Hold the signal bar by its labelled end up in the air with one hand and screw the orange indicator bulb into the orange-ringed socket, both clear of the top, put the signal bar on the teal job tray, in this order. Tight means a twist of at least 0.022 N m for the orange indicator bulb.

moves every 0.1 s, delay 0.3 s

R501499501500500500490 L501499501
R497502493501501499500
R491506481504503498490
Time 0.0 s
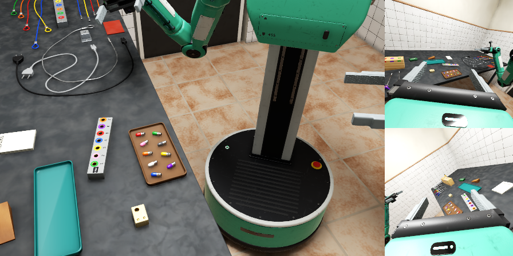C543 R453617484495507400407535507110e505685569 L573605381402507518518500598110e666668422

R485511469506505497500
R481514461508507495490
R479516456509507494500
R478516455509508495490e460493482
R480516455509508495500e460494476
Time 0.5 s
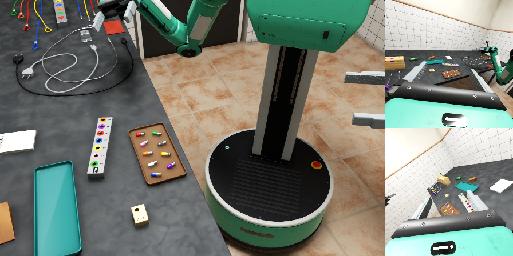C543 R448621474490514401409538515081e500684569 L573605381402507518518500598110e666668422

R483517456510509494491e460492474
R489517460512510493500e461490473
R497516466513511492490
R504515472513511492500
R509514477513511492490
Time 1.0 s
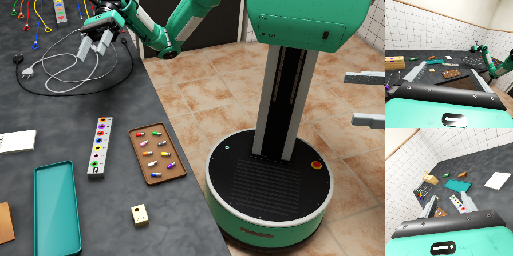C543 R438631449479533408417543535061e479680559 L573605381402507518518500598110e666668422

R513513481514511492500
R516512484513511492490
R500504500501500499500
L500499501
R500501500
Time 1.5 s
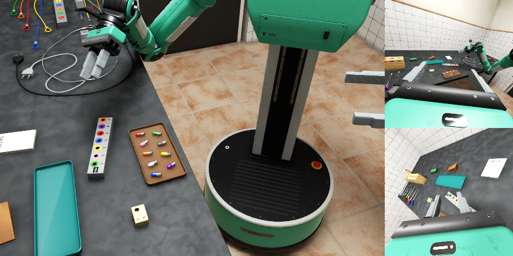C543 R440637439471551419428543554032e465675547 L574605381402507518518500598110e666668422

hold
hold
R500498501 L499498500
R500491501e500492500 L499492500e499492500
R499482500e500483500 L500483501e500483500
R500476501e499477499 L500476501e500477499
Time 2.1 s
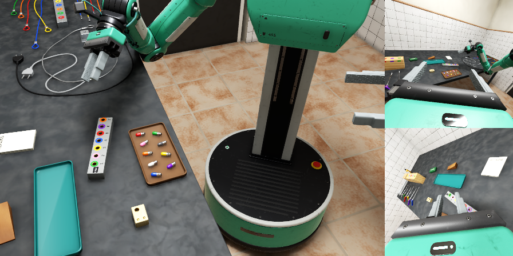C543 R440638438471552420428543554031e465675546 L574605381402507518518500598110e666668422

R501474502e497477498 L501474502e500476498
R502474502e497477498 L502474502e499477498
R501479501e500480500 L502479501e499480500
R501487500e504485502 L501487501e500485503
hold
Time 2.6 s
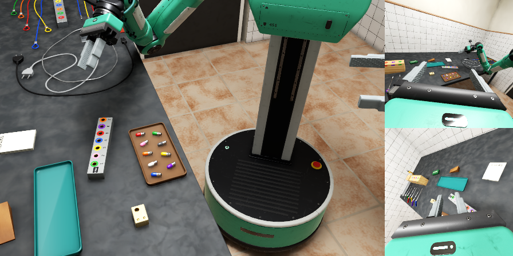C543 R440627438471552420428544554031e464666546 L573594381402507518518500598110e666659421

R501499501
hold
hold
hold
R505501499503503498490
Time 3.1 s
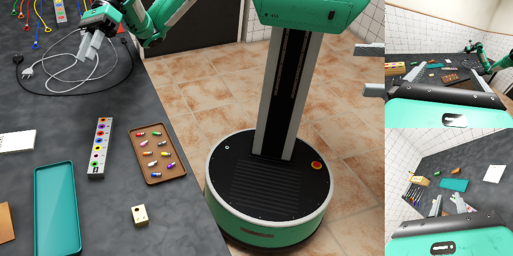C543 R440623438471552420428544554031e465660547 L573590381402507518518500598110e666653422

R508503496507506496500
R511505493510508494500
R512507492512509493500
R514508492513510492500e470477475
R515508493513510492500e467469477
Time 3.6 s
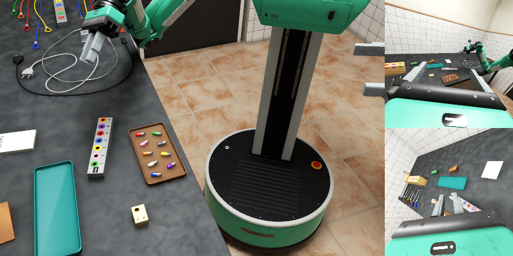C543 R442624437469559425433542561021e462659544 L573590381402507518518500598110e666653422

R516511492513510492500e469469476
R517514491513511492500e475472472
R519517489513511492500e480475469
R521521488513510492500e486480467
R523525487513510492500e492487465
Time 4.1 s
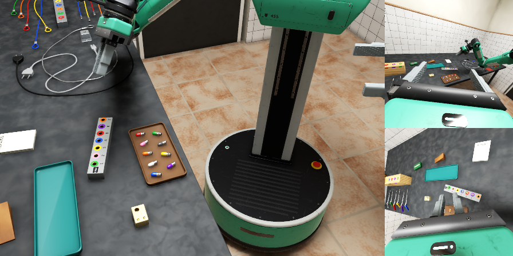C543 R449630432466579448452533581021e447646531 L573590381402507518518500598110e666653422

R525527485513510491500e497491463
R526530484513510491500e501494463
R527534484513510492500e503495465
R525538485512509493500e502493470
R522539487510508493500e500492477
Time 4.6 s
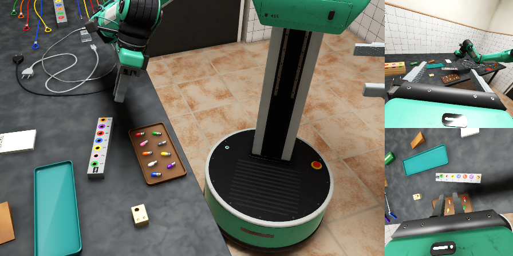C543 R461643424471593476474516595021e441636513 L573590381402507518518500598110e666653422

R514538492506505495500e497491489
R507535497502502498500e495490498
R503528500500501499500e494491502
R501521501e497496502
R501511500
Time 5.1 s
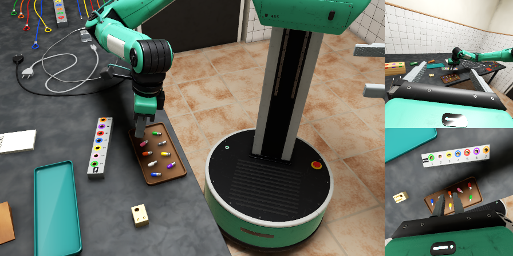C543 R471664418479598498488500599021e441633500 L573590380402507518518500598110e666653422

R501504501
R501500501
hold
hold
hold
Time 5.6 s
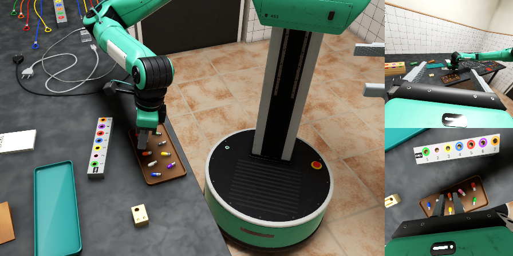C543 R472673418480598498489500599021e440630501 L573590381402507518518500598110e666653422

hold
R501498501
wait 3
R502506501500497500500
R503514501500494500500
R503518500500494500500
R502517501500496500500
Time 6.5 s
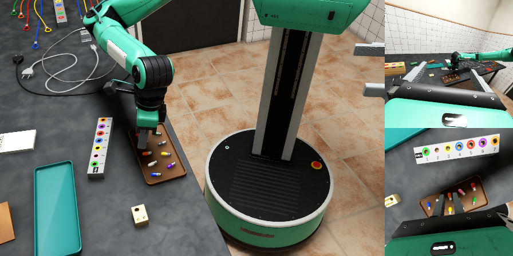C543 R472673418480598497488500599021e439630501 L573590381402507518518500598110e666653422

R502513501
R501508500
R501504500
R500502501
hold
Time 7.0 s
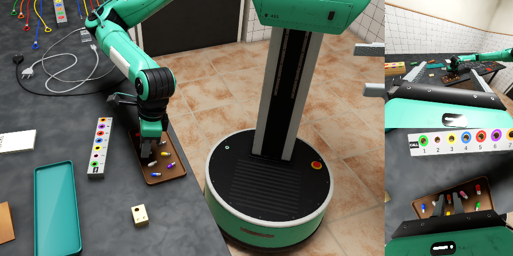C543 R473681418480598496481500598021e440632503 L573590381402507518518500598110e666653422

hold
R501499501
hold
R501499501500500501496
hold
R501499501500500500496
hold
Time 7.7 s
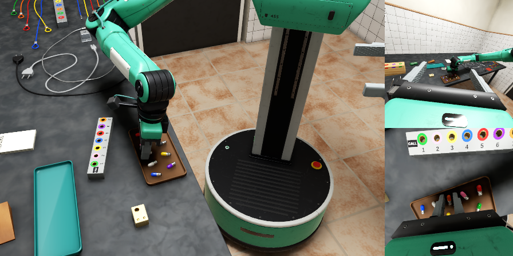C543 R473682418480598496481500598021e441633503 L573590381402507518518500598110e666653422

R500499501500500500497
hold
R501499500500500500497
hold
hold
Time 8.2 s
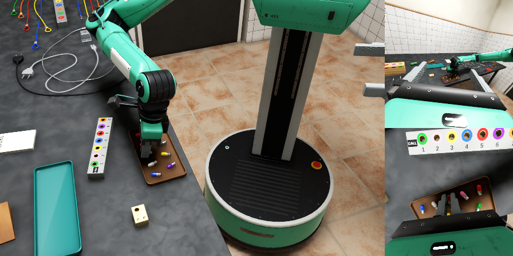C543 R473682418480598496481500598010e441633503 L573590381402507518518500598110e666653422

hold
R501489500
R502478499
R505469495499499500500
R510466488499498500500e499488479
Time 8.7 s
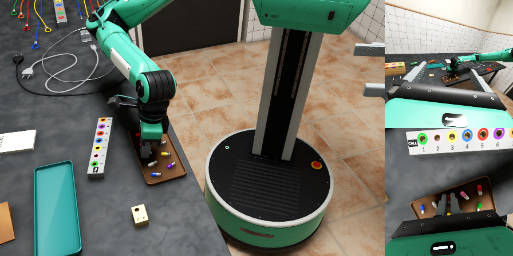C543 R473682418480598496481500598009e441633502 L573590381402507518518500598110e666653422

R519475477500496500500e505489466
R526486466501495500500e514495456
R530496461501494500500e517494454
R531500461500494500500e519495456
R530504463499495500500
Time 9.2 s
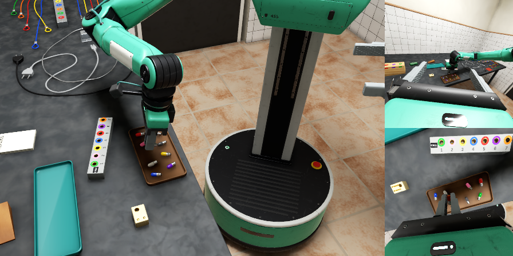C543 R479668410480598495477500597009e441628494 L573590381402507518518500598110e666653422

R527509465499495500500
R521516473499496500500
R514522482499497500500
R508525491
R504522496
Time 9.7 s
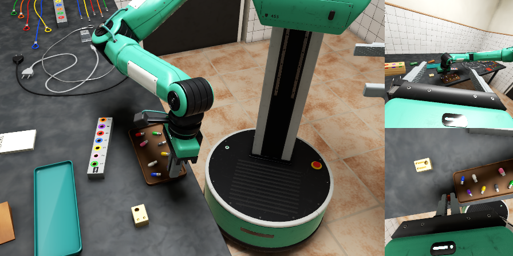C543 R494671390480598493467500594009e452628472 L573590381402507518518500598110e666653422

R501516499
R501511500
R501505500
R501502500
hold
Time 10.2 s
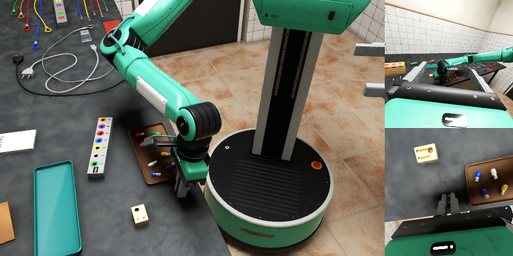C543 R497682385480598493465500594009e458632468 L573590381402507518518500598110e666653422

R500500501500499500500
hold
R500500501500500500500
R500500501500500500512
hold
hold
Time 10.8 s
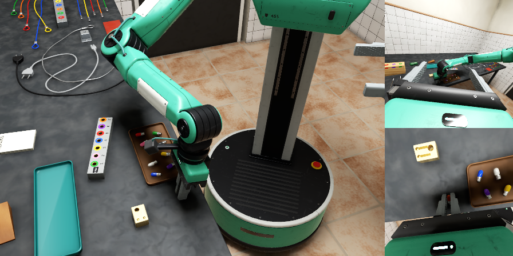C543 R498683385481598492465500594009e458633468 L573590381402507518518500598110e666653422

hold
R500496501 L499501500500500499489
R500487501 L490508494500498495500
R499476501 L479516487501497490481
R497467502501498499500 L470523480501496486500
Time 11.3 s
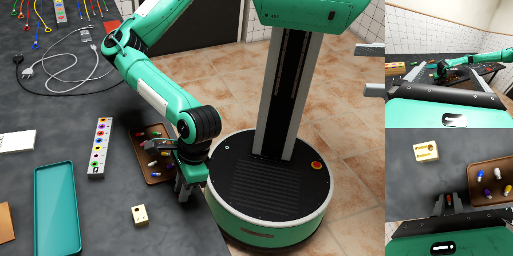C543 R498684385481598492465500594021e458633468 L573590381402507518518500598110e666653422

R493464504502495499516 L464528477501495484488
R485471506503489498500 L462530478501494482500
R478482508504485497521 L463531481501494481489e477482482
R475489509504483497500 L464530487501494481500
R475491509504482497505 L465531493501494482488
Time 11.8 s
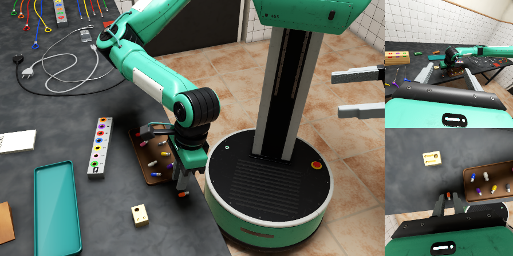C543 R496671386482598493461499592022e455628467 L561600372404526513512495599076e662647416

R475491509505482497500 L467530499501494482500
R475491509505483497506 L469530505501494481489
R475491509504483497500 L470529510501494481500
R476492509504482497505 L471529514501494482489
R476492509505482497500 L472528516501494482500e466490496
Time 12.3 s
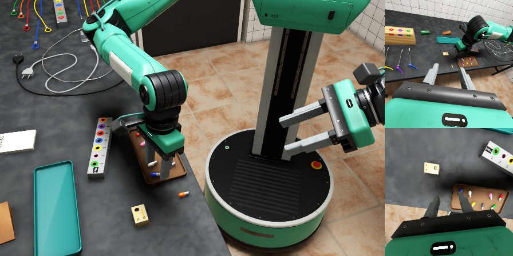C543 R483664390489599497435495575048e447621474 L542617365417556505499490600053e651638407

R476491509505483497505 L472528516501494482490e462490497
R476491509505483497500 L472527515501494482500e460488498
R475491510505483497500 L472527515501494482500e458486501
R475491510504482497500 L472527516501494482500e455484503
R475491509504482497500 L473527517501495482500e453484506
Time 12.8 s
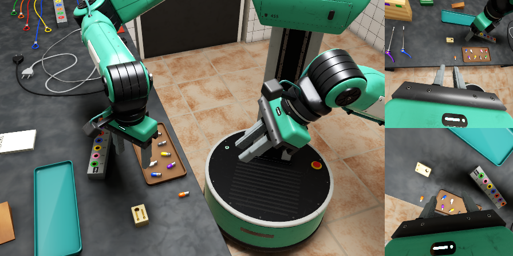C543 R469660394495600503413494550064e441615480 L525633372441581499485490598021e634632404

R476492509505482497500 L473527516501495482500e450484510
R476493509505483498500 L473528515501495482500
R476499510504483498500 L475532515501495483500
R478506509504484497500 L478535515501495485500
R485519507503489498500 L486537510500496490500
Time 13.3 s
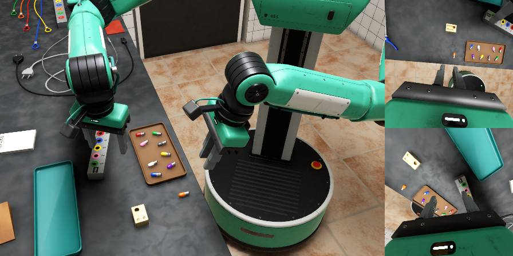C543 R455656398499599511402497518064e437610484 L509649380472596497472494596021e610624406

R493528505502495500500 L493535505500498495500
R499528503 L499529502
R501520501500499500500 L501522501
R501512501 L502512501
R501504501 L501504501
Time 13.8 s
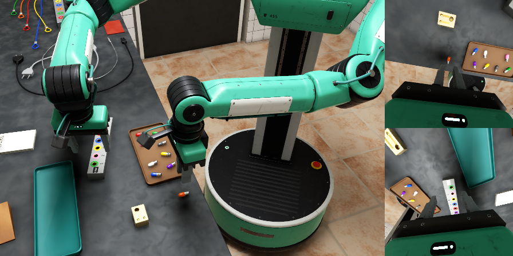C543 R445664402499599517400500495064e436610486 L499668385495600498464500593021e590620415

hold
hold
hold
hold
hold
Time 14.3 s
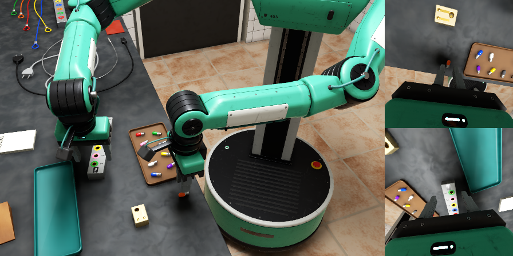C543 R445670402499598517400500494064e437612486 L498675386495600498465500594021e590622417

R502498501 L503498501
hold
L503498501
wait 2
L499507501
L498515500
L498518499
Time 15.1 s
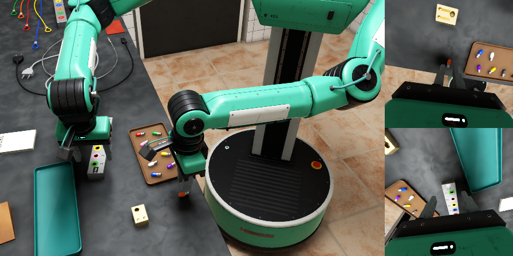C543 R445670402499599517400500494064e437612486 L499675386495600498465500593021e591622416

L500516500
L501512501
L501507501
L501503501
hold
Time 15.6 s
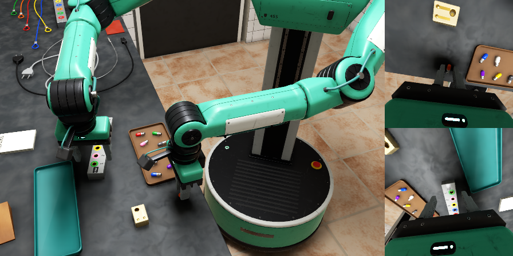C543 R445670402499599517400500494064e437612486 L498682385495600498465500594021e588624419

R501499500
hold
L502501501
hold
hold
L501500501
L501498500500500500496
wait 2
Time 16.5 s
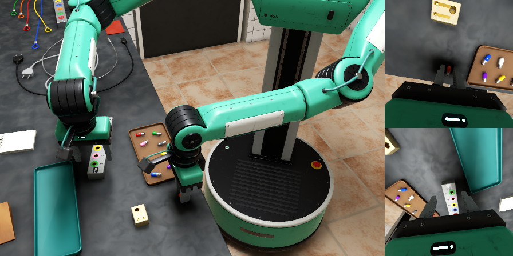C543 R445670402499599517400500494064e437612486 L498684385495600498465500594021e588624419

L502498501500500500496
hold
L502499501500500501497
hold
L501499501500500500497
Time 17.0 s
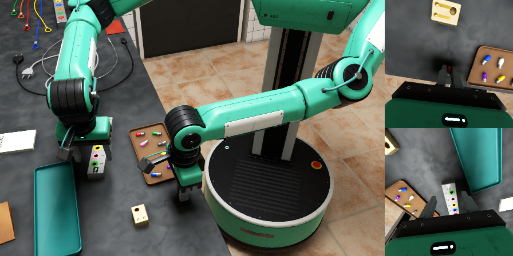C543 R445670402499599517400500494064e437612486 L498684385496600498465500594013e588624419

hold
hold
hold
hold
R500509501500500500495 L502489501e498499501
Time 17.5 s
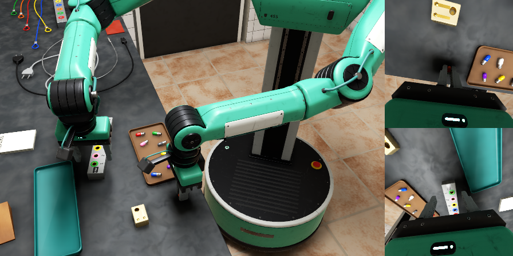C543 R445670402499599517400500494064e437612486 L498684385495600498465500594009e588624419

R500519501500501500491 L502479502500500501500
R500523501 L502469504501502505500
R501520500 L503463506501504508500
R501516500 L504468509501505512500
R501512501 L503478511501506515500
R501506501 L503486512502507515500
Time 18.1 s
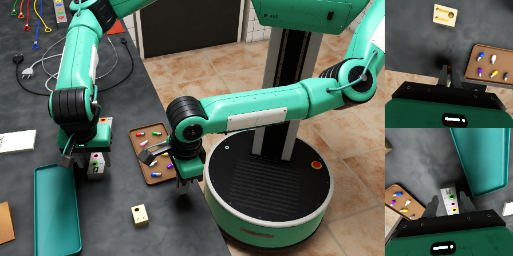C543 R445677402500598517400501495055e438615486 L498676386492600499466499594009e591624417

R501501501500500501460 L503489512502507515500
R501498501499500501460 L503491512502507516500e523522502
R501498501499500500460 L504492512502507516500
R501499501500500500490 L504492512502507516500
R501499500500500500490 L504492512502507516500
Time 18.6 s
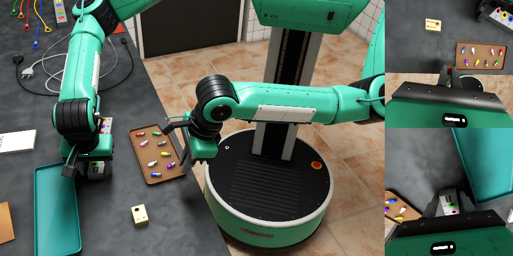C543 R445683402499598518400500495047e439617486 L499665391467594502478490597009e606631412

R501498500500500500490 L504493512502506515500
L504493511501505514500
L503493509501505512500
L503495508501504509500
L502497505501503506500
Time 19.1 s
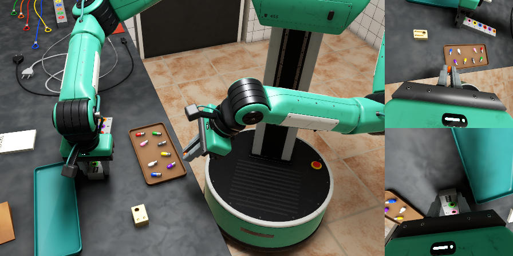C543 R445683402499598517400500495039e439617486 L500661397442581511495483598009e618643415

L502498502
L501498501
hold
L501499501500500501500
hold
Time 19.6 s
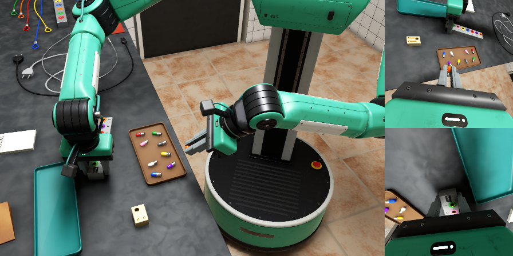C543 R445683402499599517400500495039e439617486 L501659400432572516503482598009e623648417

hold
R501487501 L502496505501502505500
R502475501 L503494509501504510500
R507468500500506500500 L505493511501506513500
R512469498500512500500 L506491512501507515500
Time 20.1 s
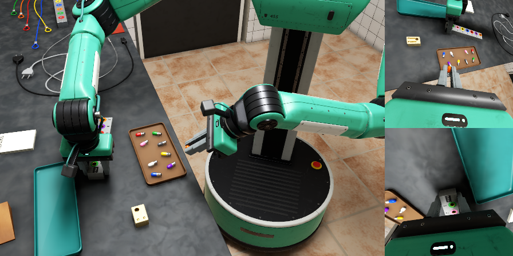C543 R445683402499599517400500495039e439617486 L501659400432571516504482598009e624648417

R516478496500515500500 L506491512502507516500
R518488495501517500500 L505491513502507516500e508517517
R518494495501519500500 L505491512502507516500e506516518
R518495495500519500500 L506490512502507516500e505515517
R519497496500518500500 L507490513501506516500
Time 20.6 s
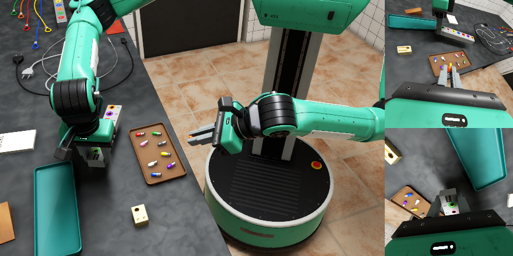C543 R449669401502599516400500510039e437613485 L503655406419553525519482597009e630655423

R519497496501518499500 L507491513501506516500
R518497495501518499500 L507491512502507516500
R517497495501518500500 L507491512502507516500
R518497495500519500500 L506491512501506515500
R519497495500519500500 L506492511501506513500
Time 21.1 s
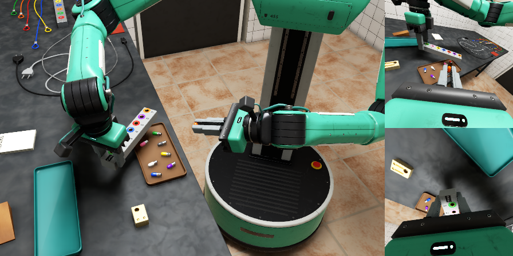C543 R458668398508599515410500543039e439616483 L505651412411527537535488593009e634664432

R518496496500517500500 L506494510501505512500
R516495496501516499500 L505497508501504510500
R514494496501514499500 L504501506501503508500
R512493497500512500500 L504503505501503506500
R508489498500507500500 L503503503
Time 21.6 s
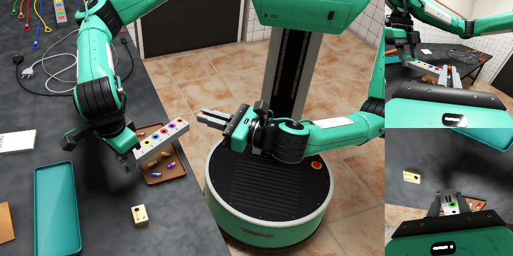C543 R467667395512599512430500571039e442618481 L508647418412503547547497588009e632669441

R504486500500503500500
R502489500 L501499501
R502495501500501500500
hold
R501498501
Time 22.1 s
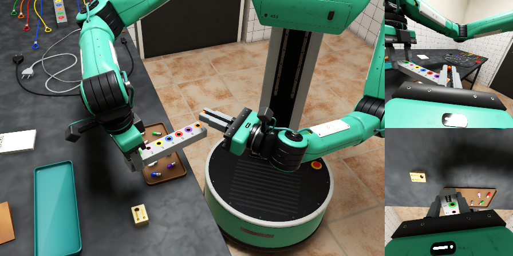C543 R472663394514599509444500583039e442618479 L509648419414495551551500586009e631671444

hold
hold
L497503501
L494506502
L494506502
L497504502
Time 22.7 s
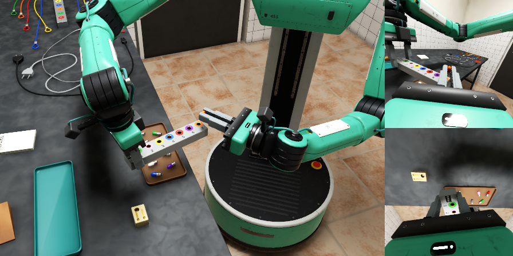C543 R472662394514599509445500583039e442618479 L509648420414495551551500586009e631671444

L500502501
L501501501
hold
hold
hold
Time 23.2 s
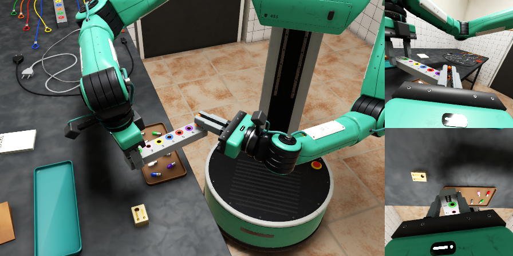C543 R472662394514599509445500583039e442618479 L506651420414495551551500586009e629671445

L501500501
hold
L501501502
L501501501
L501502501
L501501501
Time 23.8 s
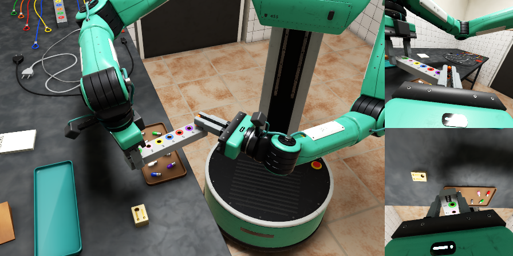C543 R472662394514599509445500583039e442618479 L506652420414495551551500586009e629671445

L501501501
L501501501
L501502501
L501501500500501500500
L501500501500508500500
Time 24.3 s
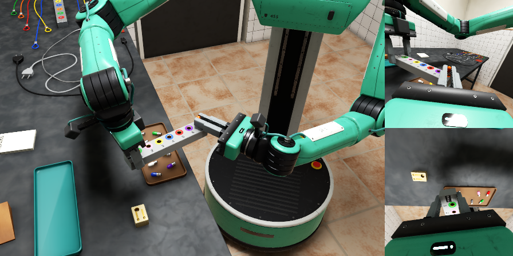C543 R472662394514599509445500583039e442618479 L506653420414495551551500586009e629671446

L501499501500515500500
L501499500500519500500
L501499501500519500500
L501499501499519500500
L501499501499519501500
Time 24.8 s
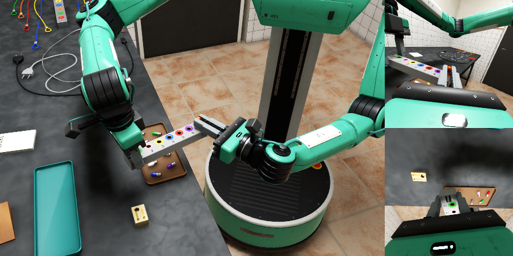C543 R472662394514599509445500583039e442618479 L506654420422495563563500578009e625668441

L501499501500518501500
L501498501500516500500
L501498501499511500500
L501498501499505500500
hold
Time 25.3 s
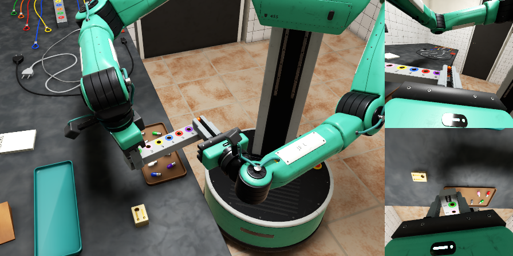C543 R472662393514599509445500583039e442618479 L507654421449494586586500551009e611655430

hold
hold
L500499500
hold
L501498500500499500517
hold
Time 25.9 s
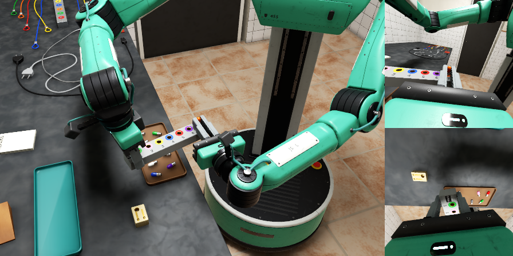C543 R472662393514599509445500583039e442618479 L507654421456495590590500544009e606650427

hold
hold
hold
L501499501
L501499501499500500500
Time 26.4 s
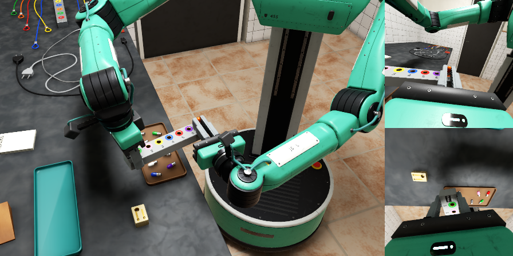C543 R472662393514599509445500583039e442618479 L507654421456495589590500545009e606650427

L501498501493500497500
L502497501487500494500
L502497500484500493500
L502498501484500492500
L502498500484500492500
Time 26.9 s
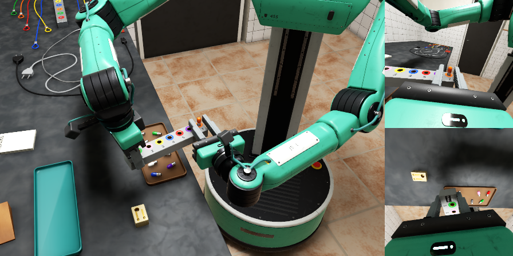C543 R472662394514599509445500583039e442618479 L506654421455500589589500545026e607650426

L502499501484500492500
L501499500484500493500e501489490
L501499501484500493500
L501499501483500492500
L502499501483500492500
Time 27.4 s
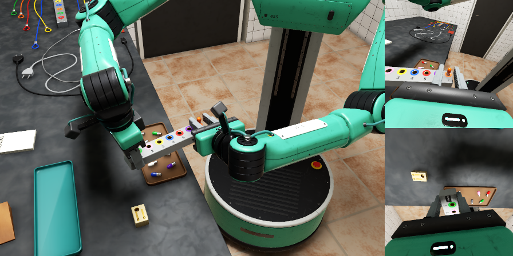C543 R472662394514599509445500583039e442618479 L507653420458532585589500545026e611645419

L502499500484500493500
L502499500484499493500
L502500500484499492500
L502500501484500492500
L501499501484500492500
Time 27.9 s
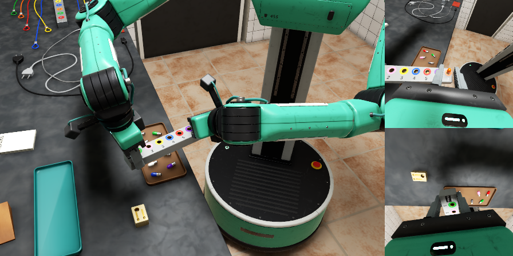C543 R472662394514599509445500583039e442618479 L507653420465562570590501544026e612638414

L501499501484500492500
L501499500484500492500
L502500500484500493500
L502500500484500493500
L502500500484500492500
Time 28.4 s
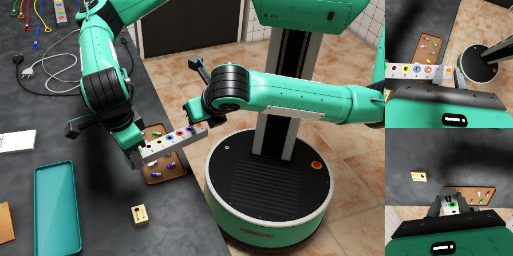C543 R472662394514599509445500583039e442618479 L507654420475584548589501545026e610629409

L501499501483500492500e485484500
L501499501483500492500
L502500501484500493500
L502499500486500493500e487479499
L502499500491500496500e491482498
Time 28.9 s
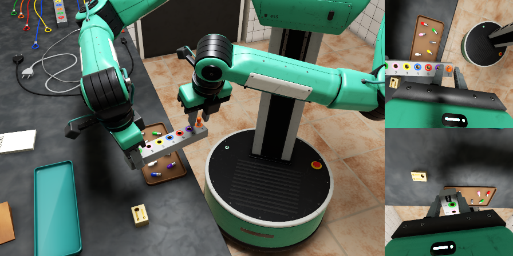C543 R472662394514599509445500583039e442618479 L507654419489597520589501545026e605620407

L501499501496500498500e495486498
hold
hold
hold
L502500500500500500496
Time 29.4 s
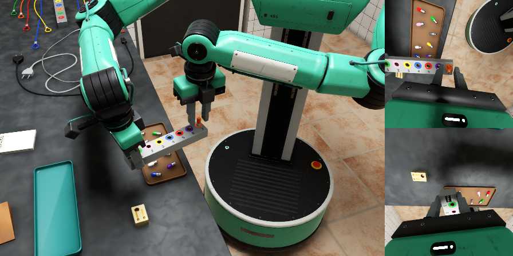C543 R472662394514599509445500583039e442618479 L507655419499600500590501545026e599611406

L503501500500497500500
L502500500500479500500
L501499501500460500497
L501499502501451500500e499504502
L502499501501450500500e500500500
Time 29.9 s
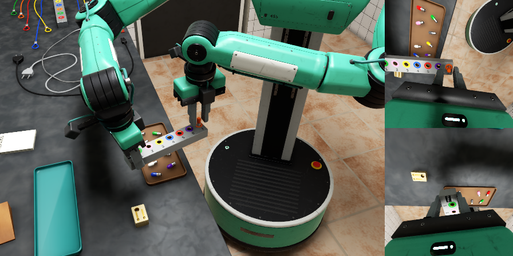C543 R472662394514599509445500583039e442618479 L507655419499600500587501549022e600611406

L502499500500450500500
L501499501500450500500e499499500
L501499501500449500500e499496499
L501498500500450500500
L501499501500450500500
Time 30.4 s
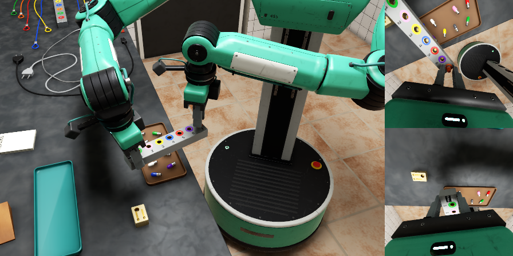C543 R472662394514599509445500583039e442618479 L507655419499600500515500599019e600613406

L502499501500450500500e499498500
L502499501501449500500
L501499500501449500500e499501501
L501500501500450500500e499497499
L501499501500450500500
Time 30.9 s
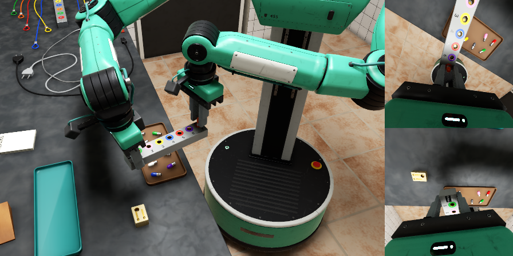C543 R472662394514599509445500583039e442618479 L507655419499600500429500570019e600613406

L502498501500450500500
L501499501501449500500e499498500
L501499501501450500500
L502499500500453500500
L502499501500471500500
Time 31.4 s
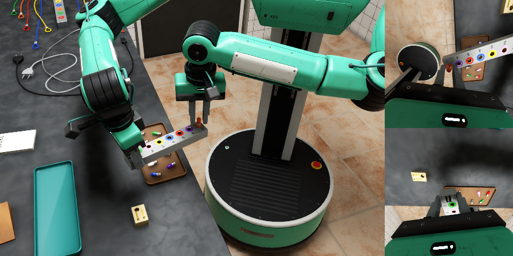C543 R472662394514599509445500583039e442618479 L507655420499600500401499484019e600614407

L501499501500489500500
hold
L501499501500500500496
hold
L501499500500501500496
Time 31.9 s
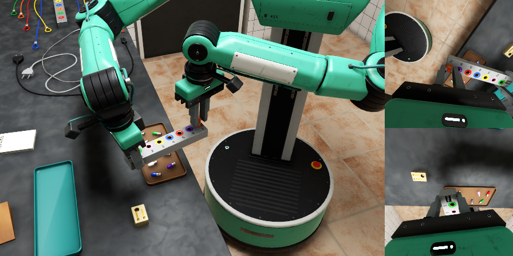C543 R472662394514599509445500583039e442618479 L507655419499600500425499434019e600614407

hold
L502499501500500500497
hold
L501499501500504500500
L501499501500523500500
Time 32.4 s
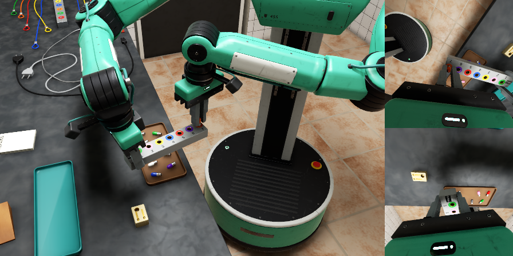C543 R472662394514599509445500583039e442618479 L507655419499600500424499435010e599614407

L501499501500544500497
L502499500499554500500
L502499501499555501500
L501499501500556501500
L501499501500556500500
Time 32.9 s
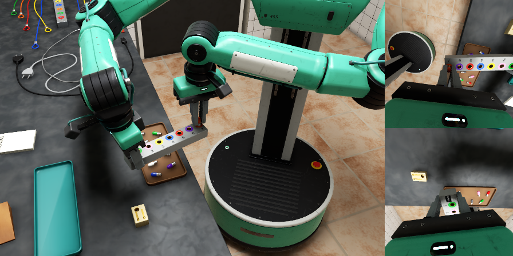C543 R472662394514599509445500583039e442618479 L507655419499600500404499473009e599612406

L501499501499555500500
R501498501500500499500 L501498501499555501500
L501499501500556501500
L501499501500556500500
L501499501499556500500
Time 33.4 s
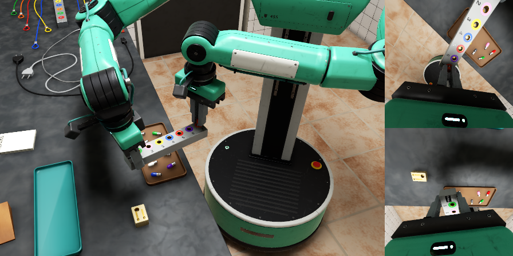C543 R472662394514599509445500583039e442618479 L507655419499600500428500569009e600605404

L501499501499556501500
L502499501500556501500
L502499501500555500500
L501499500500555500500
L501499501500556500500
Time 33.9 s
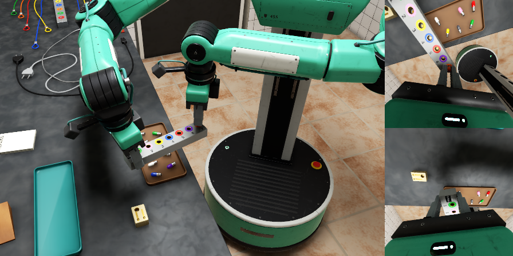C543 R472662394514599509445500583039e442618479 L507655419499600499523501597009e600600403

L501499501500556501500
L501499501500556501500
L502499501499556500500
L502499501499556500500e498500501
L501499501500556500500
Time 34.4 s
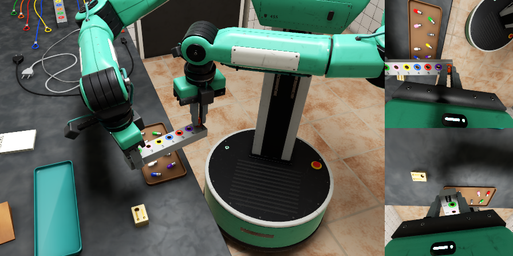C543 R472662394515598509445500583039e442618479 L507655419499600500596501529009e600596402

L501500501500555500500
L502499501500555500500
L502499501500552500510
L502499501500533500500
L501499501
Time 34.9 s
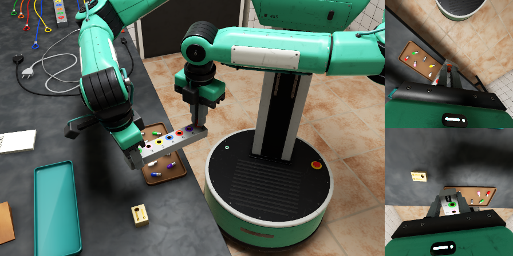C543 R472662394515599509445500583039e442618479 L507655419499600500574500433009e599594402

L501499501500502501500
L501499501500496501500
R502499501 L502499501500477500500
L501499500500456500500
L501499500500446500500
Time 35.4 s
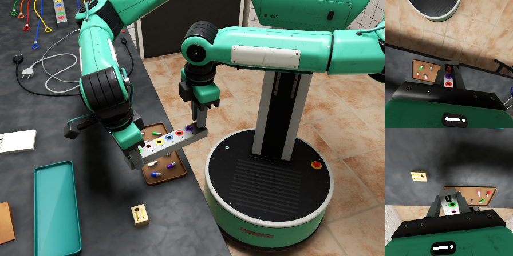C543 R472662394515598509445501583039e442618479 L507655419499600500542501409019e600593402

L501499501501444500500
L501499501501444500500
L502499501501444500500e498510502
L502499501500444500500
L501499501500445500500
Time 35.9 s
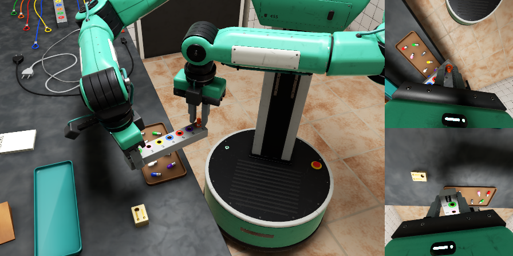C543 R472662394515598509445501583039e442618479 L507655419499600500596501472019e600594402

L501498500501445500500
L501499501501445500500
L502499501500444500500
L501499501500444500500
L501499500500445500500
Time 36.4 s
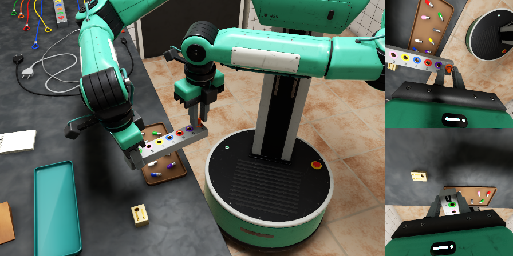C543 R472662394515598509445501583039e442618479 L507655419499600500573501568019e600598402

L501499501500445500500e499511503
L502499501501444500500
L502499501501444500500
L501499500500444500500
L501500501500445500500
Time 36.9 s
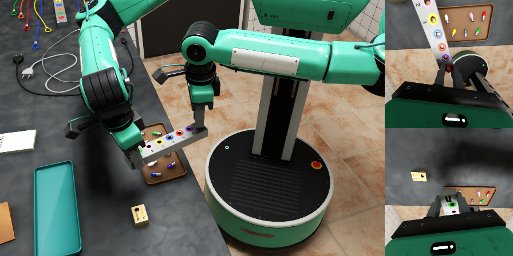C543 R472662394515598509445501583039e442618479 L507655419499600500478500598019e600601403

L501499501500445500500
L501498501501445500500e498512504
L501499501501445500500
L502499501500444500500
L502499501500444499500
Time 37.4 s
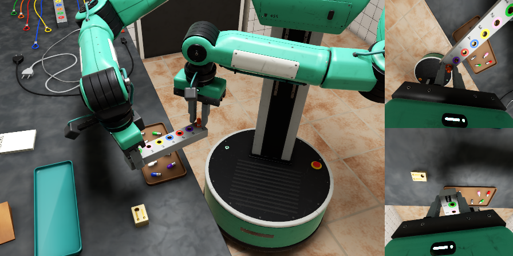C543 R472662394515598509445501583039e442618479 L507655419499600500405499530019e600606404

R501498501 L501499501501448500500
L501499500500468500500
L501499501500488500500
L501499501
hold
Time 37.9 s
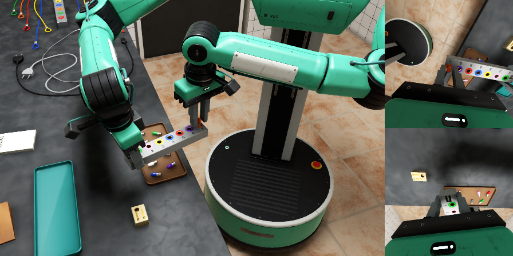C543 R472662394515598509445501583039e442618479 L507655419499600500422499438019e600612406

L502499501500501500496
hold
L501499500500500500496
L501499500
L501499501500500500497
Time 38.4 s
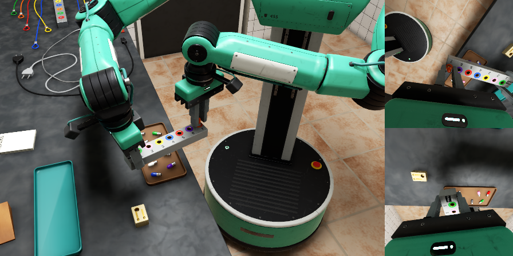C543 R472662394515598509445501583039e442618479 L507655419499600500424499435015e600612406

hold
L501499501500500500497
hold
L502499501500504501500
L502499501499523501500e500498499
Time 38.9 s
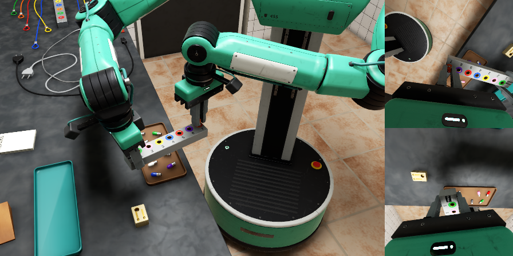C543 R472662394515598509445501583039e442618479 L507655419499600500424499434009e600612406

L502499501499544500500
L501499501499554500500
L501499501500556500500
L501499501500555500500
L501499501499556500500
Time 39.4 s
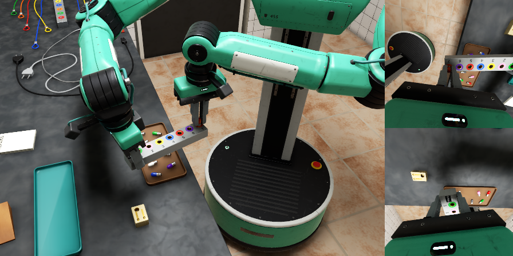C543 R472662394515598509445501583039e442618479 L507655419499600500404499473009e600611406

L501499501499555501500
L501499501500555501500
L502498501500556501500
L502499501499556501500
L501499501499556500500e499496500
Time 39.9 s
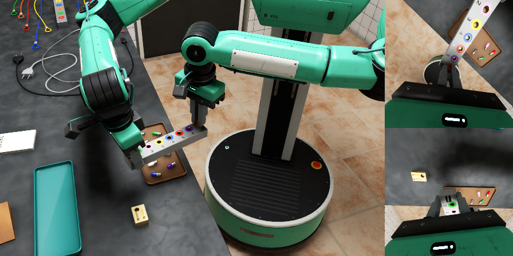C543 R472662394515599509445500583039e442618479 L507656419499600500428500569009e600604404

L501499501500556500500
L501499501500556500500
L501499501500556501500
L502499501500556501500
L502499500499556501500
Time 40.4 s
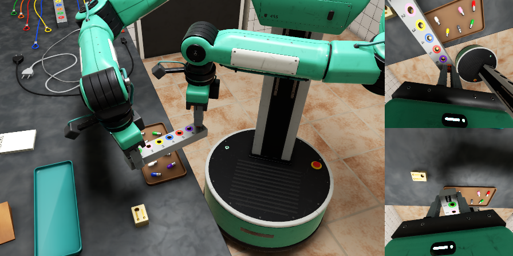C543 R472662394515598509445500583039e442618479 L507656419499600500523500597009e600600403

L501499501499555500500
L501499501500555500500
L501499501500556500500
L502499501500556500500
L502499501500556500500
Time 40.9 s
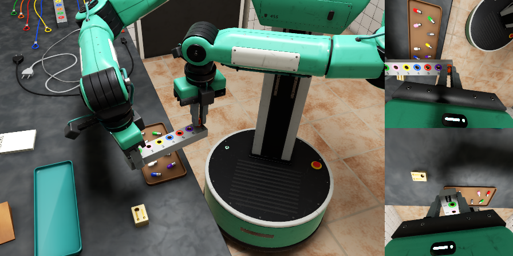C543 R472662394515598509445500583039e442618479 L507656419499600499595501530009e600596402

L501499501500555501500
L501499501499555501500
L501499501499552500510
L501499501500533500500
L501499501500512500500
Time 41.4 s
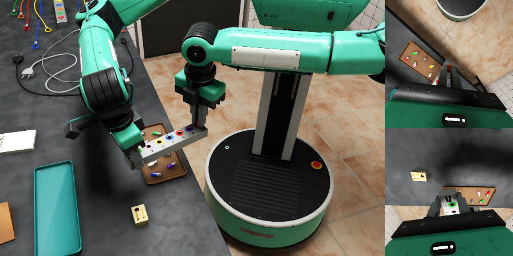C543 R472662394515598509445500583039e442618479 L507656419499600500574501433009e600594402

hold
L502499501500496500500
L502498501500477500500
L501499500500456500500e500506501
L501499500501446500500
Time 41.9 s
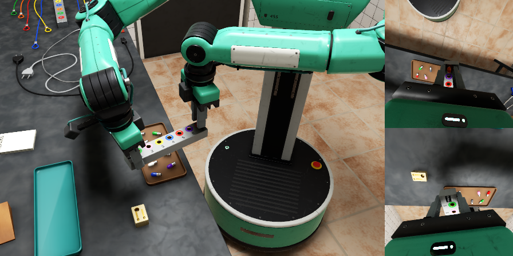C543 R472662394515598509445501583039e442618479 L507656419499600500542500409019e599592402

L501499501501444500500
L502499501500444500500
L501499501500445500500
L501499501500445500500e499509502
L501499501501444500500
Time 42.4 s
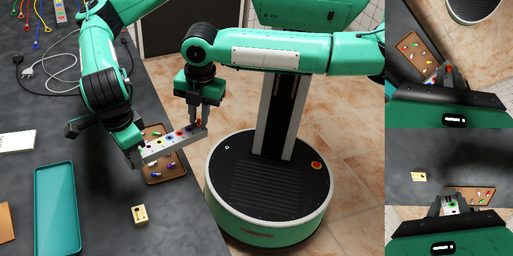C543 R472662394515598509445501583039e442618479 L507656419499600500596501472019e600594402

L502499501501444500500
L502499500500444500500
L501499501500445500500
L501499501500445500500
L501499501500445500500e500509502
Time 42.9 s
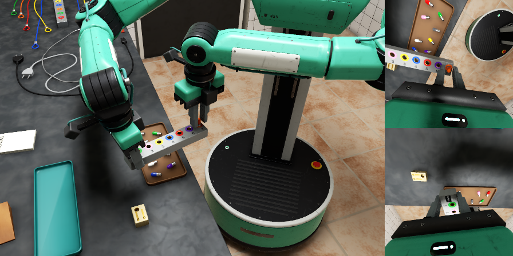C543 R472662394515598509445501583039e442618479 L507656419499600500573501569019e600597402

L501499501500444500500
L502499501501444500500
L501499500500445500500
L501499500500444500500e499511503
L501499501501444500500
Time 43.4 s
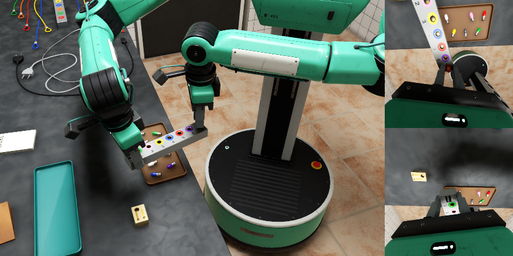C543 R472662394515598509445501583039e442618479 L507656419499600500478500597019e600601403

L502499501501444500500
L502498501500445500500
L502500501500445500500
L501500501500444500500e497514506
L501499501501444499500
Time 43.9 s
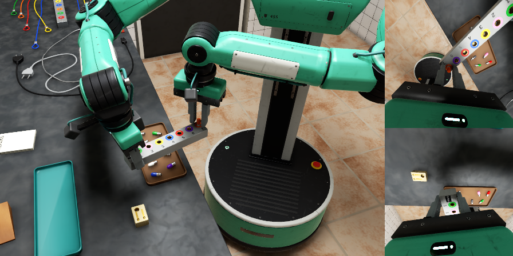C543 R472662394515598509445501583039e442618479 L507655419499600500405499530019e600606404

L501499501501448500500
L501499500500468500500
L501499501500489500500
hold
L502499501500500500496
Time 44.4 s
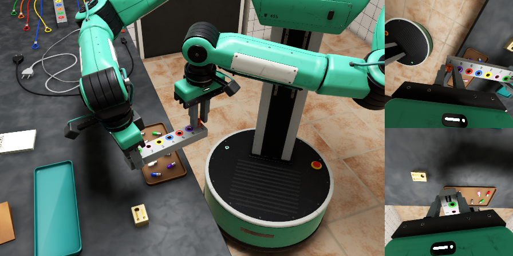C543 R472662394515598509445501583039e442618479 L507656419499600500422499438019e600612406

hold
L501499500500500500496
hold
L501499501500500500497
hold
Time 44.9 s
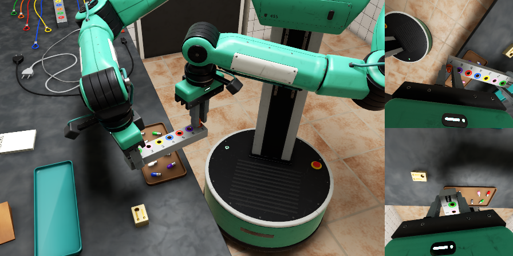C543 R472662394515598509445501583039e442618479 L507656419499600500425499434011e600613406

L502499501500504500500
L502499501499523500500
L501499501499544501497
L501499501500554501500
L501499501500556500500
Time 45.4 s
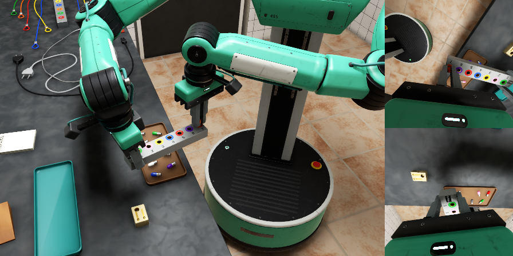C543 R472662394515598509445501583039e442618479 L507656419499600500421499439009e600613406

L501498501499555500500
L501499501499555500500
L501499501499556501500
L502499501500556501500
L502498501500556501500
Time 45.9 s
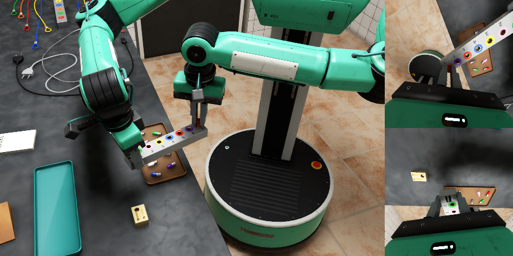C543 R472662394515598509445500583039e442618479 L507656419499600500406499534009e600606404

L501499501499555500500
L501499501499556500500e498496500
L501499501500556501500
L501499501500556501500
L501499501500555501500
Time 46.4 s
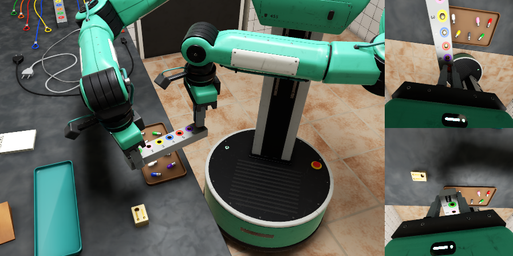C543 R472662394515598509445500583039e442618479 L507656419499600499481501598009e600601403

L501499501500555500500
L502499500499556500500
L501499501500556501500
L501499501500556501500
L502499501499555500500
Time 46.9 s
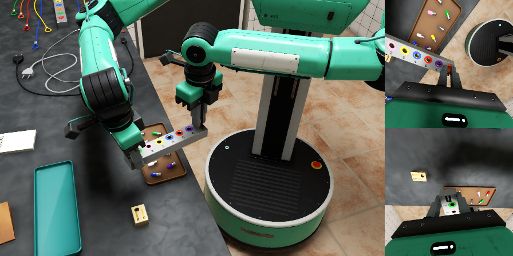C543 R472662394515598509445500583039e442618479 L507656419499600500575501566009e600598402

L502499501499555500500
L501499501500556500500
L501499501500556500500
L501499501500555500500
L501499501500551500500
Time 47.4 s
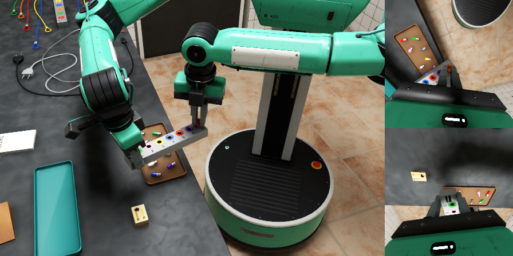C543 R472662394515598509445500583039e442618479 L507656419499600499595501468009e600594402

L502499501500533500500
L502499501500512501500
hold
L501499501500500500500
hold
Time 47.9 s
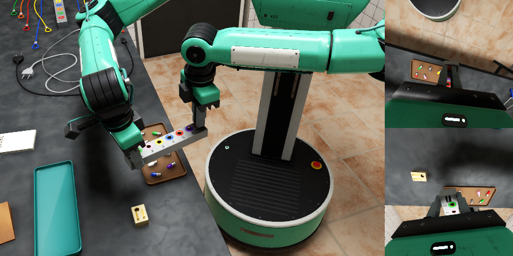C543 R472662394515598509445500583039e442618479 L507656419499600500542500409009e599592402

L501499501500500500510
hold
hold
hold
L501498501500496500500
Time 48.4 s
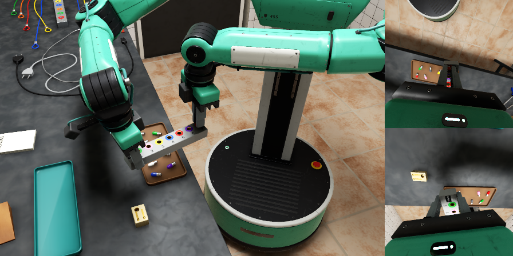C543 R472662394515598509445500583039e442618479 L507656419499600500542500409018e599592402

L501498501500477500500
L501499501500456500500e501507501
L502500501501446500500
L502499500501445500500
L501499500500444500500
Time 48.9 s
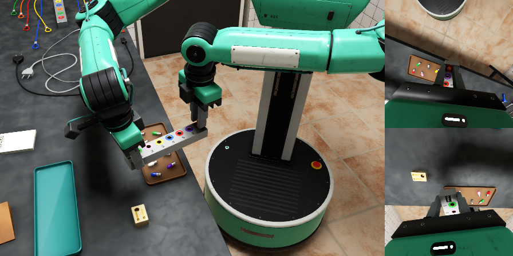C543 R472662394515598509445501583039e442618479 L507656419499600500562500421019e599592402

L501499501500444500500
L501499501501444500500
L502499501501445500500
L502499501500445500500e499510502
L501499501500444500500
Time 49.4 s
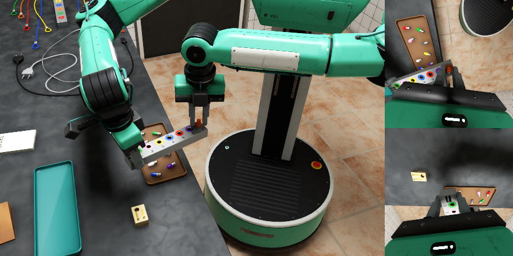C543 R472662394515598509445501583039e442618479 L507656419499600500599501514019e600595402

L501499501500444500500
L501499500500444500500
L501499501500445500500
L502499501501445500500
L502499501501444500500
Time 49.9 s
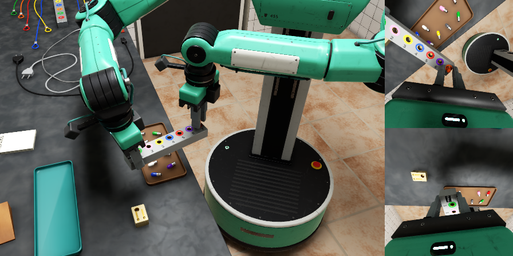C543 R472662394515598509445501583039e442618479 L507656419499600500538501592019e600599403

L501499500500444500500
L501499501500444500500e499511503
L501499501500445500500
L501499501500445500500
L501498501500444500500
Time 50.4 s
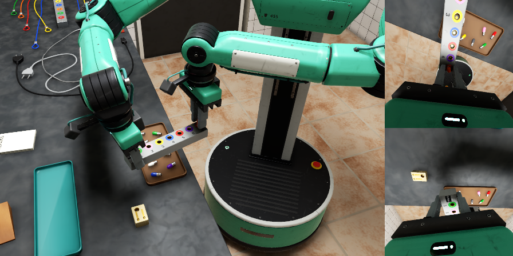C543 R472662394515598509445501583039e442618479 L507656419499600500440499580019e600602403

L502499501501444500500
L502500501501444500500e499514505
L501499500501445500500
L501499501500448500500
L501499501500467500500
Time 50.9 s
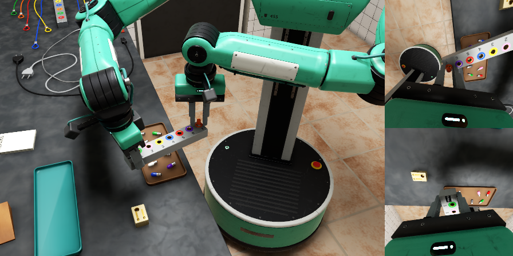C543 R472662394515598509445501583039e442618479 L507656419499600500401499489019e600608404

hold
L501499500500498500500
L501499500500500500496
hold
L502498501500500500496
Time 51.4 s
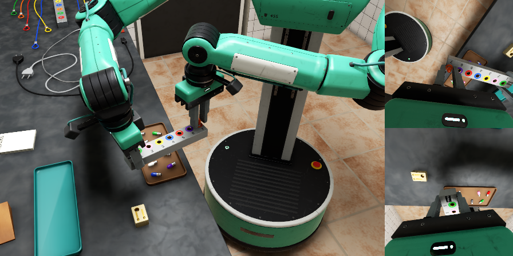C543 R472662394515598509445501583039e442618479 L507656419499600500424499434019e600612406

hold
L501499501500500500497
hold
L501499501500504500500
L501499501499524500500
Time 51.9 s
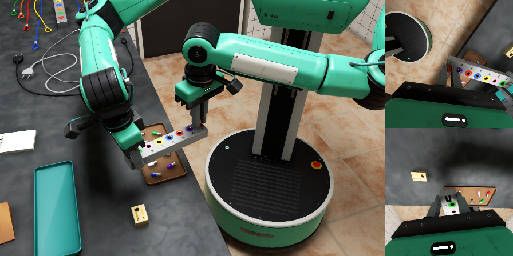C543 R472662394515598509445501583039e442618479 L507656419499600500425499434009e600612406

L501499501499544501500
L502499501500554501500
L502499501499556500500
L501499501499555500500
L501499501500556500500
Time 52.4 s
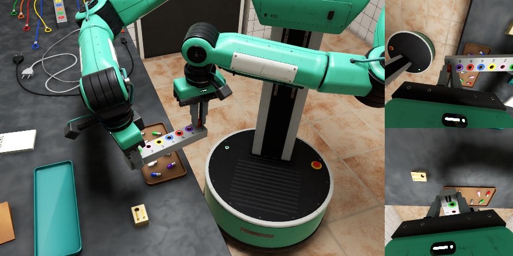C543 R472662394515599509445501583039e442618479 L507656419499600500404499473009e600610405

L501499501500556501500
L502499501499556501500
L502499501499555501500e499495499
L501499501500555500500
L501499501500555500500
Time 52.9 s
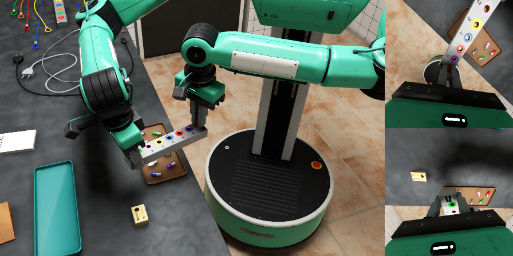C543 R472662394515598509445500583039e442618479 L507656419499600500428499569009e600604404

L501499501499556501500
L502499501499556501500
L502499501500556500500
L501499501500555500500
L501499501500555500500
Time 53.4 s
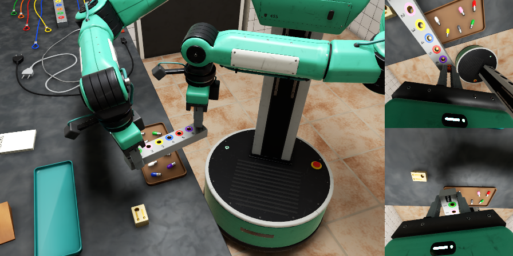C543 R472662394515598509445500583039e442618479 L507656419499600499523501597009e600600403

L501499501500556501500
L501499501500556501500
L502499501499556500500
L502499501499556500500
L501499501500555500500
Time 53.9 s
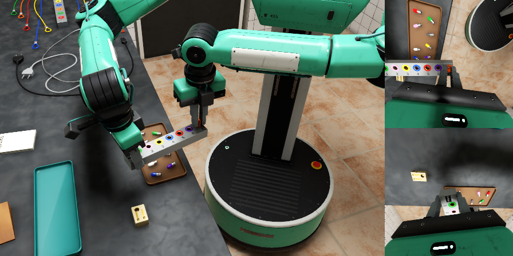C543 R472662394515598509445501583039e442618479 L507656419499600500596501529009e600596402

L501499500500555500500
L501499500499556501500
L501499501499552501500
L501499501500533500500
L501499501500512500500
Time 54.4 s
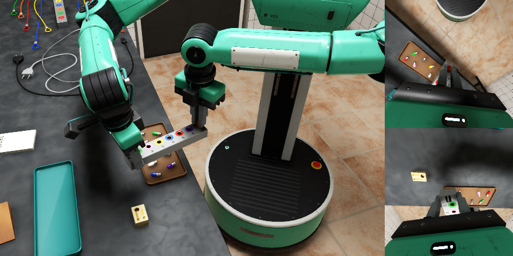C543 R472662394515599509445501583039e442618479 L507656419499600500574501433010e599593402

hold
hold
L502499501500500500515
hold
hold
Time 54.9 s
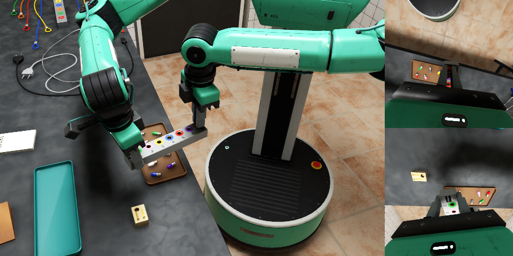C543 R472662394515599509445501583039e442618479 L507656419499600500542500409009e599592402

hold
L501497500500500500513
L501488501
L501479501500500500503e499495500
L502476501
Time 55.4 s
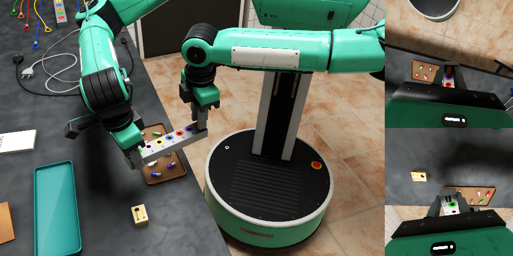C543 R472662394515598509445501583039e442618479 L507656419499600500542500409034e599592402

L502478501
L501485501
L501494501
hold
hold
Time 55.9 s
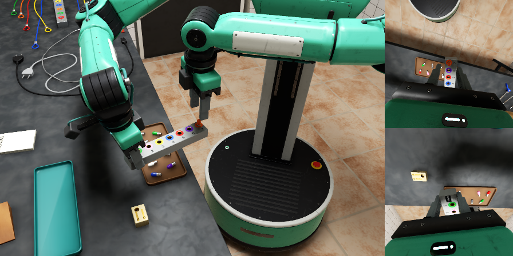C543 R472662394515598509445501583039e442618479 L507646419499600500542500409040e600588401

R497499501500504500500 L510496504498500505505
R493499501500509500500 L519493507496500509511
R489499502500513500500 L527491510495500512500
R487499502500516500500 L531490513494500514506
R484499502500517499500 L533489514494500515500
R482500502501518499500 L533489514494500515503
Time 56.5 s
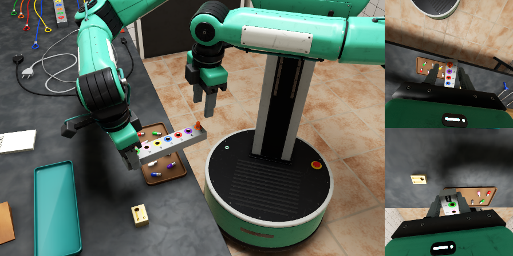C543 R470662394515598508450501587039e442618480 L511645421493600497542500409051e605587399

R482500502501518500500 L532489513495500515500
R483500502500518500500 L531490513495500514500
R483500502500518500500 L528490512495500512500
R483500503500518500500 L523491510496500510500
R483500502500519500500 L519493508497500508500
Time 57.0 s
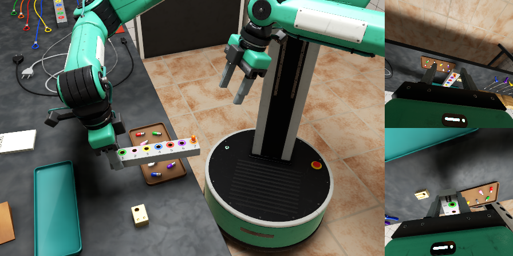C543 R461663394517598504480500598039e439618485 L527639428466593486542502409060e628586392

R483500502500519500500 L515495506497500506500
R483500502500518500500 L509497504498500504500
R482500502499518500500 L504499502
R482499502499518500500
R482499502500518499500
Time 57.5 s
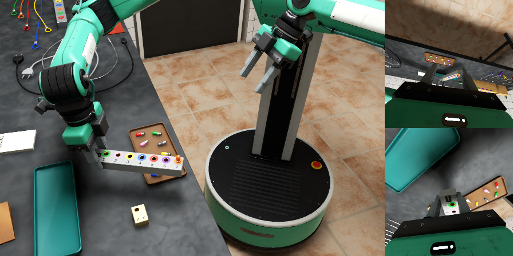C543 R451664395517598497516500599039e437618489 L539635432450584479542502409060e642588390

R483500502500518499500
R483500502500518500500
R483500502500518500500
R483499502500518500500
R483499502500518500500
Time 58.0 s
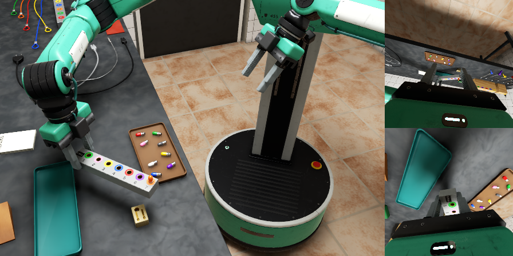C543 R441665395516598491548500588039e436617493 L539635433449583479542502409060e643588390

R482500502499518500500
R482501502499518500500
R482501503500518500500
R483503503500518500500
R483507502499518500500
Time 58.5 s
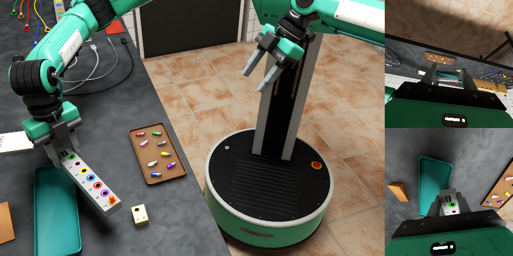C543 R431666396512598487575500566039e435617496 L539635433449583479542502409060e643588390

R485514502499516500500
R488519502500513500500
R494523501500507500500
R499523501
R501518501
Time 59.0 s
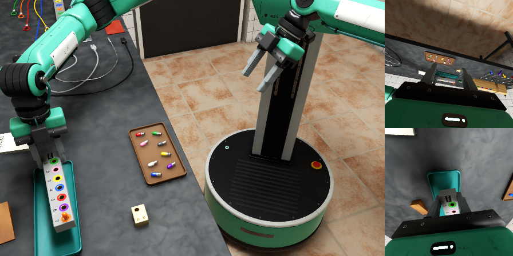C543 R421670396507598483593500538039e435618498 L539635433449583479542502409060e643588390

R501511500
R502505501
R501501501
R501499501
hold
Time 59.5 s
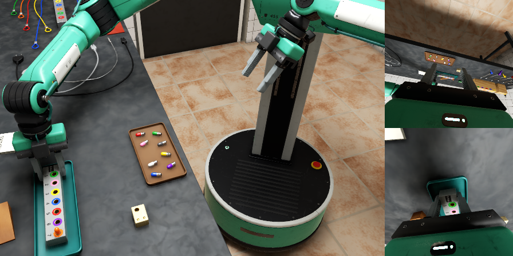C543 R419681396506598484595500532039e436622497 L539635433449583479542502409060e643588390

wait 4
L501500501
hold
hold
hold
R501499501500501500512
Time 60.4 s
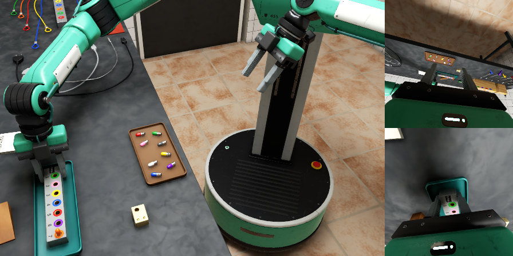C543 R419682396506598483595500532039e436622497 L539635433449583479542502409060e643588390

hold
hold
hold
R501493501
R501483501
R501471501
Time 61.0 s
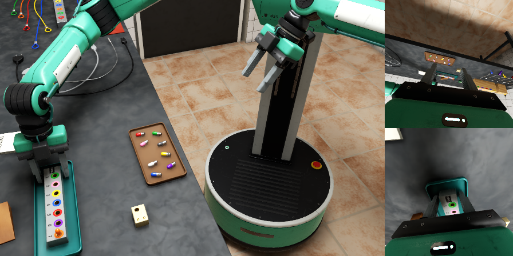C543 R419682396506598483595500531051e436622497 L539635433449583479542502409060e643588390

R502462502
R501458503
R500459505
R500463505
R500469505
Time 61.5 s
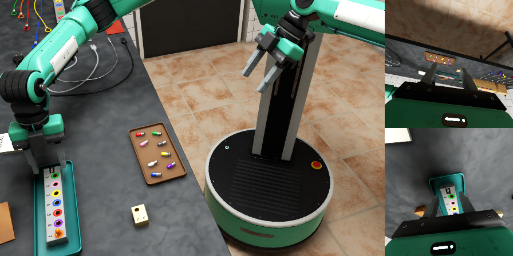C543 R419671397506598483595500531051e435618498 L539635433449583479542502409060e643588390

R500478504
R501489502
R501496501
hold
hold
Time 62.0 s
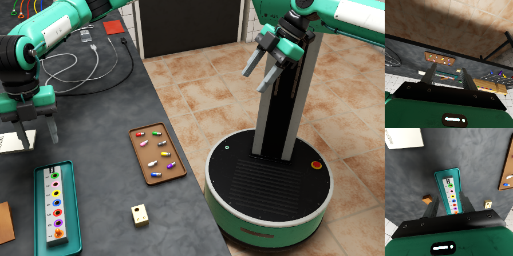C543 R418654399506598483595500531051e432612500 L539635433449583479542502409060e643588390

hold
hold
hold
hold
hold
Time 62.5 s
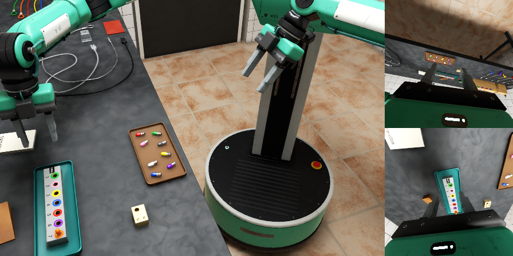C543 R418653399506598483595500531051e432612500 L539635433449583479542502409060e643588390

hold
hold
hold
hold
hold
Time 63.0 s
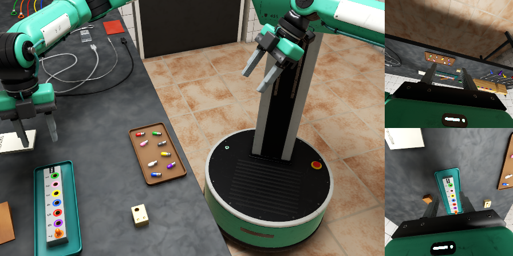C543 R418653399506598483595500531051e432612500 L539635433449583479542502409060e643588390

done
